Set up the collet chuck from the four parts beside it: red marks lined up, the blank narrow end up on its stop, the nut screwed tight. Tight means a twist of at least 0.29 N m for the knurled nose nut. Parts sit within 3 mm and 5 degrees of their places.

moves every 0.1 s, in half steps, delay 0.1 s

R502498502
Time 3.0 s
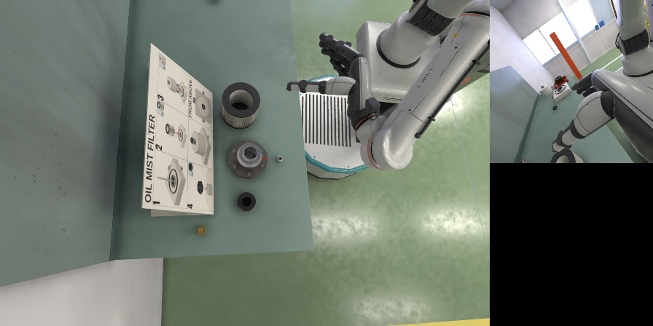C575 R555649358424536553556496583137t521485675i530648677m506649678r482650673l460647646e634584374

Ri499500500m500498500
Ri497500500m500473498r500485502l500497502
Ri494500500m501437479r501441491l502469509
Ri493500499m502425446r502417458l509424494
Rm503448440r503433425l510416454
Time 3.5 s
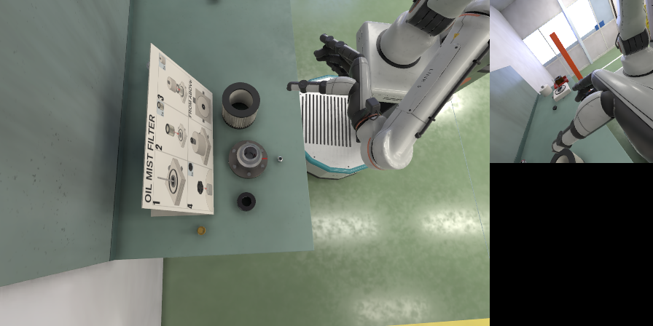C575 R555649358424536553556496583117t521484675i525648677m506597664r483604669l462623654e634584374

Rm502480460r502472437l506450436
Rl501488453
Rm500499492r501500493l500502480
Rm500500494r500500497l501501494
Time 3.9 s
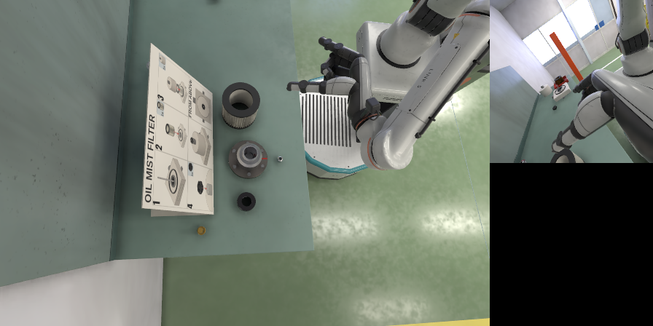C575 R555649358424536553556496583097t521484675i522643678m509562611r485557596l469554590e634584374

Rl501500497 B500503500
Rl501500498 B499510500
R500500500 B497520500
B495531500
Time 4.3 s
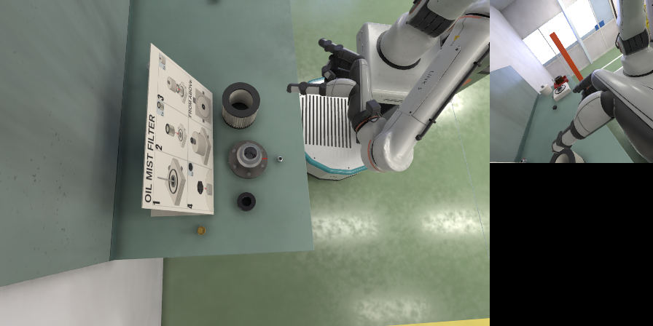C575 R555649356424537553556496583097t521484675i522643678m509562606r486557594l470555585e634584372

B494540500
B494548500
B493555500
B492560500
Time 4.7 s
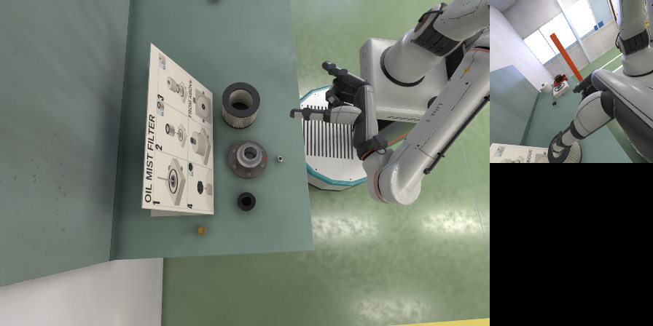C575 R557649337423536553556496583097t521484675i522643678m509562606r486557593l470555585e636584356

B491564499
B491566499
B491567500
B491566500
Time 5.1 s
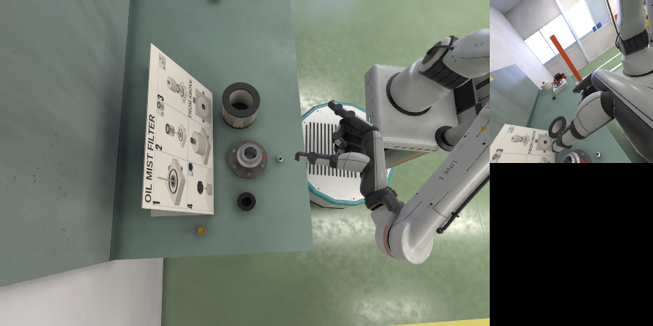C575 R558649309424536553556496583097t521484675i522643678m509562606r486557593l470555585e637584328

B491563500
B492560500
B493554500
B494546500
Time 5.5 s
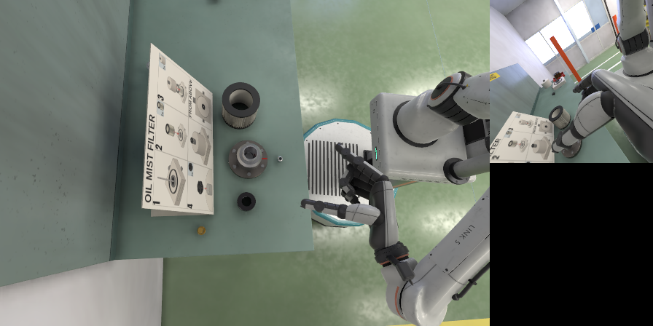C575 R560649281424536553556496583097t521484675i522643678m509562606r486557593l470555585e639584300

B495538500
B496529500
B497519500
B499509500
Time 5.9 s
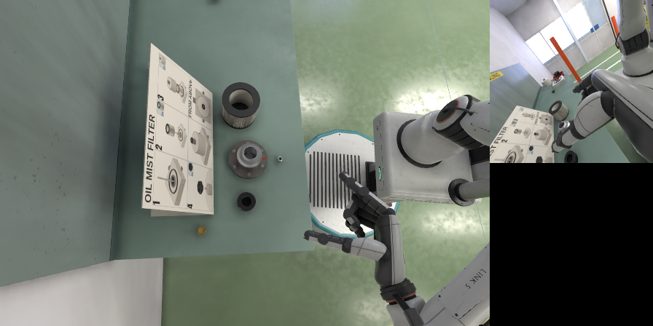C575 R561649266424536554556496583097t521484675i522643678m509562606r486557593l470555585e640584283

hold
hold
hold
hold
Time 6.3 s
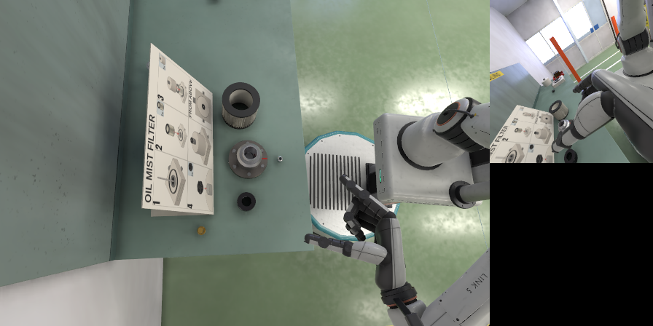C575 R561649265424536553556496583097t521484675i522643678m509562606r486557593l470555585e640584281

R495492506499494490500t500504501i500497500
R489484511496488480500t500510501i500492500
R483474514495482471500t500514501i500492499
R478470516493478465500t500513500i500494498
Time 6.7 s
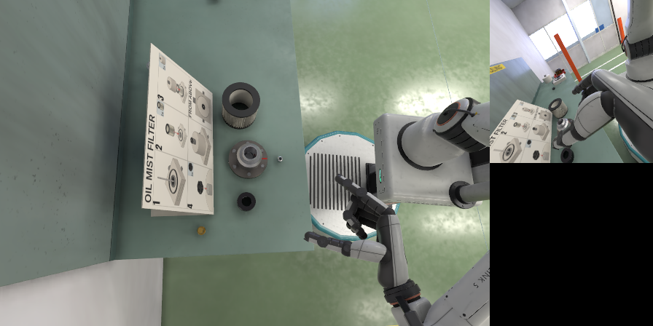C575 R559647266425545548550492586085t522492677i522635679m509562606r486557593l470555585e642582284

R474468518491474463500t500512500i500492499
R472468517491472465500t500512500i500488500
R472468517491470465500t500513500i500486500
R472468519491470467500t500511500i500487500
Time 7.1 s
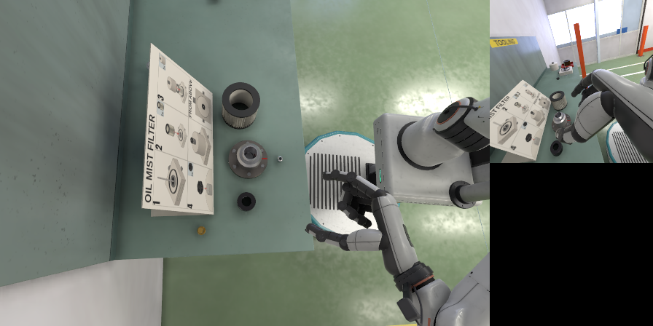C575 R554642268432567531529486595062t522509677i522622678m509562606r486557593l470555585e647576295

R472468519491468471500t500511500i500487500
R470468519490466473500t500510500i500495500
R468468521490462475500t500508500i500496500
R466468521490460477500i500493500m500500498r500501499l500501499
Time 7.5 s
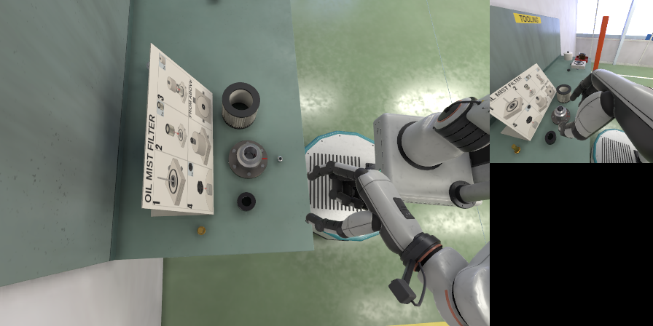C575 R548636271444582510501488599042t522523677i522610678m509562606r486557593l470555585e652572307

R466472521490460479500t500499500i500499500m500500499r500501500
R466476519492460481500t500503500i500497500
R466482517492458483500t500501500i500502500m500500501r500500501l500500501
R464488515493458485500
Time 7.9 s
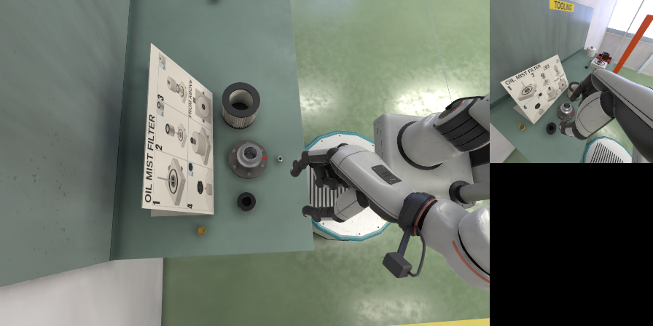C575 R541632274459591490470497595037t522526677i522606678m509562605r486558593l470556584e658570317

R464494515493458487500
R465500511493456489500
R465506511493456491500
R465514509492456495500
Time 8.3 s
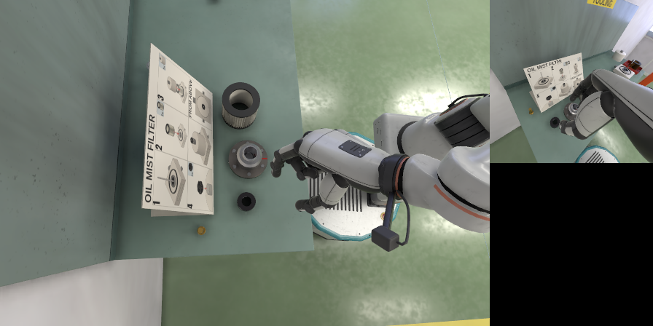C575 R533632275475594475440505580037t522526677i522607678m509562605r486557594l469556585e661570320

R465520507494456499500
R465524505494456501500
R464532501493456505500
R464542501493456509500
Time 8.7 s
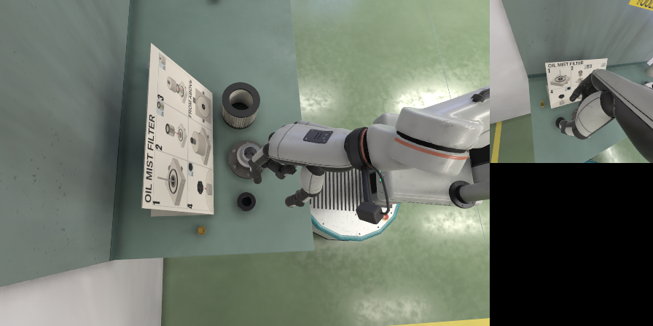C575 R526636275487593465417509555037t522526677i522607678m509562606r486557594l469556585e660570321

R464552499493456513500
R464558497494460518500
R467562493498468520500
R469564491500474522500
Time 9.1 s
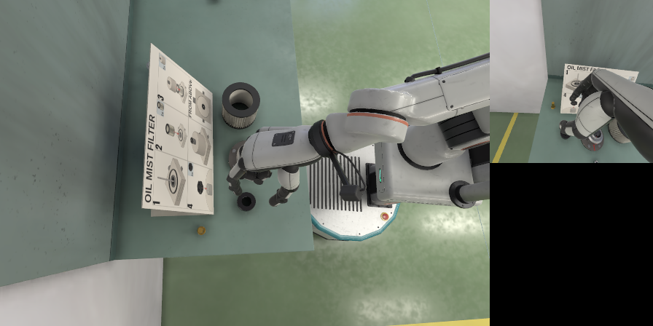C575 R518648273492591460403502525037t522526677i522607678m509562606r486557594l469556585e655570320

R473562491500478522500
R481550492504486518500
R485540493506492517500
R487536489507492515500
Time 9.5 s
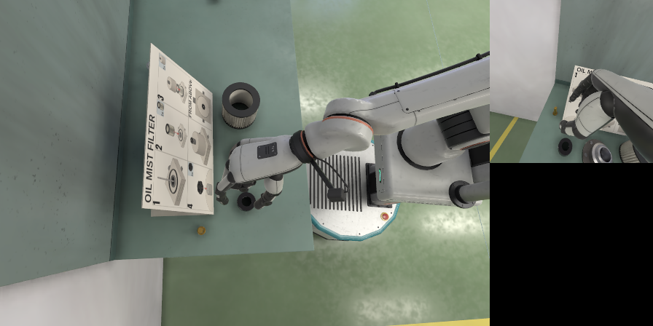C575 R512659270485591461401488510037t522526677i522607678m509562606r486557594l469556585e649571319

R487536489507492515500
R489534491507494515500
R491528493509496511500
R491522489509498509500
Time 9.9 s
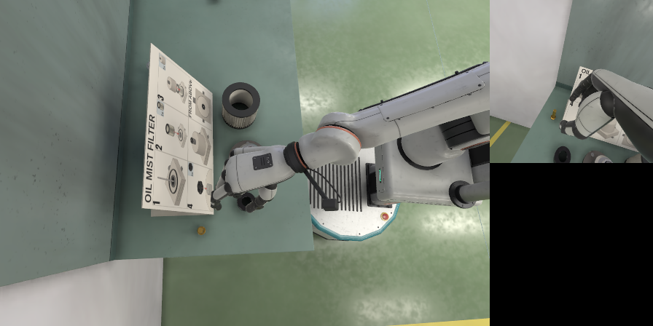C575 R508666269478591465403477504037t522526677i522607678m509562606r486557594l469556585e645572318

R489518485509498511500
R491518489511498511500
R491520491511498509500
R491520491511500507500
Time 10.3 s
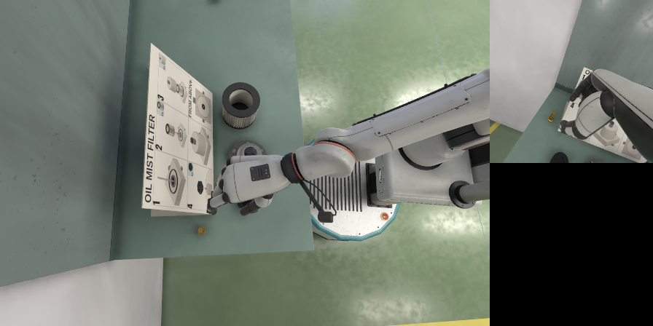C575 R505671266472592472405470499037t522526677i522607678m509562606r486557594l469556585e641573316

R487516485515500509500
R486516481519500508500
R486518481519500508500
R486518483519500508500
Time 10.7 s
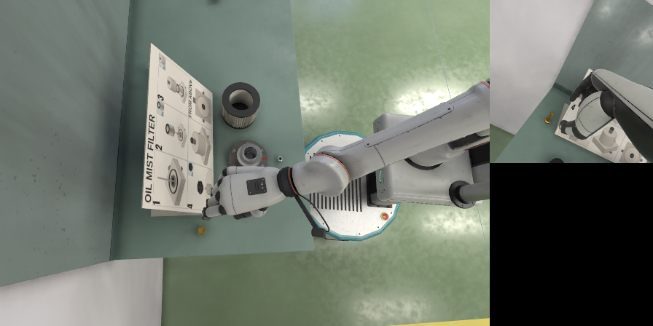C575 R501676263466593483406465495037t522526677i522607678m509562606r486557594l469556585e637575313

R478512474525502510500
R472510461531504509500
R468508451535504507500
R469508449540506504500
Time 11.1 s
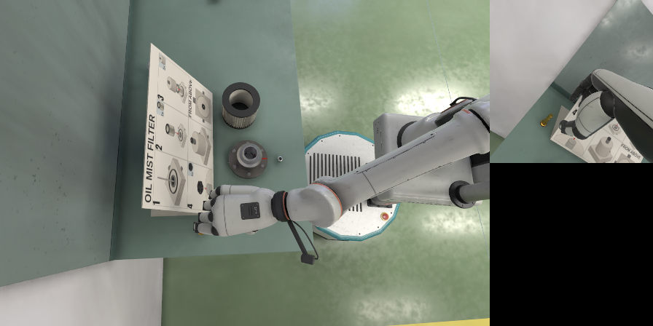C575 R495679257461592503408461489037t522526677i522607678m509562606r486557594l469556585e630579306

R469512449542506498500
R474524455543506492500
R481534466542506486500
R486544475538506479500
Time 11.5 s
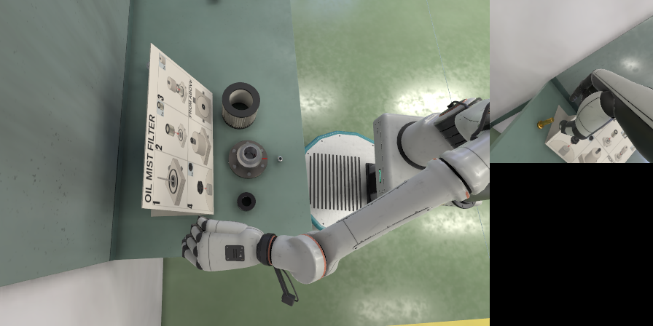C575 R489684249466588533406470483037t522526677i522607678m509562606r486557594l469556585e620588293

R488550481536504477500
R491552487532502475500
R495550491527502474500
R498534496516500483500
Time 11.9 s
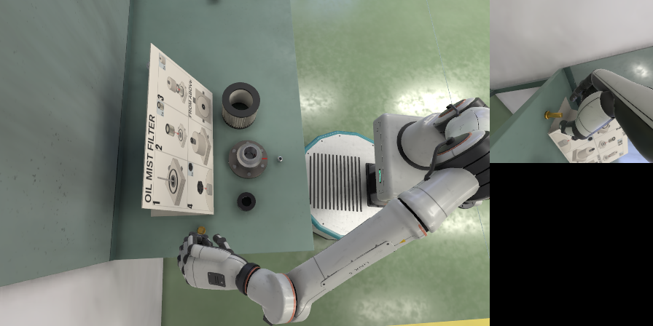C575 R487694246483581556402493481037t522526677i522607678m509562606r486557594l469556585e609605280

R500516498507498493500
hold
R502498502500500500500
R502498502
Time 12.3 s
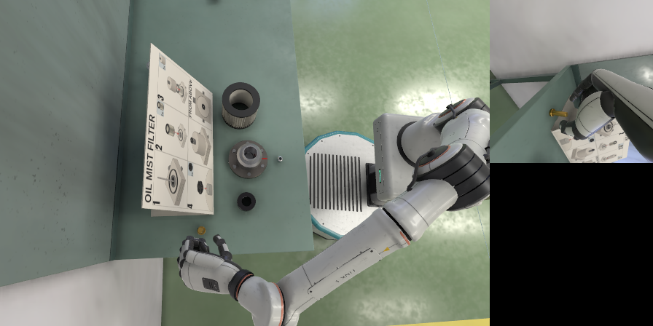C575 R487698246488578561402500480037t522526677i522607678m509562606r486557594l469556585e605612277

hold
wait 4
R504496504
hold
hold
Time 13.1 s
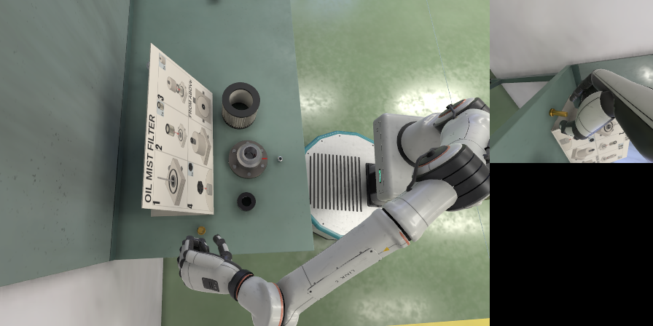C575 R487698246488578561402500480037t522526677i522607678m509562606r486557594l469556585e605612277

hold
R499500514t500505500i500496500
R495502528
R493504533t499505500i499496500
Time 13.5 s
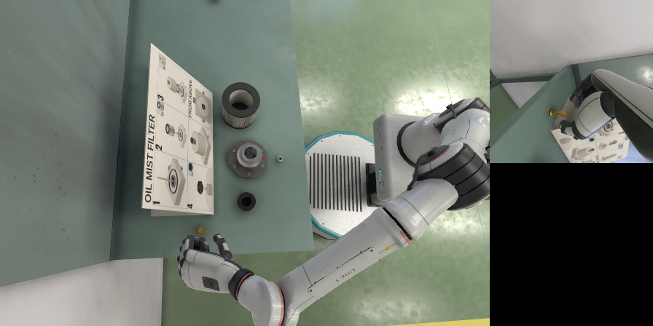C575 R487698248488578561402500480034t522529677i522605678m509562605r486557594l469556585e605611278

R495506532t499504500i499496500
R495510528t500504500i500496500
R498514518t500504500i500495500
R499516506t501504500i500495500
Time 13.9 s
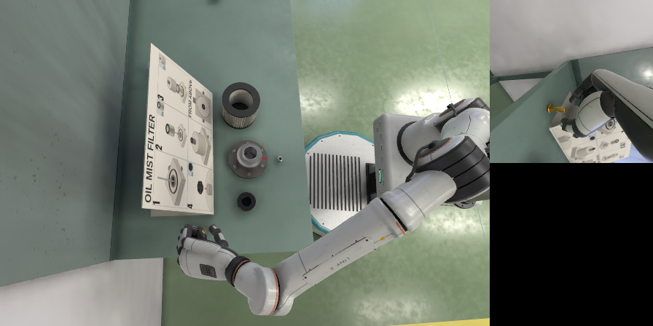C575 R485701254488578561402501481026t521534677i522601678m509562605r486557594l469556585e604610280

R502514500t500504500i499496500
R502506498t500504500i500495500
Rt500504500i500495500
Rt500504500i500495500
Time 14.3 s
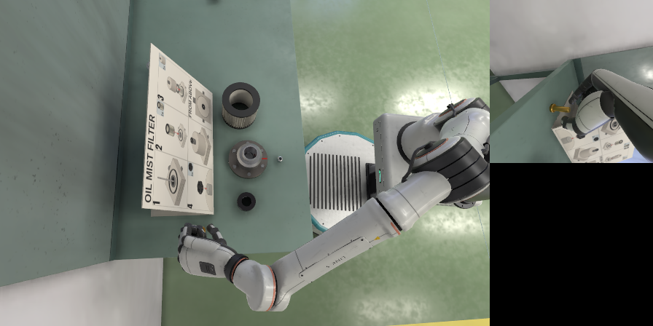C575 R485703254488578561402501481020t521538677i521597678m509562605r486557594l469556585e604612280

Rt500504500i500495500
Rt500504500i500495500
Rt500504500i500494500
Rt500504500i500494500
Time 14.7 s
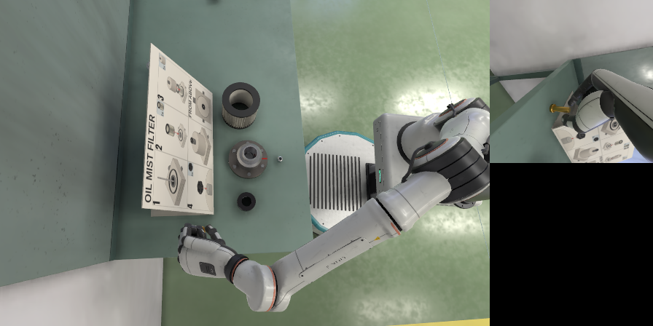C575 R485703253488578561402500480012t522543677i522590678m509562605r486557594l469556585e604612280

Rt500505500i501494500
Rt500505500i501494500
Rt500505500i501494500
Rt500501499i500498499
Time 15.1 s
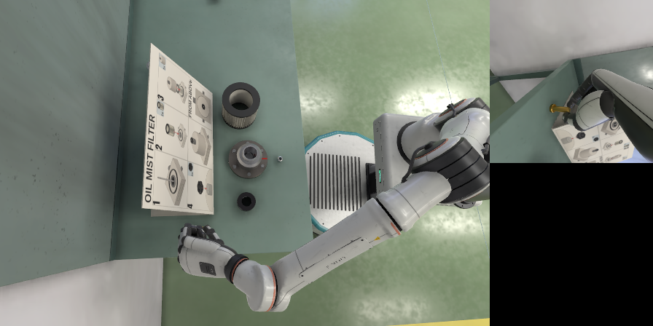C575 R485703253488578561402500480003t522548677i523583679m509562605r486557594l469556585e604612280

Rt500506497i501493497m500500498r500500498l501500498
R504496502t501512496i502488496m500499495r500500496l501501496
R506474503t501516495i502486495r500500496
R512450505500502502500t501515496m500500495r500500496l501501496
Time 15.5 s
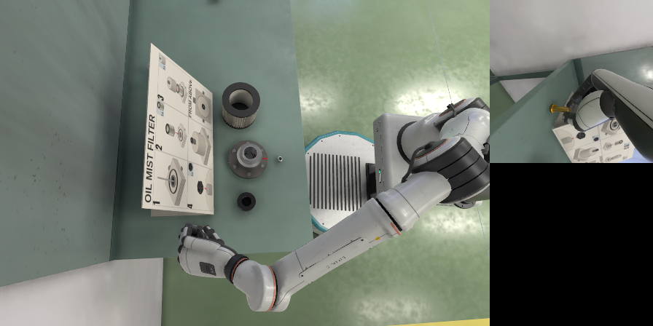C575 R485703253488578561402500481001t522549676i523581678m509562603r486557592l470556583e604611280

R537436514500506502500i502486495m500500495r500500496l501501497
R562436526500508500500r500501496l501501497
R568444551500510498500m500500496r500501496l500501497
R559456574500512498500m500500496r500501496l500501497
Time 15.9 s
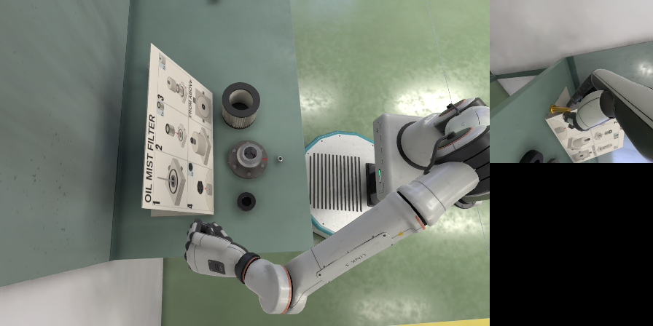C575 R493692256489578561401499483000t522550676i523581678m509561597r486558586l470558578e610601283

R550468591500512498500
R545472597500512498500m500500496r500501496l500501497
R543474600502512498500
R543476600502510498500m500501497r499502498l500501497
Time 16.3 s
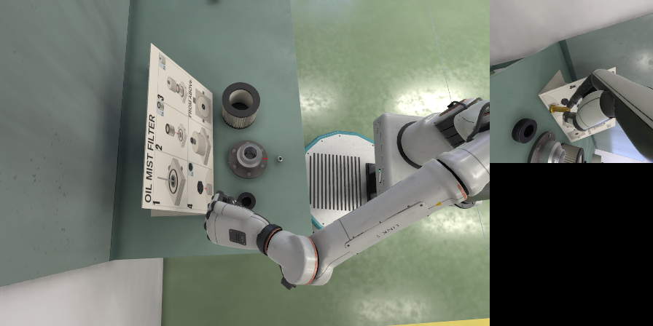C575 R504685274493579561400499491000t522550676i523581678m509562593r486559582l469559575e620588293

R545478599502508498500
R547476599502506498500m500502498r499502499
R549480595500506498500
R550486591
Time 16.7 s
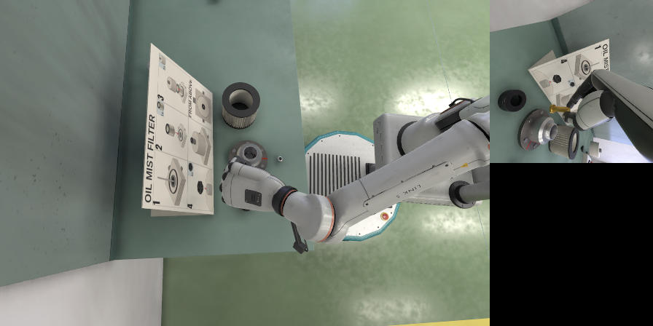C575 R513680295496579562400499496001t522550676i523581678m509563590r485560580l469560572e630579304

R538502570
R524514542
R512512519
R505504507
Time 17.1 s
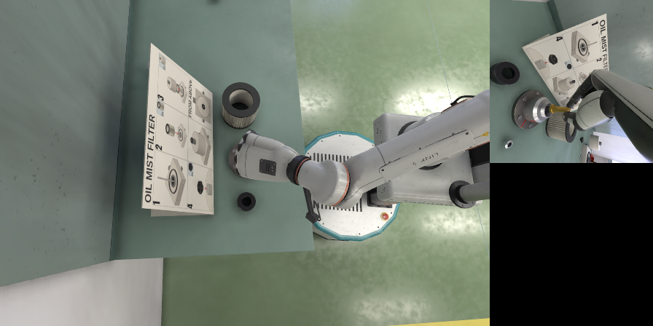C575 R521680310498579561400499497002t522550676i523581678m509564589r485561580l469560572e638575311

hold
hold
R500500504
R499504506
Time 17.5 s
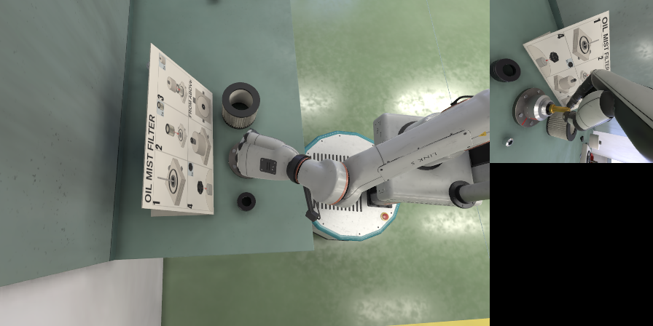C575 R522681311498579562400500498002t522550676i523581678m509564589r485561580l469560572e637575311

R499514506
R502520504
R502526502
R502530502
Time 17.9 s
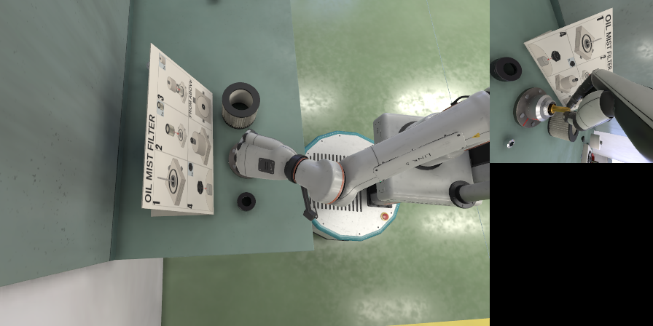C575 R521684311498579562400500498002t522550676i523581678m509564589r485561580l469560572e636576310

R502534500
R502532500
R504526502
R504518502
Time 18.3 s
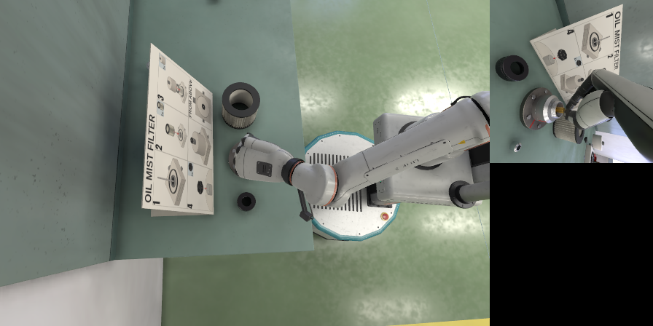C575 R521691311498578562400500498000t522557674i524574676m509564589r485561580l469560572e632577309

R502506502t499495502i498506502m500498517r501496514l501495513
Rt499498502i499504503
Rt500500502
Rt500503501i500500502
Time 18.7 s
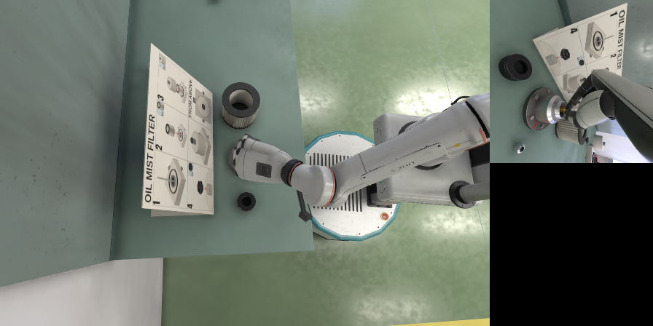C575 R521693311498578562400499498000t521554676i523576677m509562603r486557591l469555582e631578308

Rt500497500i499507501
R504506502500498500500t500491499i498516500
R504506502500496500500t500485499i497525500
Rt500483500i498528498
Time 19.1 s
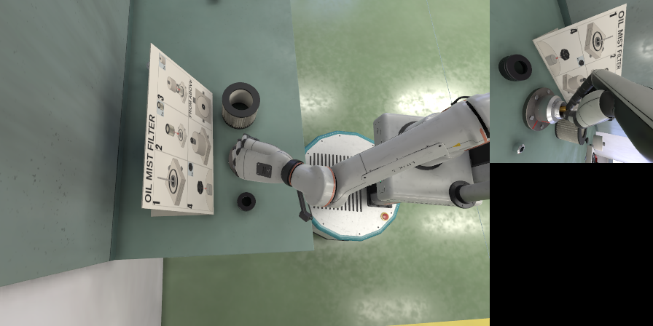C575 R521693311497578562400499497000t521552676i523580678m509562606r486557593l469555585e631578308

Rt500482500i499527497
Rt500484501i500514500
R502498502500498500500t500489500i500502502
Ri500495502
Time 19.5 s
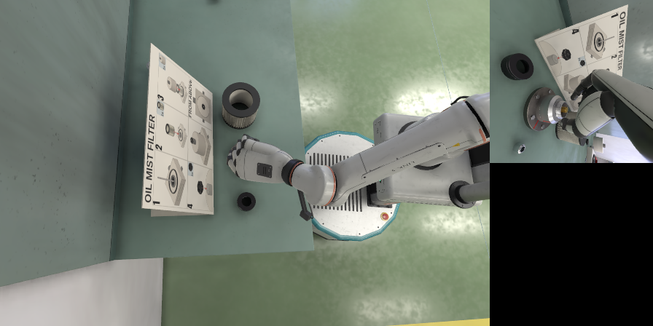C575 R521694311497578562400499496037t521530677i521614676m509562606r486557593l469555585e631578309

hold
R502496502
R504490502
R501480506498502504500
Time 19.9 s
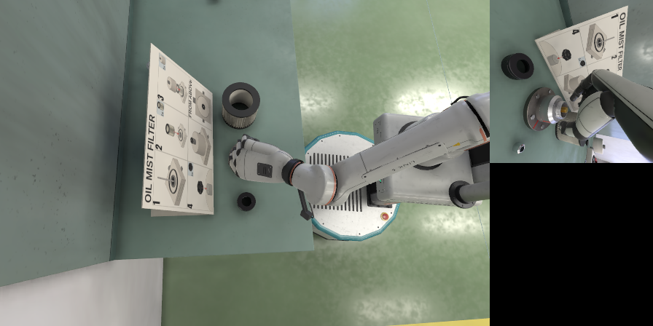C575 R521694311496578562400499495040t521524676i521609678m509562606r486557593l469555585e631578309

R490462521491504513500
R478450542484506519500
R462454567480510524500
R448466585477512526500
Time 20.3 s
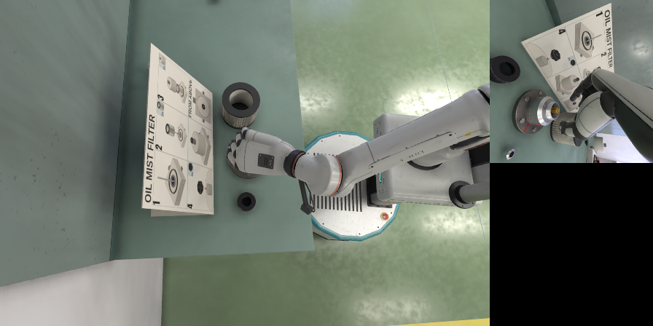C575 R518687315492581557400491498040t521524676i521609678m509562606r486557593l469555585e636575312

R443472595476512524500
R445472597474512524500
R447470597471514525500
R449468598471514525500
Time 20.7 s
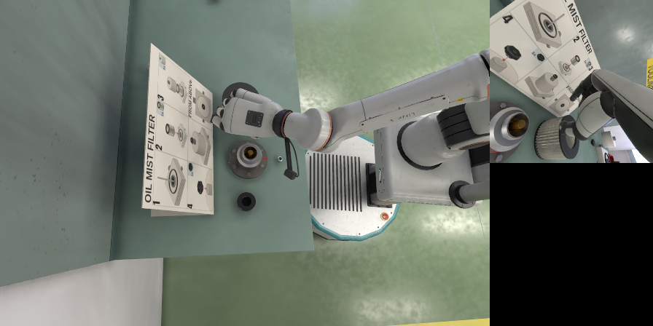C575 R505681334482589543404475510040t521524676i521609678m509562606r486557593l469555585e636575319

R448466600472512523500
R448466600472512523500
R445468595470512523500
R441470591470512521500
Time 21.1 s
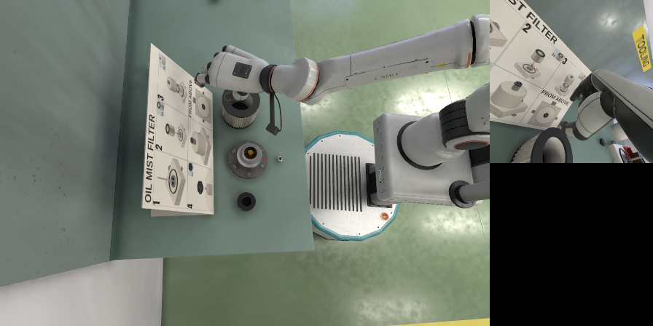C575 R493675354470592525410464526040t521524676i521609678m509562606r486557593l469555585e633576326

R433470588470510519500
R428470582470510519500
R435476566472508515500
R447478549479506512500
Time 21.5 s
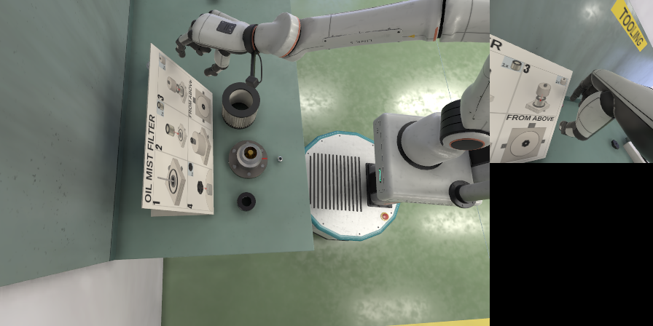C575 R479670372460591506418461541040t521524676i521609678m509562606r486557593l469555585e624581335

R450476539483504510500
R444480541481504512500
R433486548477504512500
R429498552473504511500
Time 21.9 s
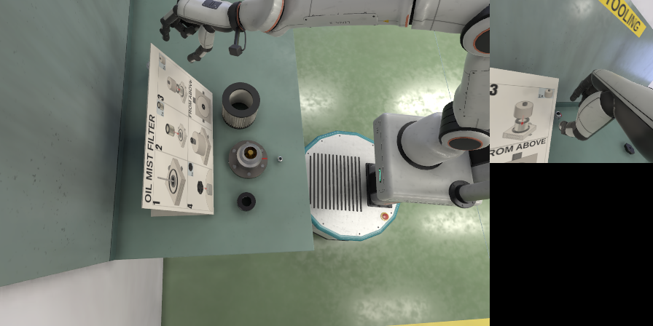C575 R468667381453588492422463550040t521524676i521609678m509562606r486557593l469555585e616587341

R433514546471502507500
R442532541471502505500
R451548534472500501500
R459564526470500497500
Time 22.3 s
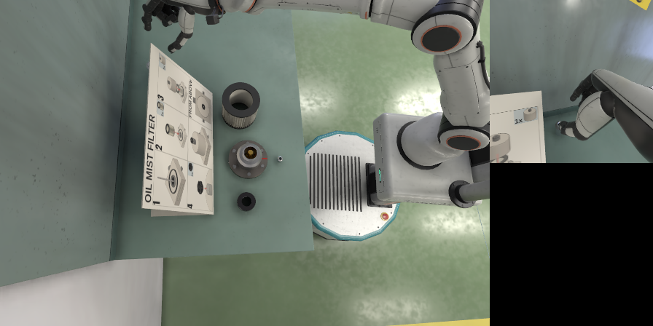C575 R454671391450583475423471558040t521524676i521609678m509562606r486557593l469555585e604601351

R468576523470500495500
R476584516472502493500
R481588510477502492500
R487578507481502492500
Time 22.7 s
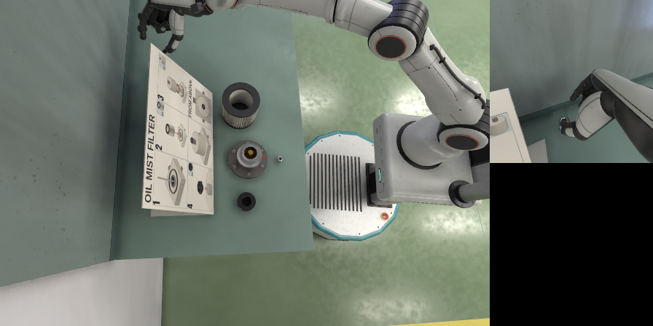C575 R447686395455578457422489561040t521524676i521609678m509562606r486557593l469555585e594620359

R494556503486502495500
R498530500
R500510498498500500500
hold
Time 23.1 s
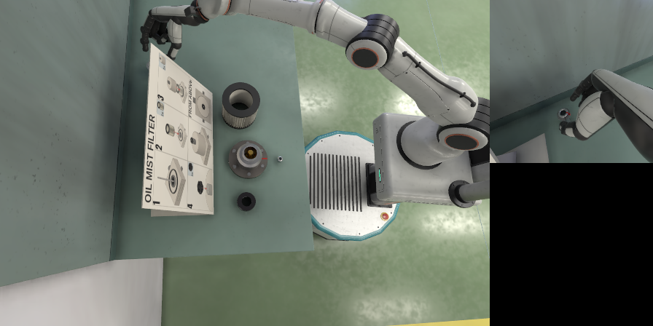C575 R445699396459575449422500563040t521524676i521609678m509562606r486557593l469555585e590634363

R502498498
hold
hold
hold
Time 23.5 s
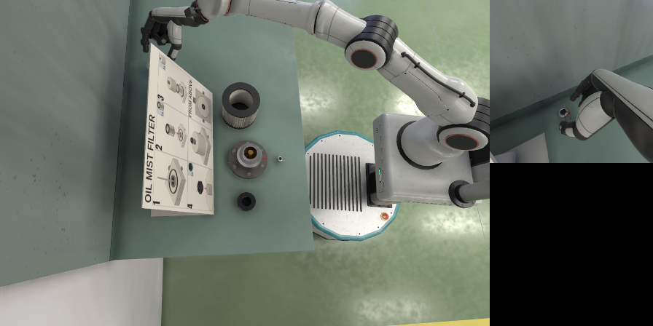C575 R445700395459575449422500562040t521524676i521609678m509562606r486557593l469555585e589635363

hold
hold
R502498496
hold
R502496496
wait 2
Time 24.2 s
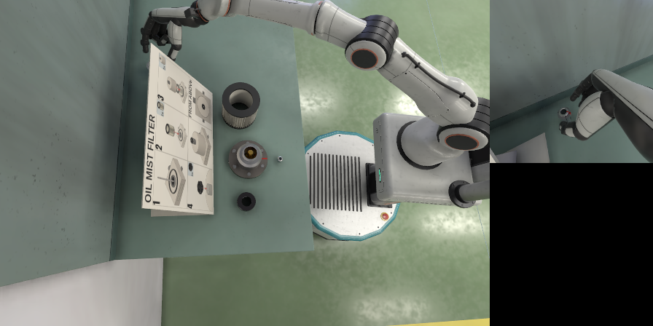C575 R445700395459575449422500562040t521524676i521609678m509562606r486557593l469555585e590634363

R497506492t500504500i500497500
R491514485t500506500i500495500
R490520483t500506500i500495500
R491520487t500505500i500495500
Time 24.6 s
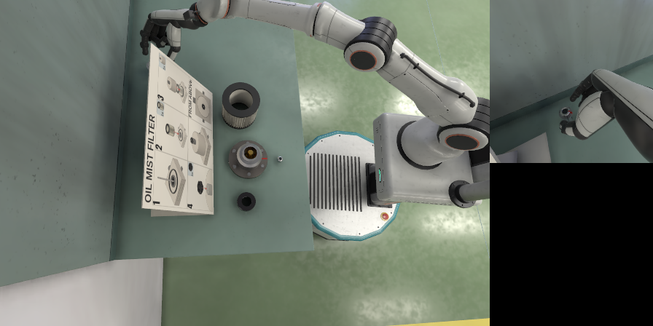C575 R444701393459575448422500562035t521528676i521606678m509562606r486557593l469555585e589636362

R495520489t500504500i500495500
R497514492t500503500i500495500
R498506496t500503500i500495500
R500502498t500503500i500495500
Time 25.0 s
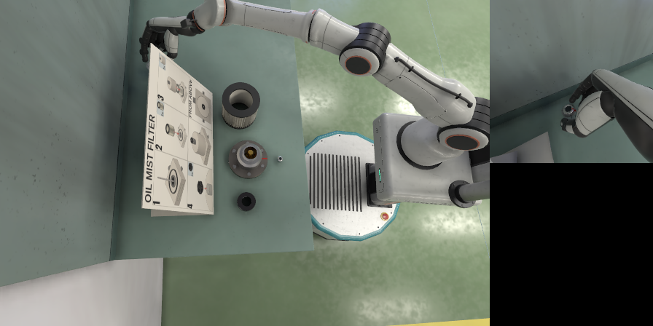C575 R442706391459575449422500562026t521533676i521600678m509562606r486557593l469555585e587640361

R502498498t501503500i500495500
Rt500504500i500495500
Ri500499500
Ri501495499m500500499l501501499
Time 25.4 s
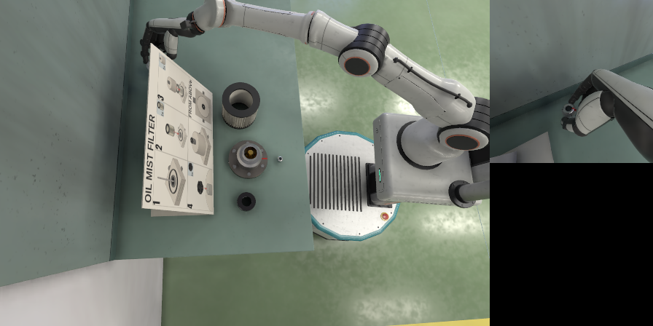C575 R442706391459575449422500562021t521536677i521596678m509562606r486557593l469555585e587640361

Rt501510498i501488497m500500496r500501497l501501497
Rt502518496i502481495m500499495r500500496l501501496
R502494498t502519495i502481495m500500495r500500496l501501496
R504474498500502500500t502520495i503480495m500500495r499500496l501501496
R508448499500506500500t502520495m500500496r499500496l500501497
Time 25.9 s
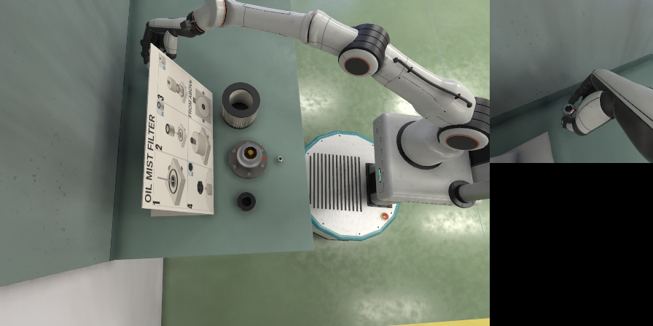C575 R442706391459575449422500562019t521537676i521594678m509562601r486557590l470556581e587640361

R514416499502510500500m500500496r500501496l500500497
R520396500502514500500i503480494m500500496r500501496l500501497
R524390496502516500500m500500496r500501496l500501497
R529392493500518498500m500500496r500501496l500501497
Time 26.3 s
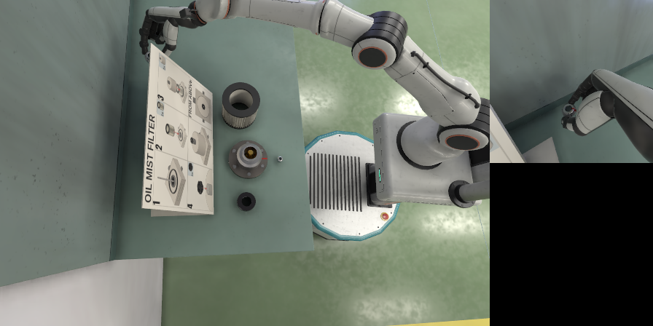C575 R444691392455575452427499568019t521538676i521593678m510562595r486558584l470557576e591625359

R535396487500520498500m500501496l500501497
R540396486500520498500r499502498
R548400476500520498500
R555408471502520498500
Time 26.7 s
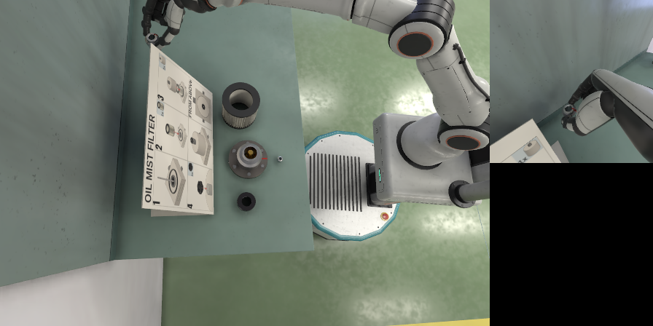C575 R450669390447574459438500579020t521537677i521593678m510563590r486559580l469559573e600605351

R562420464502518498500m499501499r500502499
R566436458500518496500
R569458454500516496500
R571470450500514498500
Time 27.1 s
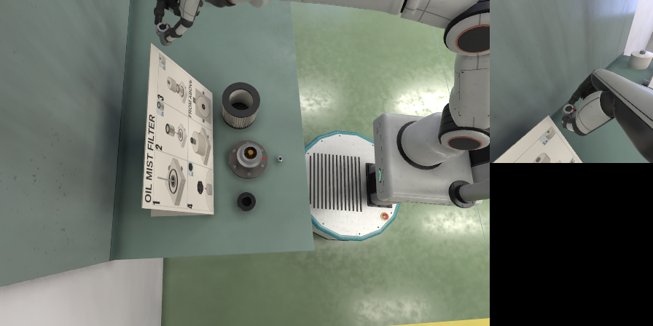C575 R463652383442575468451500587020t521537677i521593678m509564589r486561580l469559572e615588342

R571486448500514498500
R571496446500512496500
R572504444500512496500
R572508440500512498500
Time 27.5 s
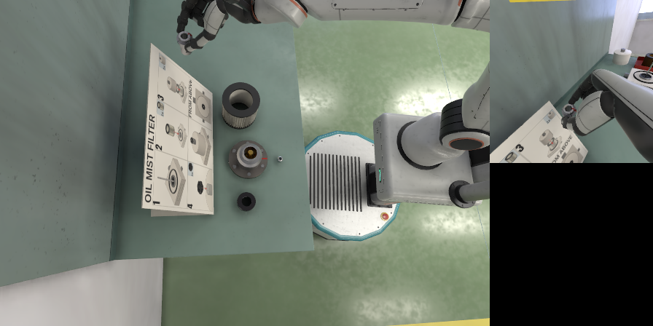C575 R478649373439575474461499592020t521537677i521593678m509564589r486561579l469559572e630578333

R574512435500514498500
R575516429500516498500
R571524424498518498500
R568532420498520496500
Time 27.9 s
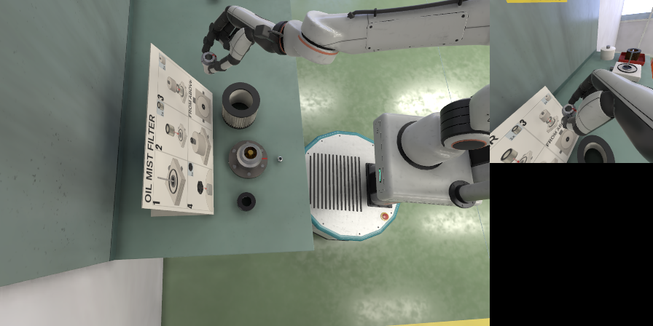C575 R494651359436575482471499596020t521537677i521593678m509564589r486561579l469559572e644572326

R556542417500522496500
R544550416500522498500
R538556415500522498500
R540554415500520498500
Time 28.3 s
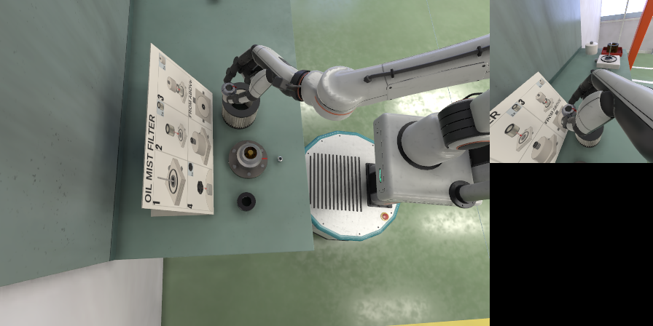C575 R506660342434575492488499599020t521537677i521593678m509564589r486561579l469559572e649571322

R544550414498520498500
R548548414498520498500
R550548418498518498500
R547548426500516498500
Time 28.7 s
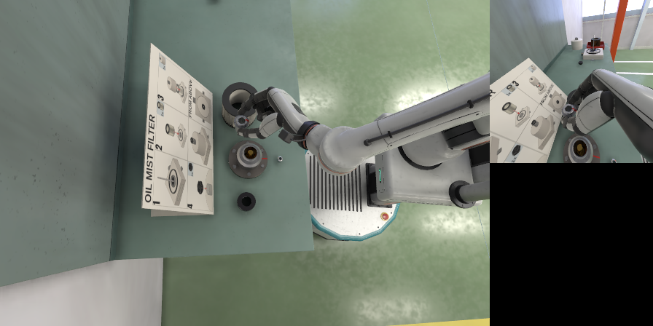C575 R515672324434575503504500600020t521537677i521593678m509564589r486561579l469559572e643573316

R535542447500510500500
R521536468498506500500
R511520489
hold
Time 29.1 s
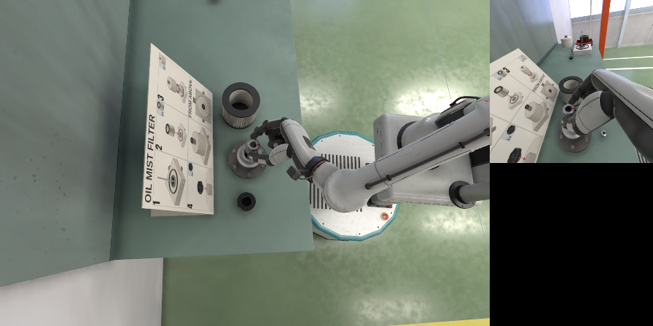C575 R523681312434575509513500599020t521537677i521593678m509564589r486561579l469559572e638575309

hold
hold
hold
R502498502
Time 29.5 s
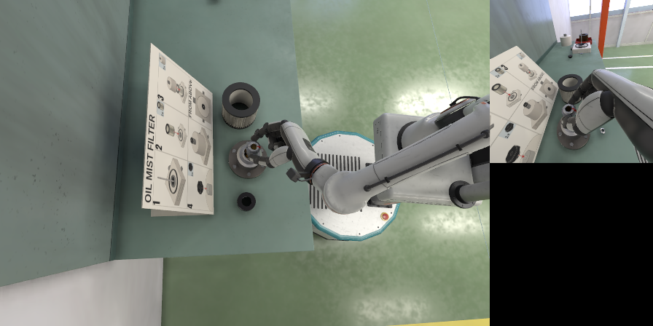C575 R523682312435575509513500599020t521537677i521593678m509564589r486561579l469559572e638575309

R502498504
R502498504
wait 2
R502498504
R502502504
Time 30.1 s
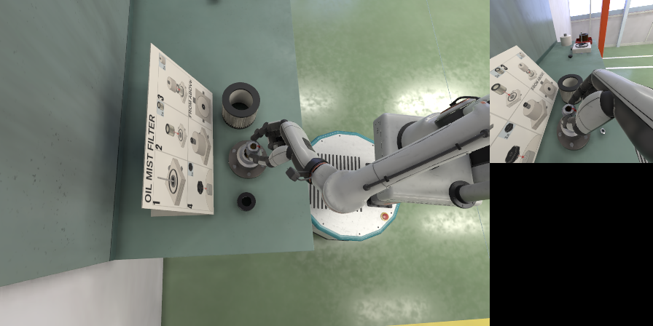C575 R523682312435575509513500599020t521537677i521593678m509564589r486561579l469559572e638575309

R502510504
R502516502
R502520502
R502524502
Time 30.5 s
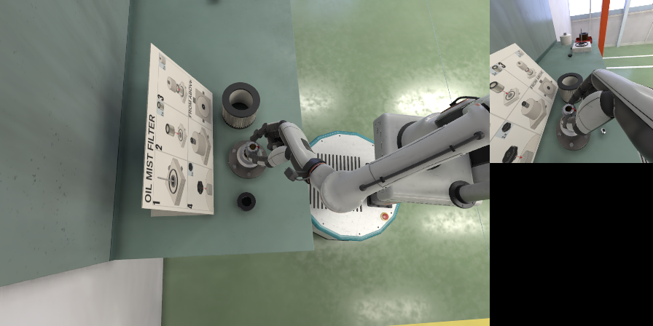C575 R523686312435575509513500599020t521537677i521593678m509564589r486561579l469559572e636576309

R502524502
R504524502
R504524502
R504524502
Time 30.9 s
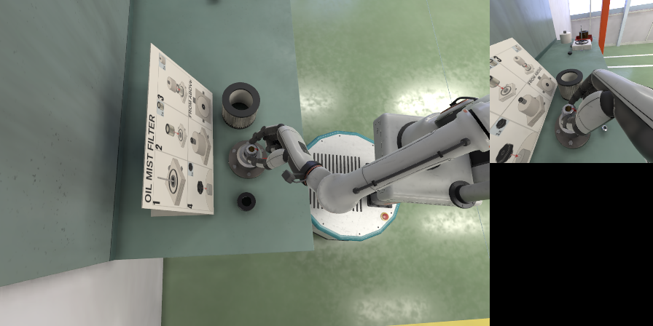C575 R523692312435575509513500599020t521537677i521593678m509564589r486561579l469559572e632578307

R504520502
R504514502
R502506502
hold
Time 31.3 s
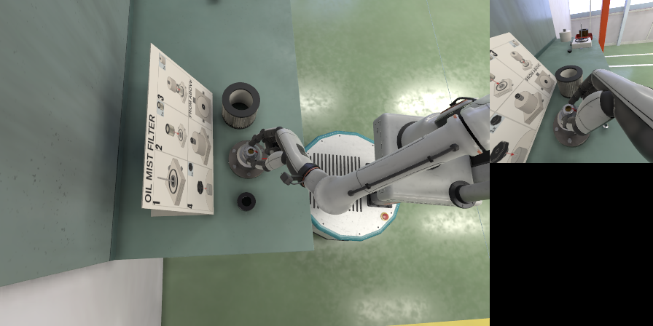C575 R523696312434575508513500599020t521537677i521593678m509564589r486561579l469559572e630579306

hold
Rt501511498i501490498
Rt499500500i499500500
Rt500499500i500501500
Rt500499500i500502500
Rt500499500i500502500
Rt500498500i500503500
R502498502t500494500i500507500m500498506r500497504l501498504
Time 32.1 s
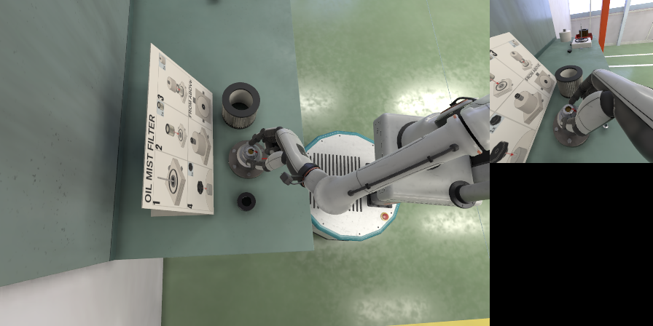C575 R523696312435575509513500599025t521534677i521596678m509564589r486561579l469559572e630579306

R502496502m500499508r500496505l500498504
R502490502t500498500i500503500m500500508r500497509l501498508
R502468504490500501500t500501500m500500509r500499507l501499506
R501446506480500502500m500500503r500500506
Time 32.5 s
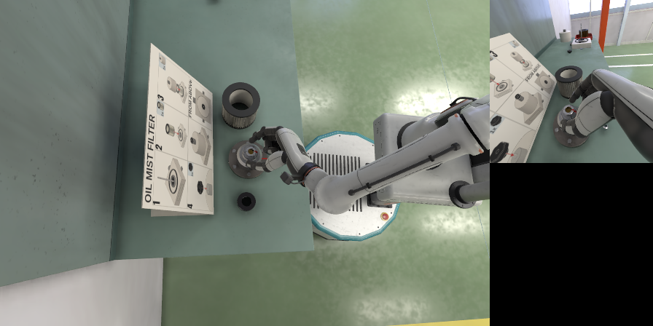C575 R523695313435575508513501599032t521529677i521602678m509563598r486557588l469556579e631578306

R501430510470502501500m500500503r500500503l500500502
R501428512464500501500m500500503r500500503l500500503
R501426514462498502500m500499505
R502430516461496504500m500500503r500500502
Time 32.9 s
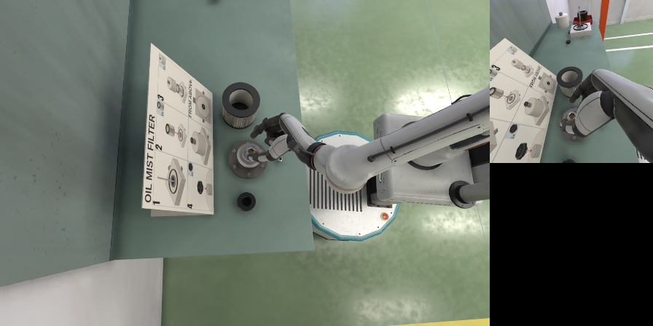C575 R523680314433574491513524596031t521530677i521602678m509562603r486557593l469556583e644573315

R502432518463494509500m500500502l501499501
R504434524465492513500
R505440531466490517500
R506450539468490519500
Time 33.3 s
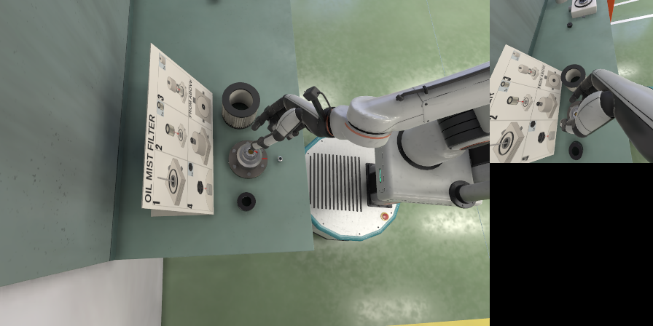C575 R523665316429563468506550586030t521530677i521602678m509561605r486557594l470555585e660570322

R507476551476492520500
R508500559484494519500
R508518559491498515500
R506528547497500512500
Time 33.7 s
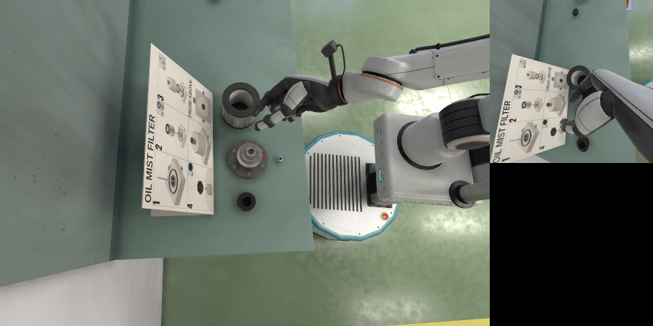C575 R524660326424546455493564577030t521530677i521602678m509561605r486557594l470555585e671570323

R503538536499500508500
R503540532501500506500
R503542528501500506500
R495550516505500509500
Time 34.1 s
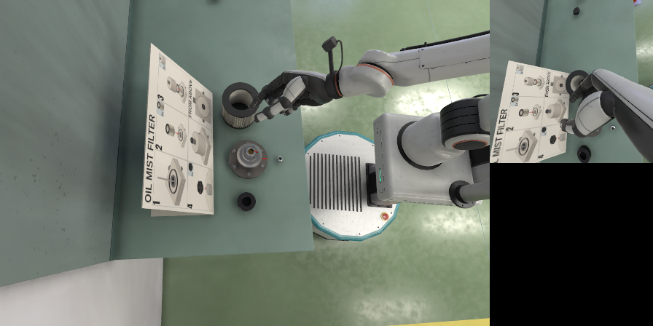C575 R524667334421540454488563576030t521530677i521602678m509561605r486557594l470555585e668570323

R488556501509500513500
R485544485511498513500
R490526477509498509500
R492520475510500505500
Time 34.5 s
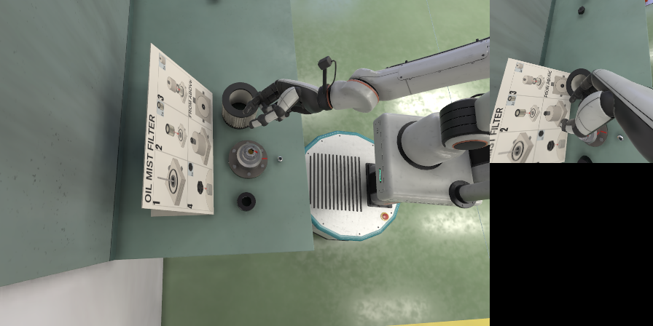C575 R520676332418536455482557580030t521530677i521602678m509561605r486557594l470555585e659570324

R490518473510500505500
R487518469510498505500
R490520455514500505500
R495524443520502504500
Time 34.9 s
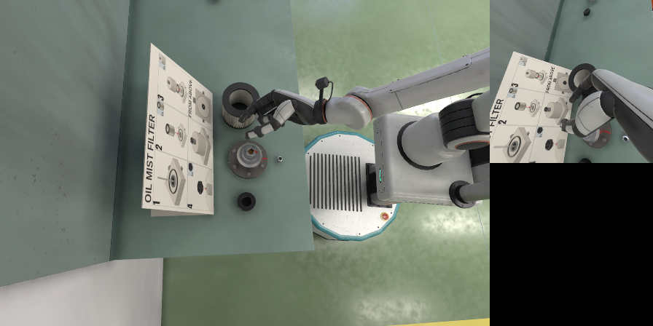C575 R518681326417536458479550584030t521530677i521602678m509561605r486557594l470555585e653570323

R509530443524504500500
R527534450526506496500
R550538461527510492500
R571540471527512487500
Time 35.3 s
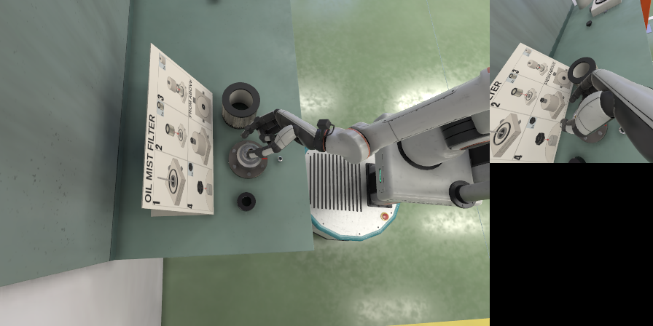C575 R521688315416545469483533593030t521530677i521602678m509561605r486557594l470555585e646572319

R586542480526514480500
R589542490524514476500
R589544494523514474500
R583544496521512472500
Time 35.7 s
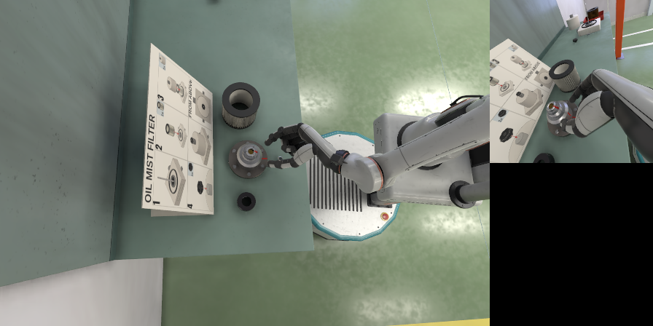C575 R543699312424564491498513599030t521530677i521602678m509561605r486557594l470555585e645573312

R567542496519512474500
R548542499514510475500
R528532499510506483500
R510516501
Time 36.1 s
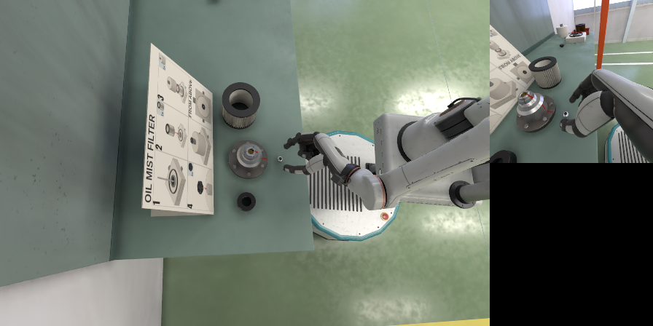C575 R554708312435576503506501600030t521530677i521602678m509561605r486557594l470555585e642574307

R502504502500500498500
hold
R500498502
hold
hold
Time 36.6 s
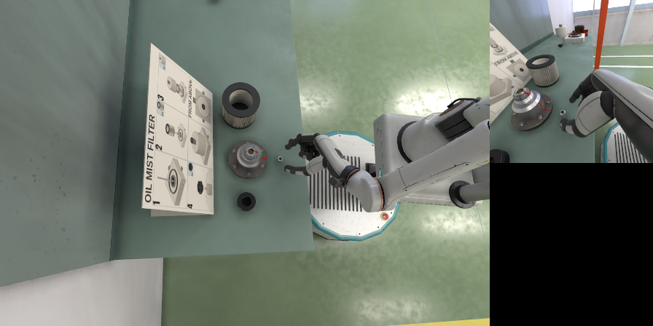C575 R555709312436577504506500600030t521530677i521602678m509561605r486557594l470555585e640575306

hold
R490506503t500506500i500494500
R482514504
R480518504t500506500i500494500
R486516503t500505500i500494500
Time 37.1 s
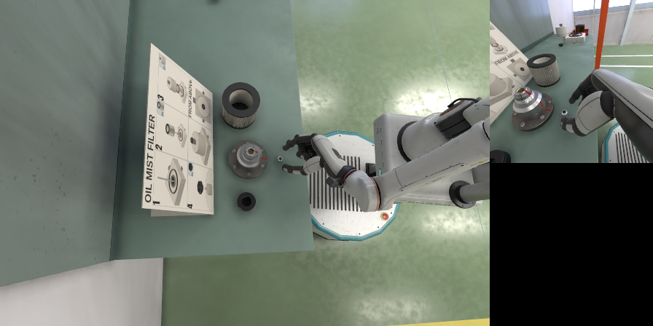C575 R552711313436577504506500600023t521536677i521597678m509561605r486557594l470555585e637577304

R490514501t500505500i500494500
R494514501t500505500i500493500
R498508504t500505500i500493500
Rt500505500i501493500
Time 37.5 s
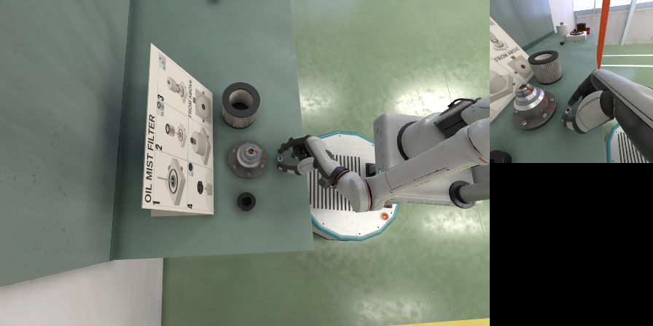C575 R550715313436577504506500600014t522541677i522591679m509562605r486557594l470555585e633578302

Rt500505500i501493500
Rt500505500i501493500
Rt499506500i500493500
Rt500503499i500496499
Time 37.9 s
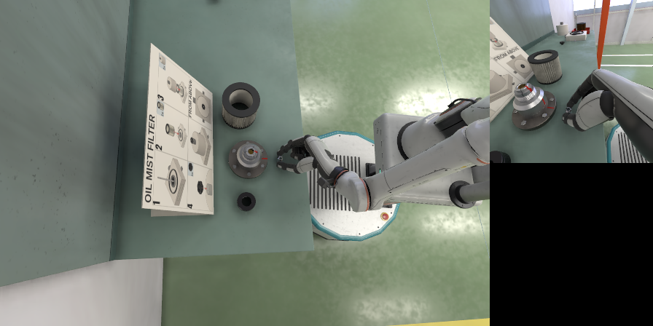C575 R549715313436577504506500600004t522547677i523583679m509562606r486557594l470555585e633578302

Rt500508497i501492496m500500497r500500498l500501498
R500500500t501512496i502488495m500499495r500500496l501500496
Rt501514496i502487496r500500496l501501496
Rm500500495r500500496l501501496
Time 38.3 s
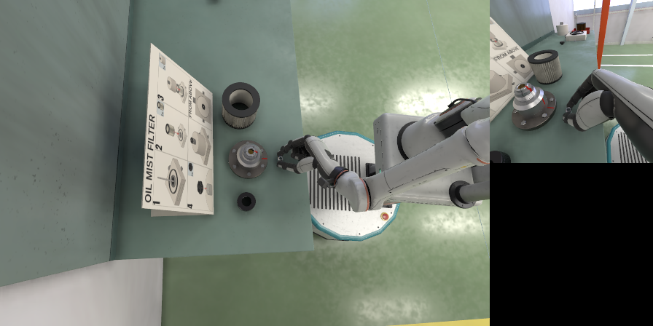C575 R549715313436577504506500600002t521548677i523581678m509562603r486557592l470556583e633578302

Rm500500495r500500496l501501496
Rm500500496r500500496
R502496502t502513496m500500496r500501496l500501497
R500478502m500500496r500501496l500501497
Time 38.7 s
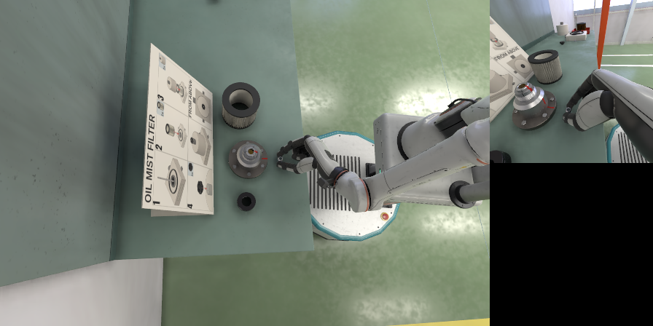C575 R549715313436577504506500600002t521548677i523581679m509561597r486557586l471557578e633578302

R494456501m500500496r499501496l500501497
R472438501m500500496r499501497l500501497
R445428503500498500500
R435422504500496500500m500501497r500502498l500501498
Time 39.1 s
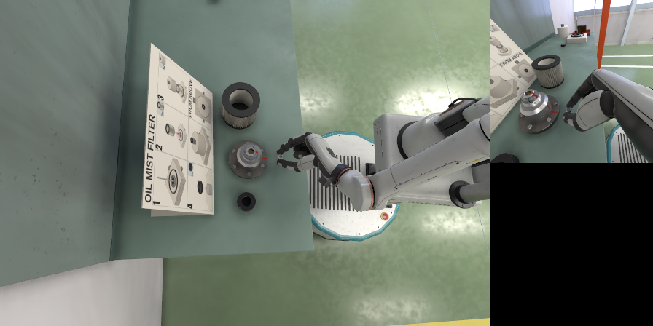C575 R547707313436577504506500600002t521548676i523581679m509562592r486558582l470558574e639575306

R435422504500496500500
R430428501500494502500i502487495m500502499r500502499
R428444501500492502500
R443474503500492502500
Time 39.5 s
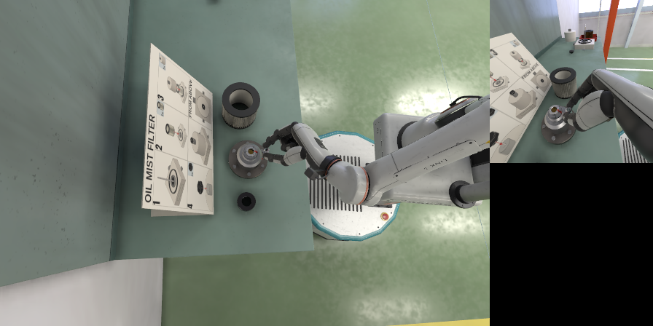C575 R530689313436577501502500600003t521548677i523581678m509564589r486560580l469559572e642573312

R464500501500494502500
R484508500
hold
hold
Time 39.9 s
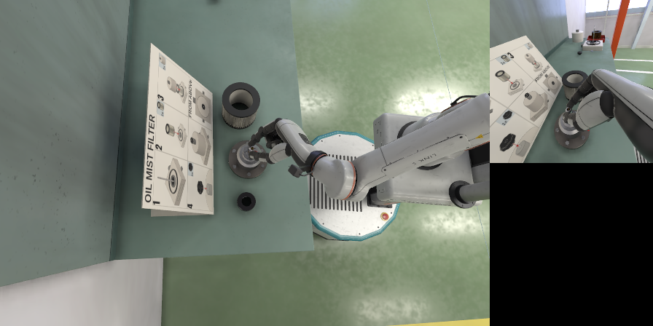C575 R523688313437577499498500600003t521548677i523581678m509564590r486560580l469559572e639574312

hold
hold
R502502500
R502506498
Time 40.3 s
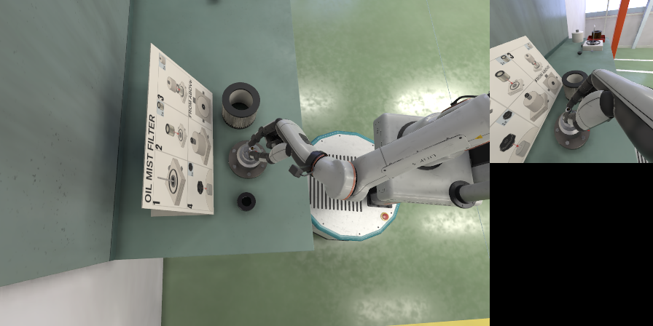C575 R523688313436577499498500600003t521548677i523581678m509564590r486560580l469559572e639574311

R500510498
R500510500
R501506506
R503504510
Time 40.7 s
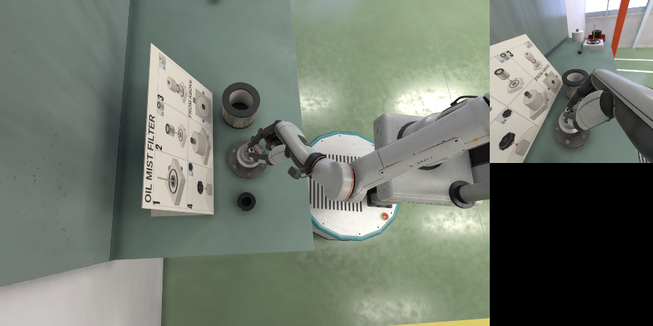C575 R523690312436577499498500600003t522548676i523581678m509564590r486560580l469559572e638575311

R501504506
R502502500
R502502498
hold
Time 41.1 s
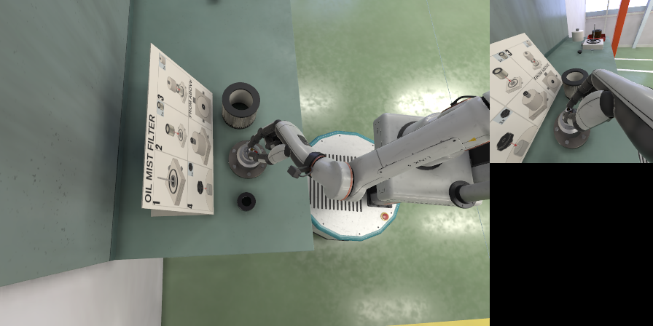C575 R523691313436577499498500600003t522548677i523580678m509564590r486560580l469559572e638575311

hold
hold
R502498502500496500500t501510497i502491497
R502498502500494500500t500503499i500497499
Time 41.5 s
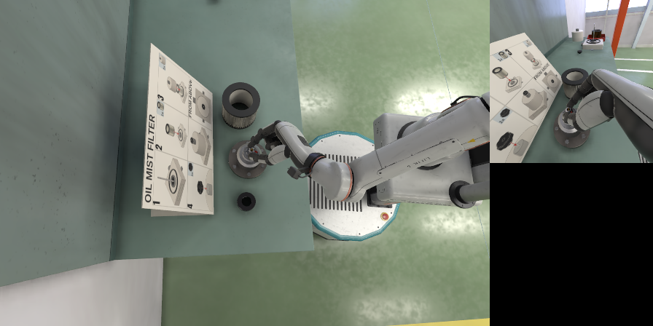C575 R523691313436577499498500600003t522548676i523580678m509564590r486560580l469559572e638575311

Rt500499500i500501500
R502498502t500499500
Rt500498500i500501500
Rt500498500i499502500
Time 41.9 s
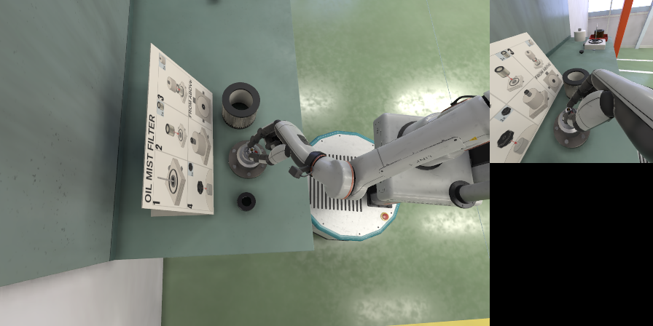C575 R523691313436577497496500600006t522546677i523582678m509564590r486560580l469559572e638575311

Rt500495500i499508500m500499502r500499502l500499502
Rt500490500i499513500m500501505r500496504
Rt500499500i500504500m500500507r500498508l501497507
R502488502t500498500i499503500m499499505r500499506l501498505
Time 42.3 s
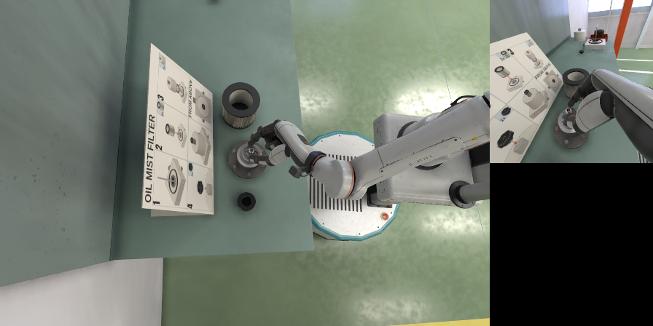C575 R523691313436577497496500600016t521540677i522590678m510564592r486558582l469558574e638575311

R500474502t500494500i499506500m499496507r500500504l501497505
R500466498500508496500t500487500i500513500m500499507r500500503l501498504
R501470494499516490500t500483500i500516500m500500507r500500503
R501490494499516490500t500489500m500500503r500500503l501500503
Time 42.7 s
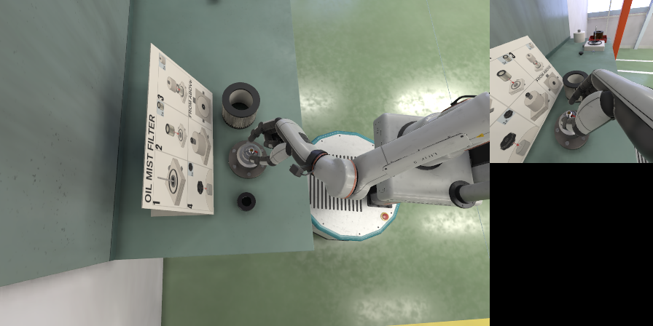C575 R523687313437577499498500600026t521533677i521599678m509561601r486557589l470555581e640574312

R500512498501510494500t500496500m500500502r500500503
R500514500500506496500l500501502
hold
R502498500500500500500r500500501
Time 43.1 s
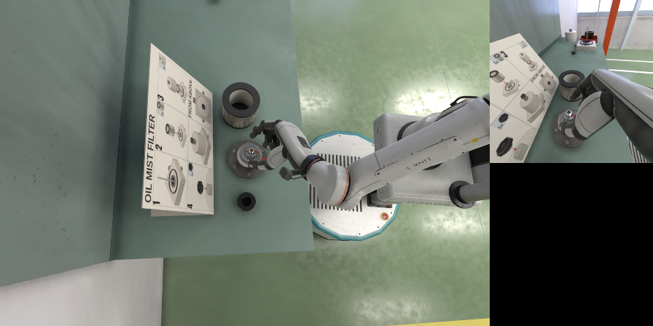C575 R523687312441581504507500600042t521523677i521610678m509562605r486557593l470555584e636575310

hold
R502500502
hold
Rt500503500i500497500
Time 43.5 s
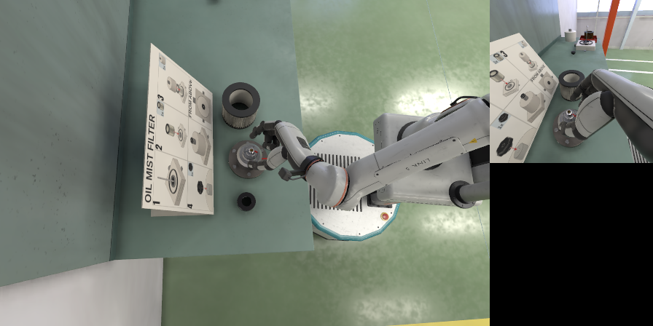C575 R523687312441581504507500600042t521523677i521610678m509562605r486557594l470555584e636576310

R502514502t500506500i500494500
R502532502t500506500
R502536504t500505500i500494500
R502526502t500505500i500494500
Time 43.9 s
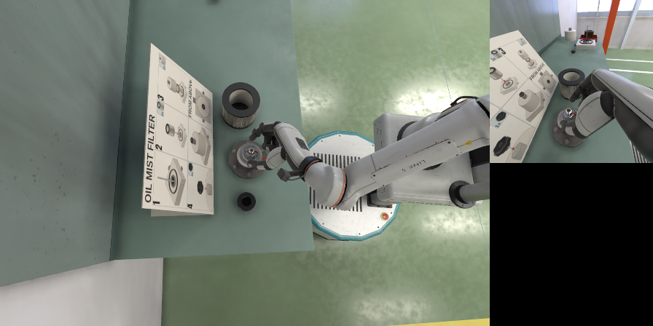C575 R523691312442581504507500600034t521528677i522605678m509562605r486557594l470555584e634576309

R504518502t500504500i500494500
R502510500t500504500i500494500
Rt500504500i500494500
Rt500505500i500494500
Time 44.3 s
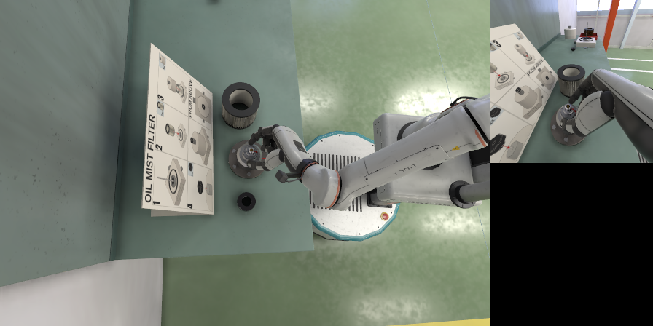C575 R523696312441581504507500600025t521533677i522598678m509562605r486557594l470555584e632578308

R502498502t500505500i500499500
Rt500502500i500495499
Rt500509498i501487497m500500498r500500498l500501498
Rt501516496i502480495m500499495r500500496l501500496
Rt502520494i503478493r500500496l501501496
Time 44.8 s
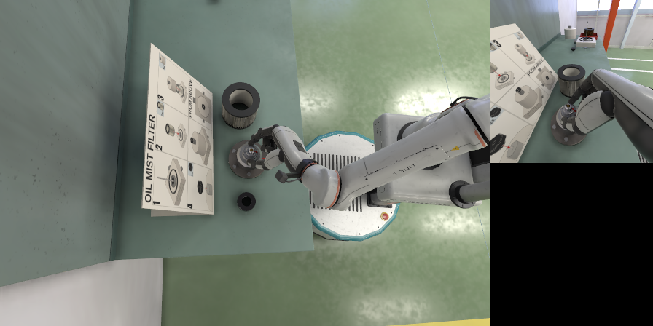C575 R523696312441581504507500600021t521537677i522595679m509562605r486557593l470556584e632578308

Rt502518495i503480494m500500495r500500496l501501496
Rt501511498i502488497m500500495r499500496l501501496
R502496500t500508498i501491498m500500496r499500496
R502492500m500500496r500501496l500501497
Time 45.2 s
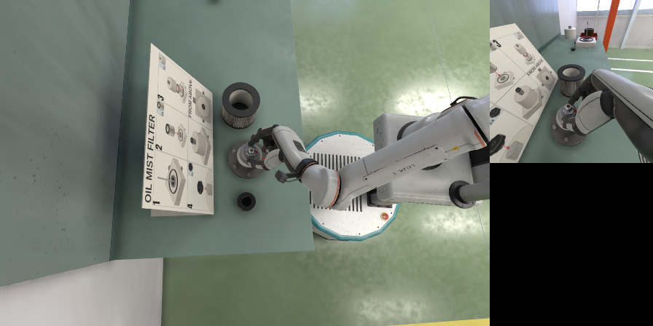C575 R523696312441581504507500600019t522537676i522593678m509562598r486557587l470557578e632578308

R502492500500498500500t501509498i501490497m500500496r500501496l500501497
R502494502500494500500t501512498i501487497m500500496r500501496l500501497
R502498502t502514497i502485496m500501496l500501497
R504500502t502516497i502483496r499502498
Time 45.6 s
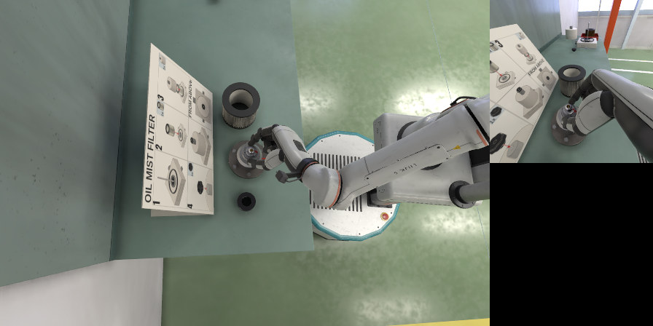C575 R523695312442581503505499600020t521537676i521594678m510562593r486558582l470558574e632577308

R504502502t502518496i503481495m500502498r499502498l500501499
Rt502520495i503480494
R502500500t501515497i502484496r500502498
R502500500t501509498i502490498m500501499
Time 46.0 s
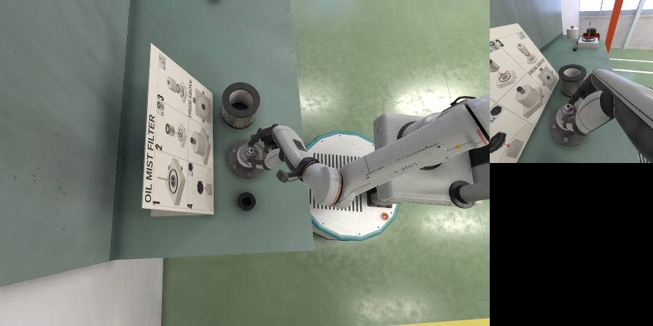C575 R523696312441581503504500600020t521537677i521593678m510564589r485560580l469559572e632577308

hold
Rt501511498i502487497
Rt501514497i502484496
R502496502t501516496i502482495
R502494500t501518495i502480494
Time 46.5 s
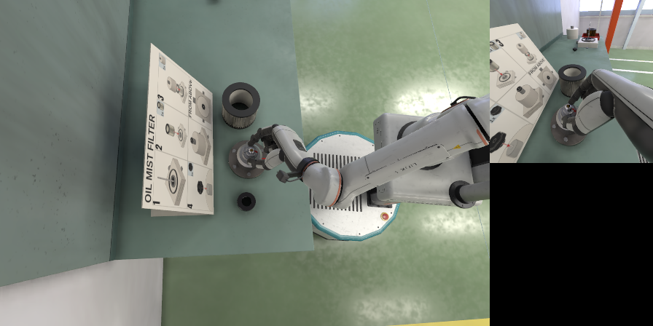C575 R523696312441581503504499600021t522537677i522594678m510565588r486561579l469559572e632577308

R502492500t501514497i502485496
R502494500500502502500i502484496
Rt502516496i503482495
R502502502t502519495i503480494
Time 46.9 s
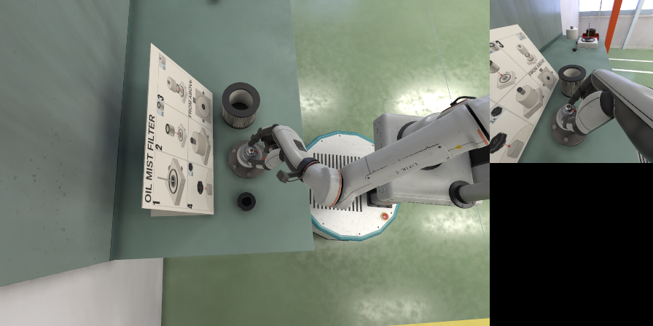C575 R523695312441581503505499600021t521537677i521594678m510565588r486561579l469559572e633577308

R502502502
R502502500t502519495
Rt501515497i502484496
Rt501511498i502488497
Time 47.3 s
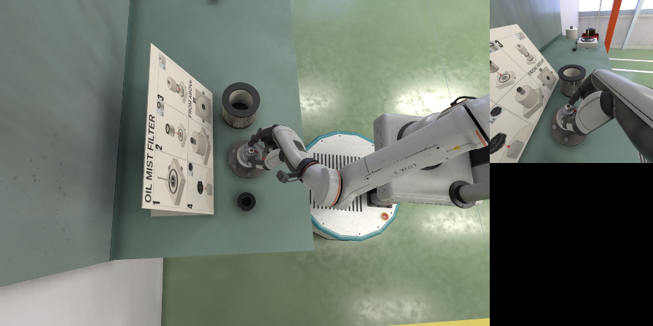C575 R523696312441581504505499600020t521538676i521593678m510565588r486561579l469559572e632577308

Rt501513497i502485496
Rt501515496i502483495
Rt501514497i502485496
Rt500506499i501494499
R502498500t500499500i500501500
Rt500499500i500501500
R502498502t500498500i500501500
Rt500497500i500501500
Rt500495500i500504500m500500501r500500501l500500501
Rt500491500i500511499m500499507r500499502l500499502
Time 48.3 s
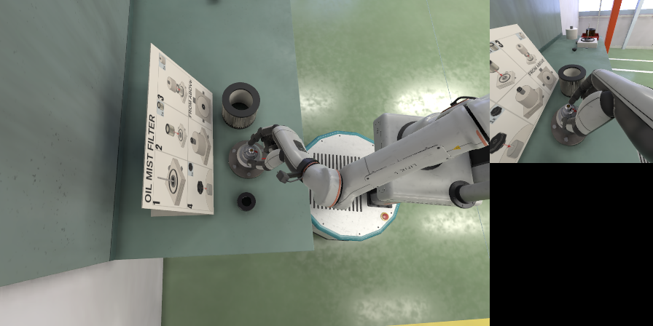C575 R523696312441581503505500600026t521534677i521597678m510565588r486561579l469559572e632577308

Rt500489500i500513499m500497510r500497509l501497507
Rt500492500i500509500m499497511r500498506l501498504
Rm499500508r500496506l501498507
Rt500499500i500500501m499500506r500498505l501499506
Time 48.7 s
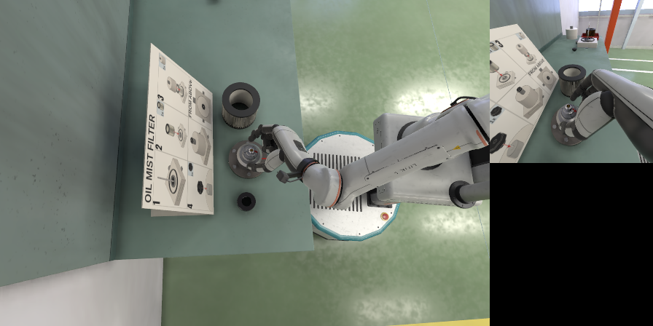C575 R523696312441581503505500600041t521523677i521610678m509561600r486558587l469557578e632577308

R502480500498498498500t500495500i500505500r500498504
R502456498498494498500t500493500i500507500m500500502r500500503
R496444478500486498500r500501502l500500501
R491446451500474498500r500501502
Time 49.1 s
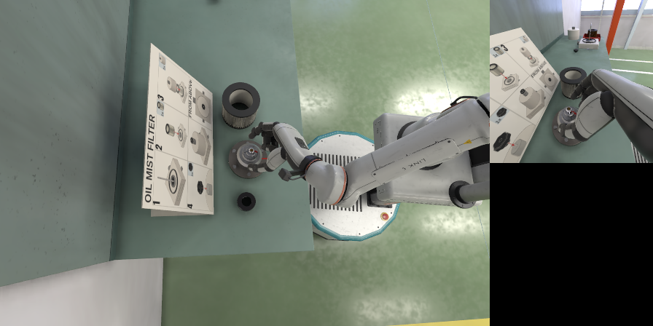C575 R523690311442581501502500600050t521518677i521616678m509562605r486556592l470556584e635576310

R489470429500466496500
R492500419500464496500t500499500
R498534419501464494500
R505556426501464492500
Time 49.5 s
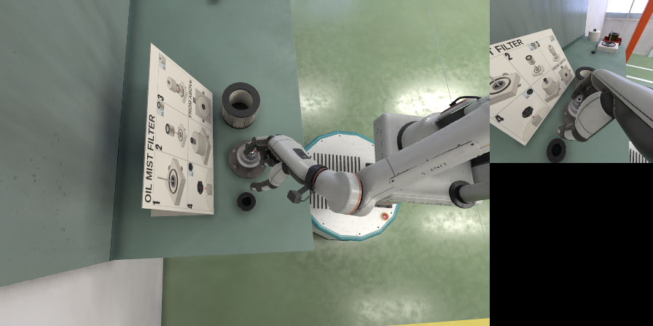C575 R521686295446583488477499597053t521516677i521617678m509562605r486557593l469556584e640574310

R512570435501464492500
R517574445501466492500
R515568465501472494500
R507554487500482496500
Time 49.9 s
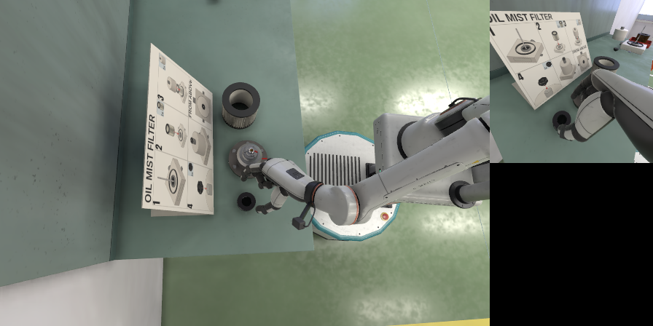C575 R523701280456587478454499589053t521515677i521617678m509562605r486557593l469556584e636577306

R504532500498490498500
R504512502498496500500
R504500502
hold
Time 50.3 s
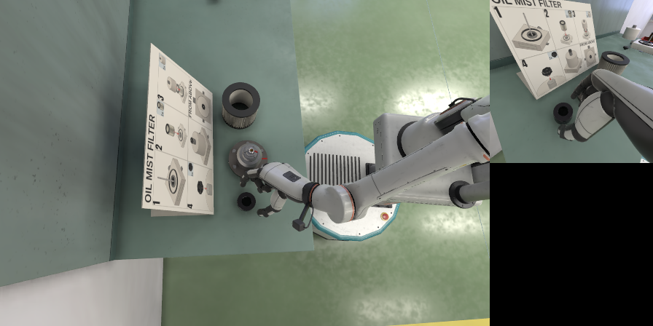C575 R524707279458587475448500585053t521515677i521617678m509562605r486557593l469556584e632578304

hold
R492512497t500502500i500499500
R485524493t500505500i500496500
R483530492t500505500
R488524495t500505500i500495500
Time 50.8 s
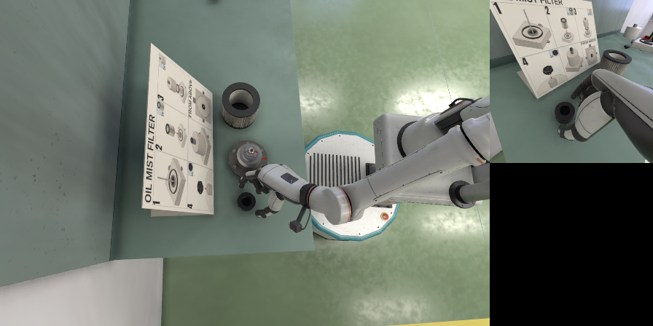C575 R522710278459587475448500586050t521517677i521616678m509562605r486557593l469556584e630580302

R496512498t500504500i500495500
Rt500504500i500494500
R504498502t500504500i500494500
Rt500504500i500494500
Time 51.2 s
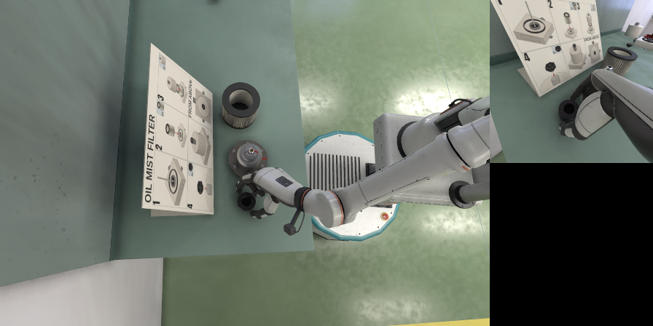C575 R520713277458587475448500586042t521523677i521609678m509562605r486557593l469556584e626582300

Rt500504500i500494500
Rt500504500i500494500
Rt500505500i500498500
Ri500493499
R502496502t501514498i502484497m500500497r500501497l501500497
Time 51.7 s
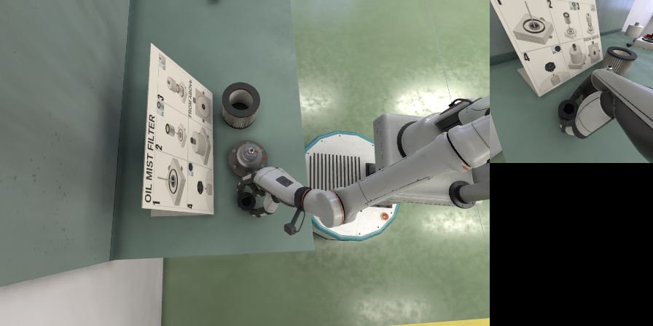C575 R520713277458587475448500586034t521528677i521604679m509562605r486557593l469556584e626582301

R500476504t502523495i503475494m500500495r500500496l501501496
R499454508500498500500t502525494i503474493r500500496
R495432528500494500500t503527494i503473493m500500495r500500496l501501496
R495422552500492500500m500500496r500500496
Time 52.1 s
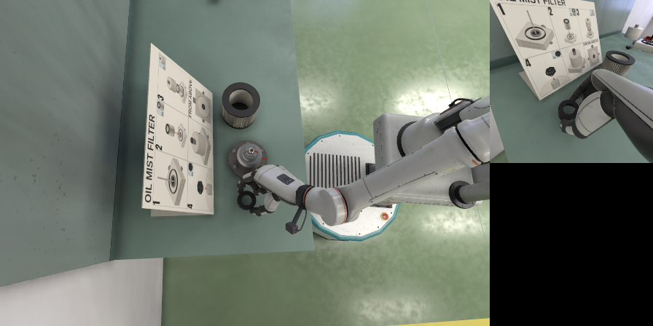C575 R520707278459588475447500585032t521529677i521602678m509562600r486557589l470557580e629580302

R494416568500492500500m500500496r500501496l500501497
R495420570500492500500m500500496r500501496l500501497
R499424570500492500500m500500496r499501496l500501497
R507430575500492500500m500500496r499501496l500501497
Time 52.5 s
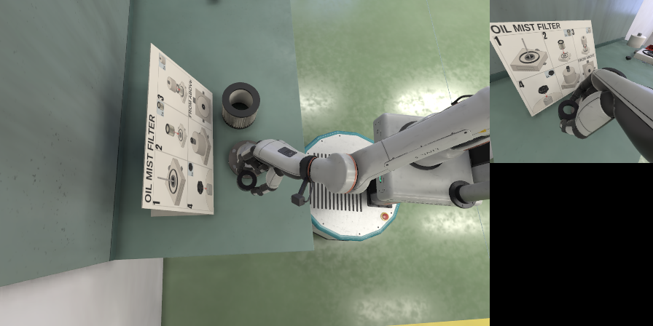C575 R519690292461588472442500581032t521529677i521601678m509562594r486558584l470558576e641574313

R514446584500490502500m500501496l500501497
R518466586500488502500r500502498
R518494566500492500500
R512512539500496500500
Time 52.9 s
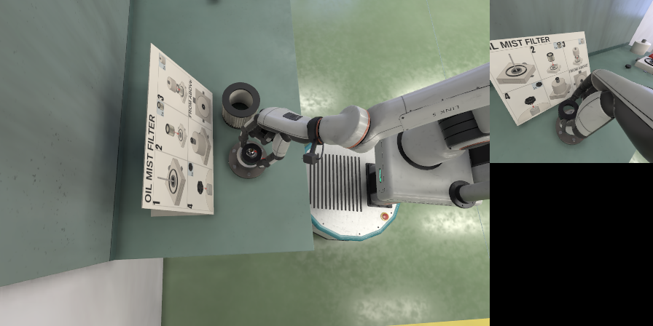C575 R521681310463587469435500576032t521529677i521601678m509563590r486559580l469559573e654570321

R506514519m500501499r499502499
hold
hold
hold
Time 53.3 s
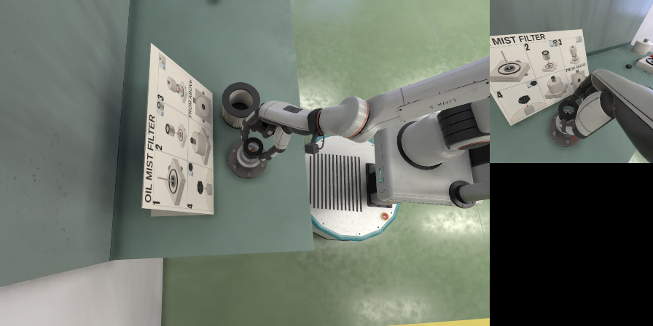C575 R523684313463587468434500576033t521529677i521601678m509564589r485561579l469559572e654570322

hold
R500500502
R500504504
R500514504
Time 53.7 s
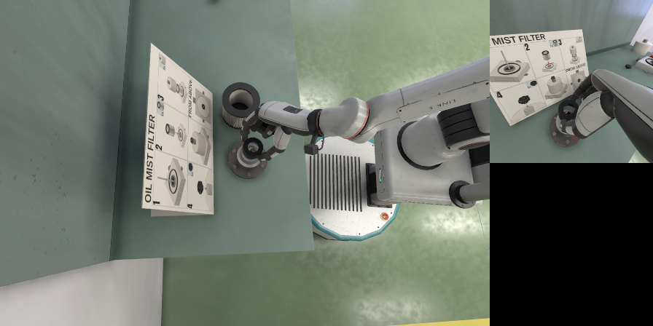C575 R522684313463587468435500576033t521529677i521601678m509564589r485561579l469559572e654570322

R502522502500498500500
R502528502
R502528502
R502528500
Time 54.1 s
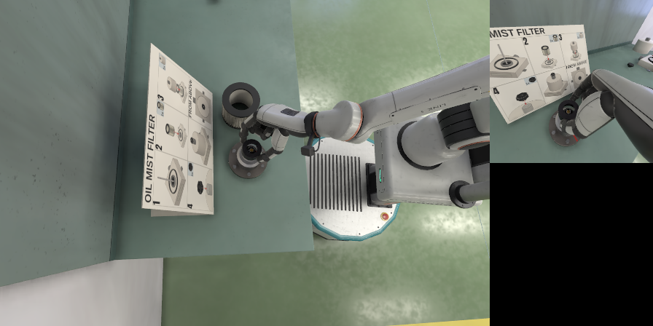C575 R522690313464588468434500575033t521529677i521601678m509564589r485561579l469559572e651571321

R502524500500504500500
R504516500500514500500
R504506498500526502500
R504502498502534502500
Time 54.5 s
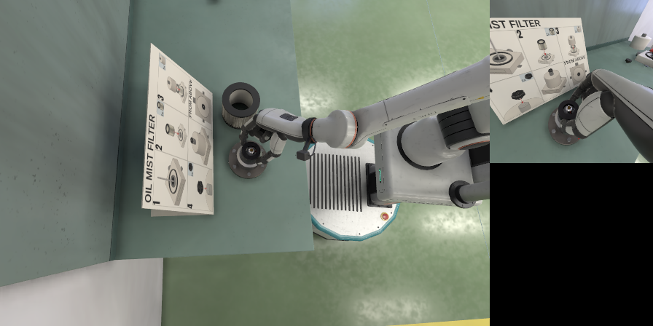C575 R522694313461587470440500580033t521529677i521601678m509564589r485561579l469559572e646572320

R504500498502536500500
R502498498500538498500
R502500498500534498500
R502500498502520500500
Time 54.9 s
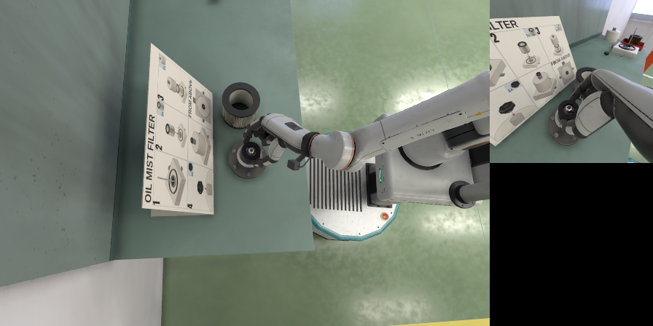C575 R522695313454587482463500593033t521528677i521601678m509564589r485561579l469559572e643573317

hold
R500500502500502498500
hold
hold
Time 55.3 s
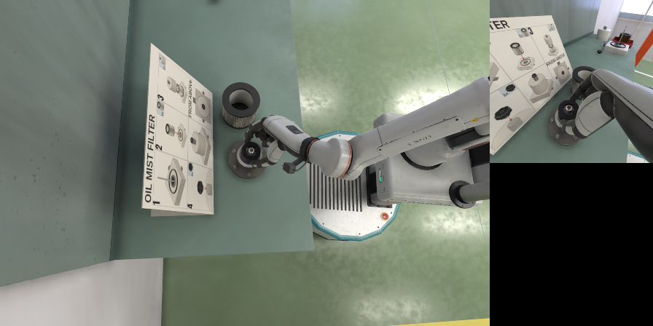C575 R522695313454587485469500595033t521528677i521601678m509564589r485561579l469559572e641573315

Rt502520496i503481496
R502498502t501507499i501493499
Rt500499500i500501500
Rt500499500
Rt500499500i500502500
Rt500498500i500502500
R502498498500498500500t500495500i500506500m500499503r500499502l500499502
R505496484506494497500t500493500i500508500m500499508
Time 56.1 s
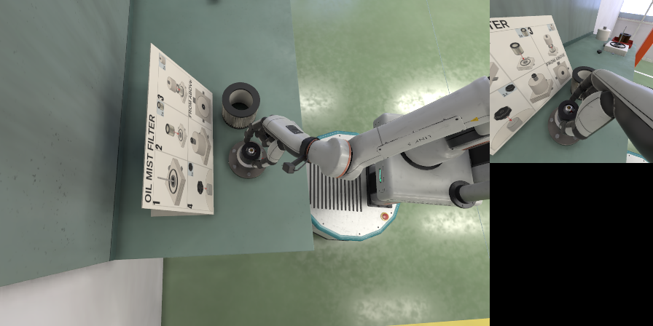C575 R522695313454587485469500595039t521525677i521605678m509564589r485561580l469559572e641573315

R515494471515490491500t500496500m500497510r500497508l501497507
R534498477519488490500t500499500m500499510r500498506l501499504
R553502487519486490500m500500508l502497505
R556502479519484490500t500501500i500492500r500500503l501498504
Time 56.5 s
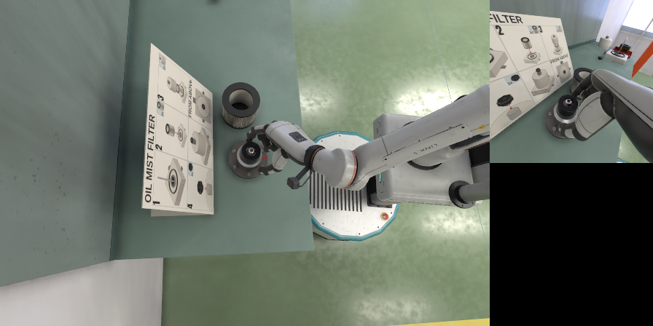C575 R527695309460591492462491592050t521520677i521620678m509561601r486558587l469557578e642573314

R546502462519484492500i501490500m500500503
R519502448513490495500i502488499r500500503l501500503
R496502439i503488499r500500503
R465502444i504490500r500500503l500501502
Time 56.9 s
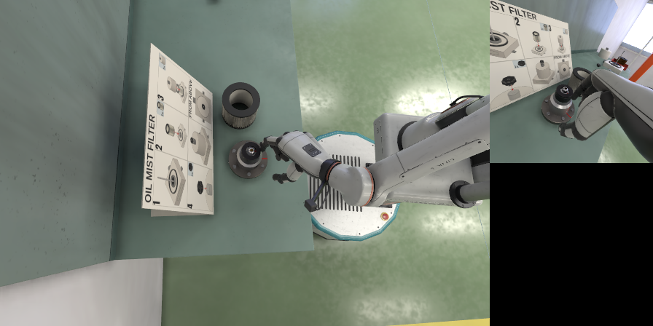C575 R536695302465594500455483588045t521521677i519613677m509561605r486558591l470555583e645573312

R443502461i504497501r500500502
R439502490i502503501r500499502
R442500515i501506501
R456500536i499509501
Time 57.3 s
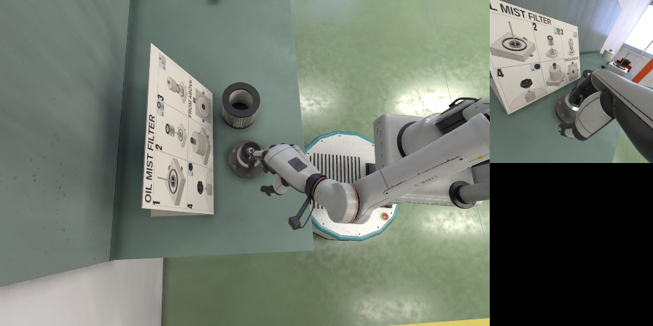C575 R525695295465594500454483587039t521521677i524601677m509561605r486557594l469555584e637576307

R473500554i498512501
R502500562i497513501
R528500563i497513500
R552500549
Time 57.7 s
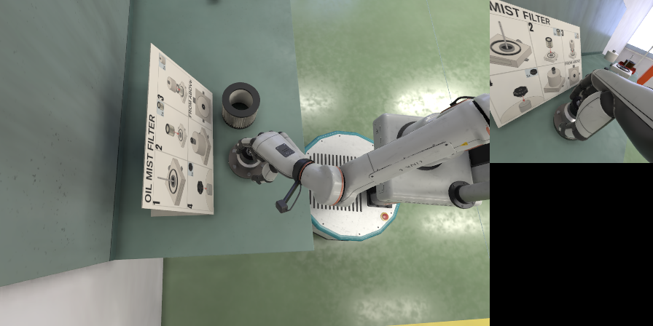C575 R520696304465594499452483586048t521521677i524617679m509562605r486557594l469555584e634576309

R562498526i497497499
R560498500i498493500
R552500477i499491500
R534502457i501489500
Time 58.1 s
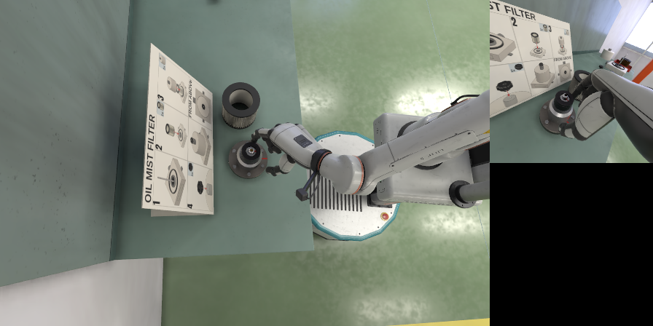C575 R532695308464593499453483587050t521521677i519622678m509562605r486557594l469555584e643573313

R513502445i502488500
R485502442i503488500
R457500448i504489500
R437504468
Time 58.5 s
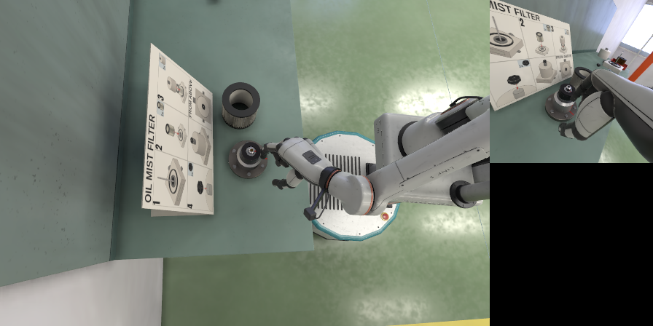C575 R534695298464593501456482588042t521521677i520606677m509561605r486557594l469555584e643574310

R436504496i502503501
R446502523i501507501
R460502542i499509501
R485500557i498512501
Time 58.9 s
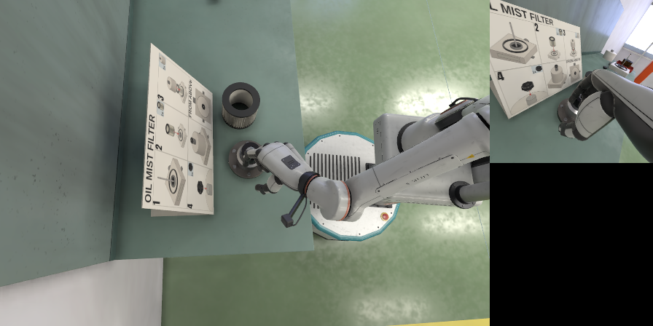C575 R521696296465594500453483587039t521521677i524601677m509561605r486557594l469555584e634577306

R508500563i497513501
R518500548i497510500
R514498521
Ri497498499
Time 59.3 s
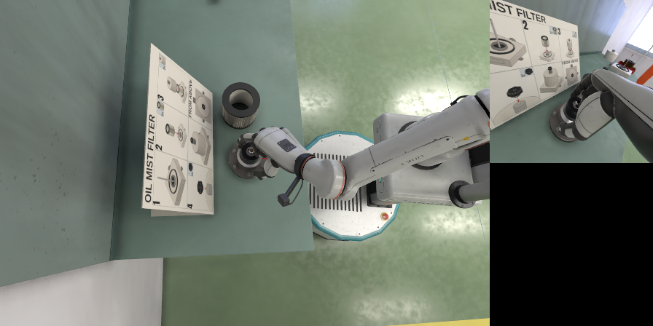C575 R521696306465594498452484586048t521521677i522619678m509562605r486557594l469555584e635576311

Ri497496499
R506500503i498494499
R523498514i499493500
R546498524i500491500
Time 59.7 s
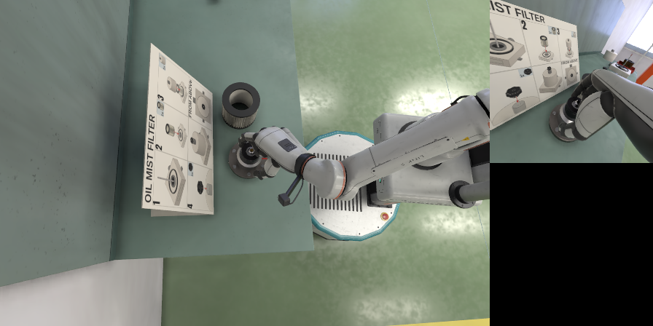C575 R521696307465594499453483587049t521521677i520620678m509562605r486557594l469555584e635576311

R561498516i500489500
R563500494i501487500
R547500470i502486500
R529500452i503486499
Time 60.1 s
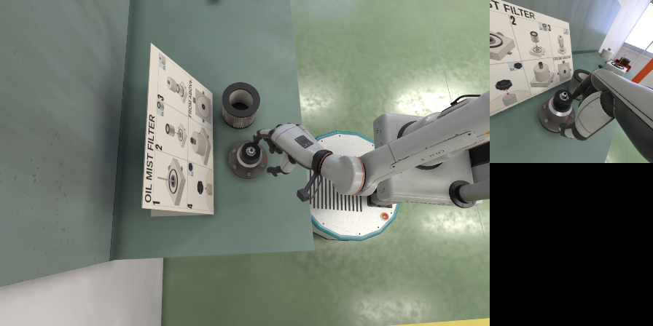C575 R533696308464593499454483587047t521521677i519617678m509562605r486557594l469555584e643573313

R503500442i503488499
R477502442i504491500
R456502456i503498501
R444502475i501503501
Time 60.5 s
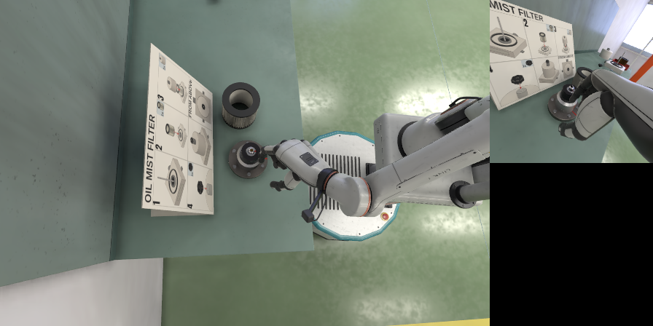C575 R533696297464593500454483587040t521521677i522602677m509561605r486557594l469555584e642574309

R443500503i500506501
R447500525i500509501
R465500547i499511501
R488500561i498514501
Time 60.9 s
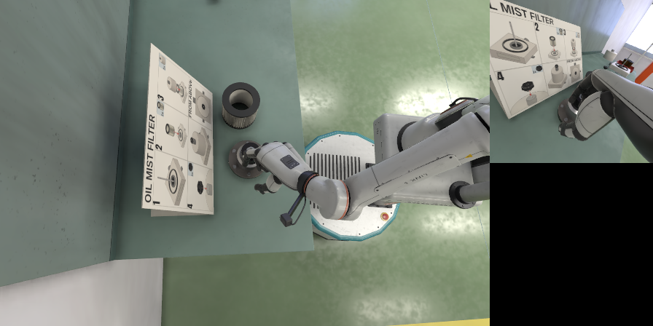C575 R521696297465594499453483587040t521521677i524602678m509561605r486557594l469555584e634577306

R516500564i497513500
R542500560i497509499
R559498536i497500499
R563498512i498495499
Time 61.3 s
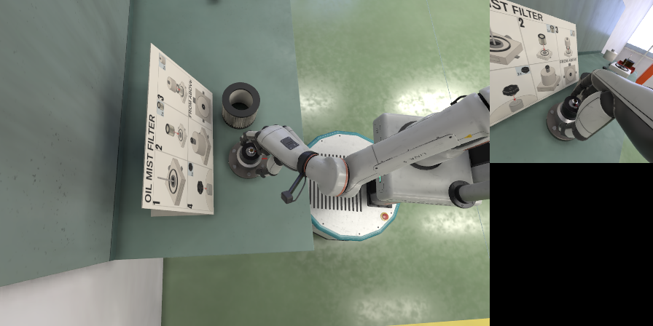C575 R524697309465594499453484586049t521521677i522621678m509562605r486557594l469555584e637575311

R555500487i498492500
R545500466i500490500
R523500450i501489500
R497500443i503488500
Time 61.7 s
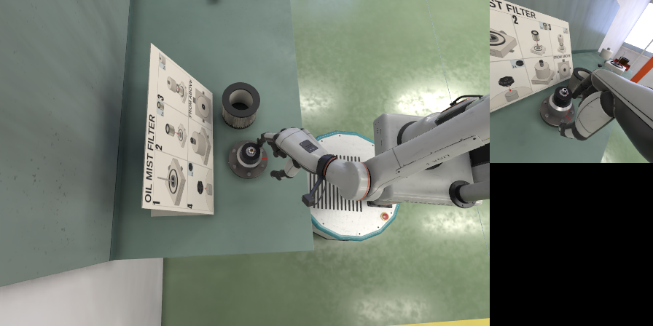C575 R535697305464593499454483587048t521521677i518619677m509562605r486557594l469555584e644573313

R469500445i503490501
R444502455i503494501
R435504484i502502501
R441502510i501505501
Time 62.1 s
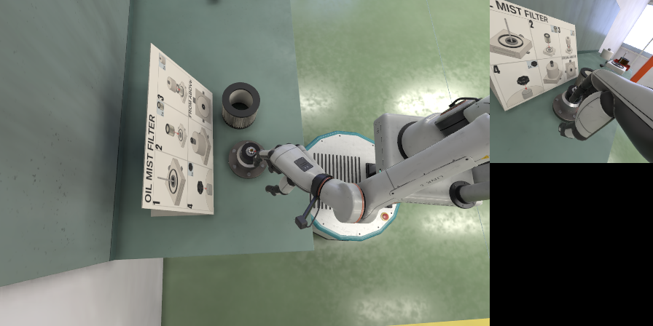C575 R529697294465594500455483587040t521521677i522603678m509561605r486557594l469555584e639575307

R455500534i500509501
R471502551i499512501
R498502564i498514501
R524500567i497515500
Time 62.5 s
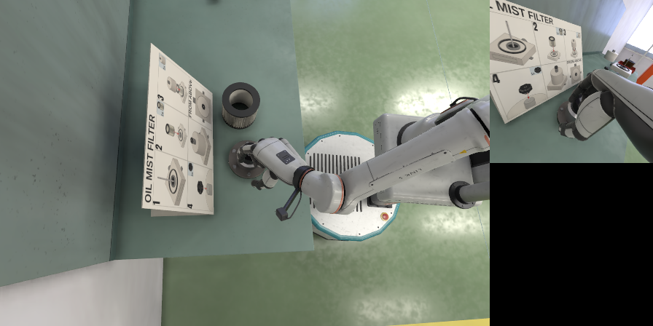C575 R519697300465594499453483586041t521521677i524604678m509561605r486557594l469555584e633577307

R555502559i497512500
R573500539i497502499
R572498509i497496499
R562500484i498494499
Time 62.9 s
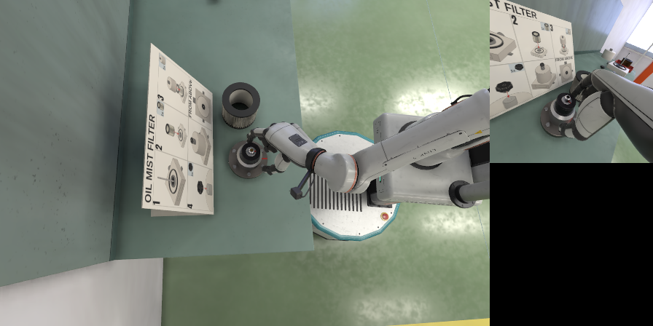C575 R530697310465594499453483587049t521521677i522620678m509562605r486557594l469555584e640574313

R538500463i499494500
R513500449i501495501
R483502444
R455500446
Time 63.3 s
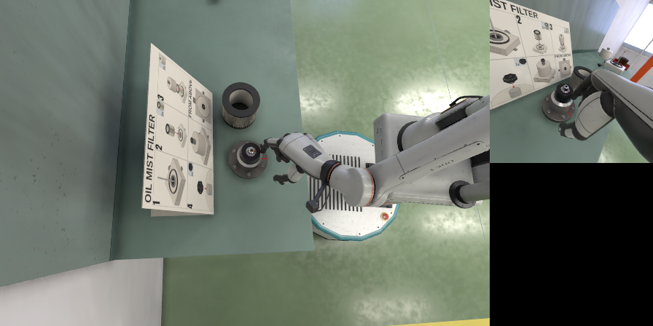C575 R537697302464593500454483587046t521521677i519614678m509562605r486557594l469555584e644573312

R428498455i503498500
R404500469i504500500
R424502513494482495500i502508501
R455496546488472495500i501508501
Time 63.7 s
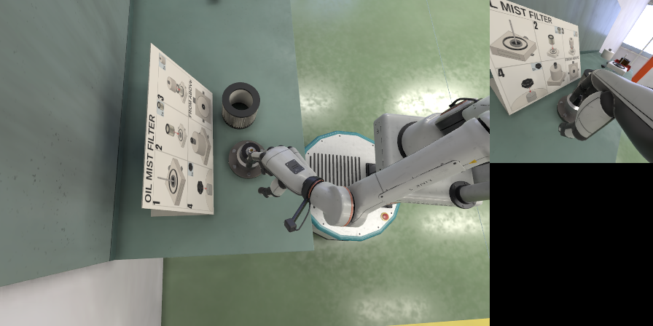C575 R523697294466594500454483587043t521521677i522608678m509561605r486557594l469555584e635577305

R490488567484468495500i499504500
R517490576485470493500i499501500
R520492570487470493500i499499500
R508494561489472493500
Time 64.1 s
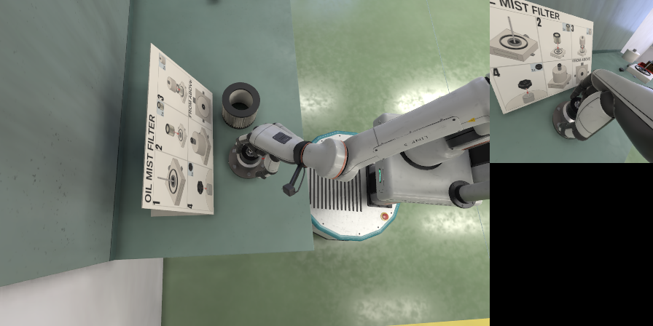C575 R521696306474595484435495576046t521521677i523615678m509562605r486557594l469555584e639574315

R500494540492482495500i499497500
hold
hold
hold
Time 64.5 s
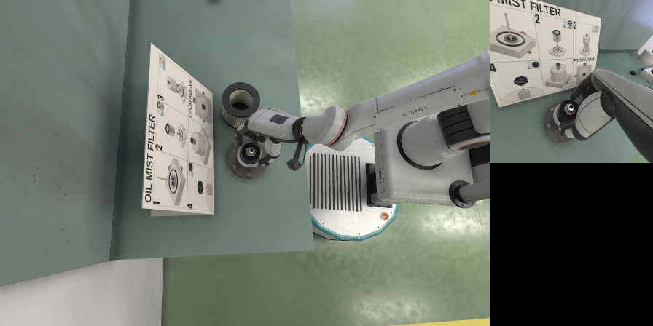C575 R522696313479595477427500568045t521521677i521612678m509562605r486557594l469555584e643573320

R502498502t500502500i500498500
Rt500505500i500494500
hold
Rt500505500i500494500
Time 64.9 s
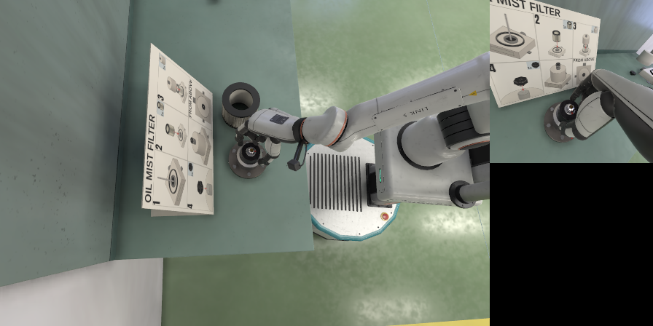C575 R522696313479595478427500568040t521524677i521608678m509562605r486557594l469555584e643572320

Rt500505500i500494500
Ri500494500
Ri500496499
Rt502515497i502484496m500500497r500501497l501500498
Rt503528494i504472493m500499495r500500496l501501496
Rt503534491i504466490r500500496
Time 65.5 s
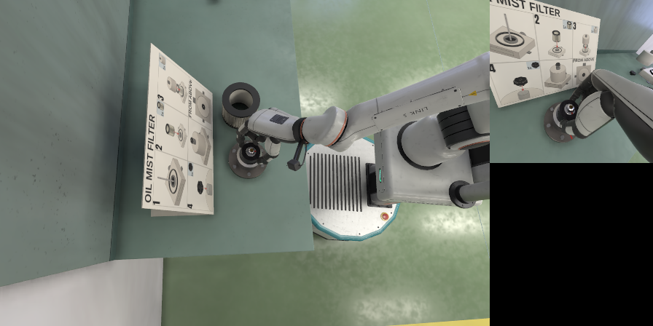C575 R522696313479595478427500568033t521528677i522603678m509562605r486557593l470555584e643573320

Rm500500495r500500496l501501496
Rt503534491i504466490m500500495r500500496l501501497
Rm500500496r500501496l501501497
Rm500500496r500501496l500501497
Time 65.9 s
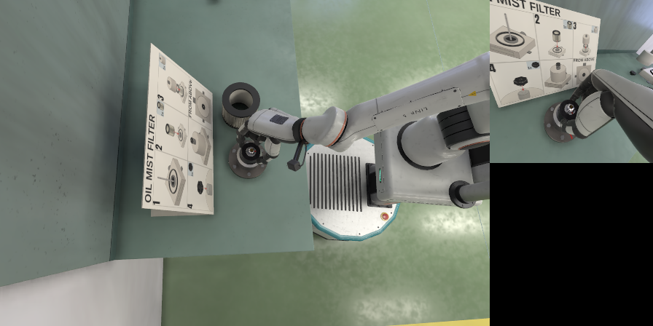C575 R522696313479595478427500568031t521530676i521602678m509561597r486557588l470557579e643573320

Rm500500496r500501496l500501497
Rm500500496r500501496l500501497
R502498500500512500500m500501497r500501497l500501497
R504498500500528500500m500502498r499501497
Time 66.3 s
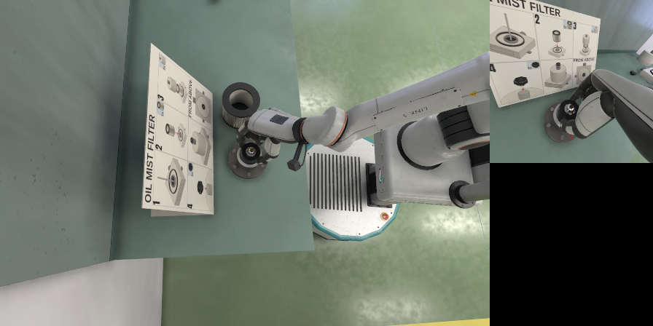C575 R522696313479595478427500568031t521530676i521602678m509561592r486558583l470558575e643573320

R504498498500538500500
R506498501502540500500m500502498r499502499
R506498501502540500500t510532492r500502499
R506498501502540500500
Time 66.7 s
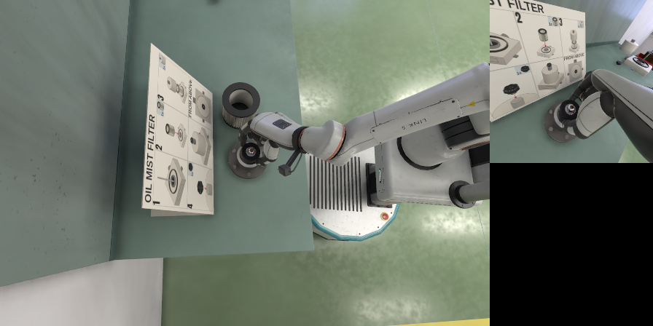C575 R522696312474595482445500584031t515531676i523602678m509563590r486559580l469559573e640573317

R506498501502528498500
Rt513532492r500501499
R502500502
hold
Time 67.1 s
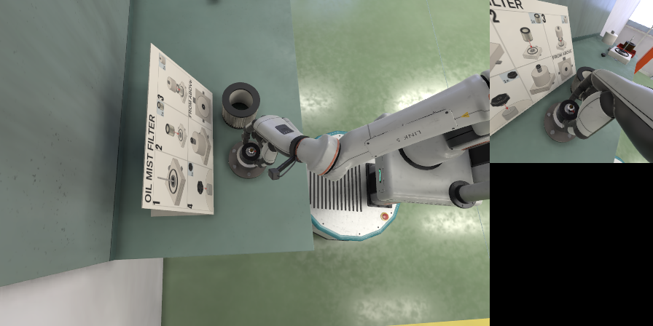C575 R522696312472595488461500592031t515531676i523602678m509564589r486561580l469559572e637575315

Rt514533492
R502500500500514502500
R502500500500528502500
R502500498502534500500t515533492
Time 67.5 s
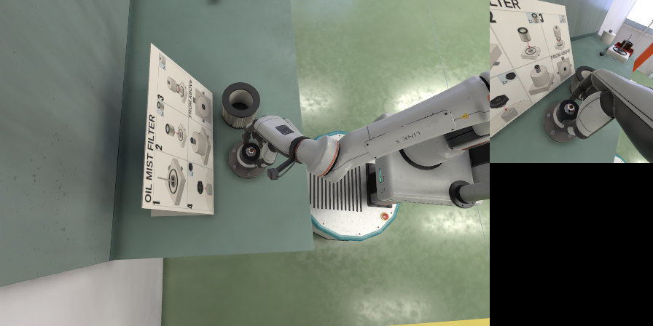C575 R522696313471595489466500594031t515531676i523602678m509564589r486561579l469559572e637575314

R500500496502536498500
R502500498500526498500t517533492i502466490
R502500500500512500500
hold
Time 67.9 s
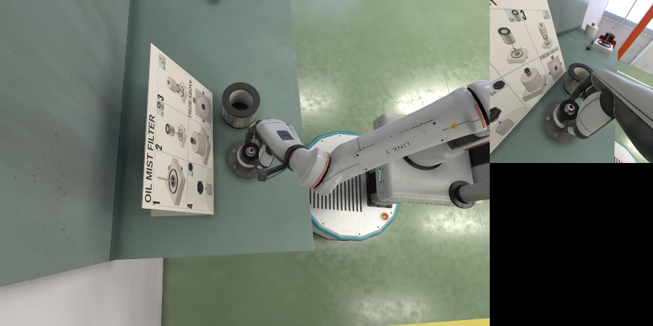C575 R522696312470595495483500599031t514531676i523602678m509564589r486561579l469559572e632577311

Rt519533491
Rt515529493i502471492
R500498500t506512498i501488498
R498496500t498500500i501500500
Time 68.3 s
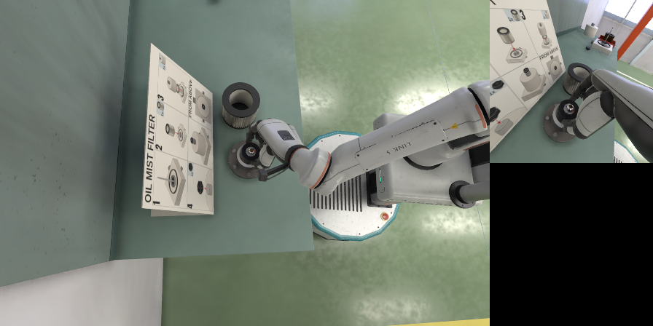C575 R522696312470595495483500599032t516530676i522602678m509564589r486561579l469559572e632577311

Rt499499500i501501500
Rt500499500i501501500
Rt500498500i500501500
R502496502t501495500i500504500m500500501r500500501l500500501
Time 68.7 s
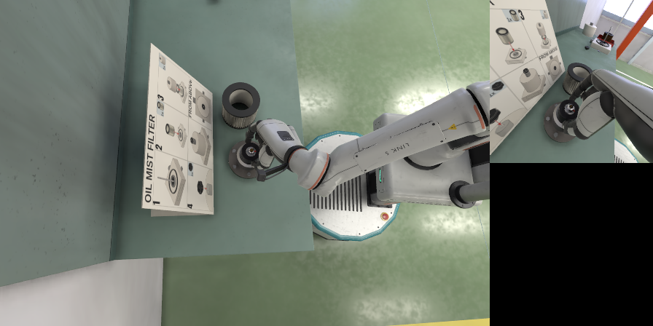C575 R522696312469595495485500599035t514528676i523605678m509564589r486561579l469559572e631577311

R502476502t504490500i499510499m500499507r500499502l500499502
R502452502t505486501i499514500m500499508r500497509l501497507
R512432501500500504500t504490501i499510500m500500508r500498506l501498505
R526424502499500508500t503495500m500500508l501497505
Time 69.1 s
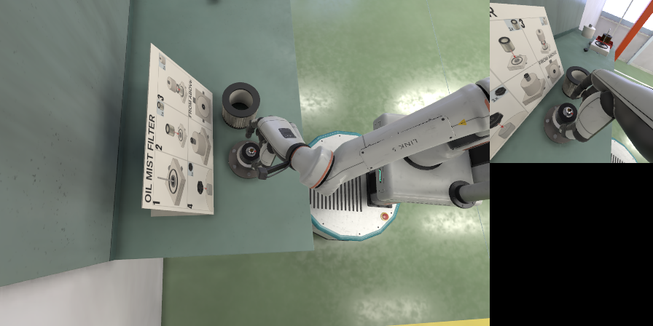C575 R522689312469595495485500599053t519516677i522618678m509563596r486558586l469557577e634576312

R552424505496500518500m500499507r500498505l501498504
R577434509496502526500m500499505
R591444511497500532500m500499503r500499504l501500503
R592450509495500534500r500500503
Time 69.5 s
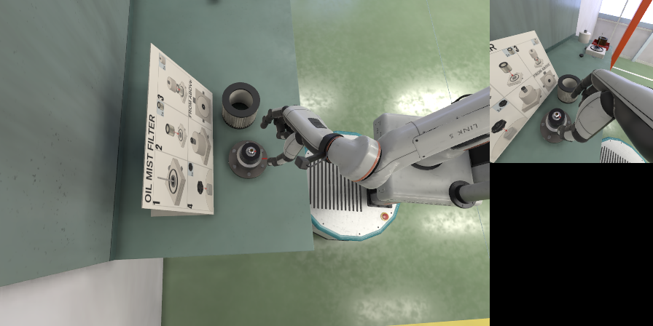C575 R534673313454589493485500599056t521514676i521620678m509562604r486556591l470554582e653571318

R584458508495500530500r500501502l500501502
R568466506496500522500
R542480506499500514500
R514492503
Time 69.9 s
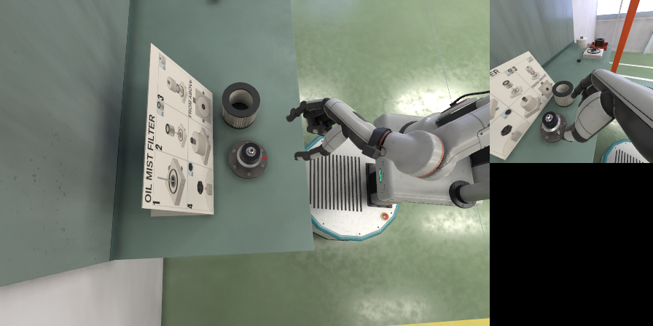C575 R550664314437577490485500599056t521513676i521620678m509562605r486557593l470555584e679571330

R500500500
hold
hold
hold
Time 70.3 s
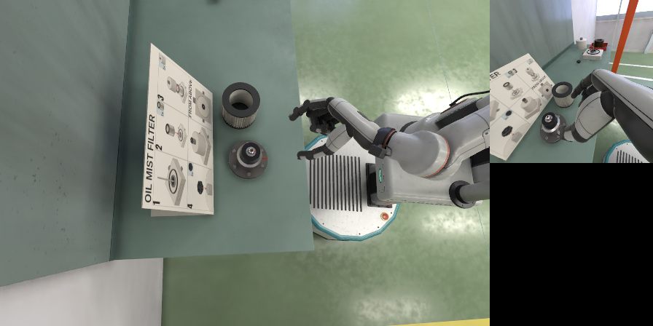C575 R550664315436576491485500599056t521513676i521620678m509562605r486557594l470555585e681571331

hold
hold
hold
hold
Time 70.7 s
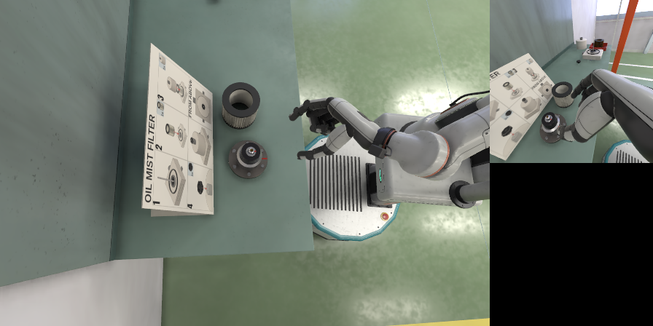C575 R550664315436576491485500599056t521513676i521620678m509562605r486557594l470555585e681571331

hold
hold
hold
hold
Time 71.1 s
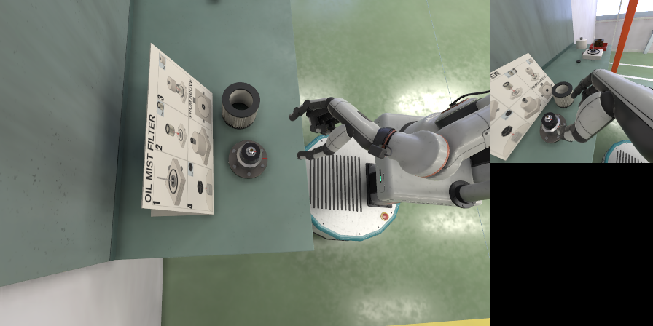C575 R550664315436576491485500599056t521513676i521620678m509562605r486557594l470555585e681571331

done
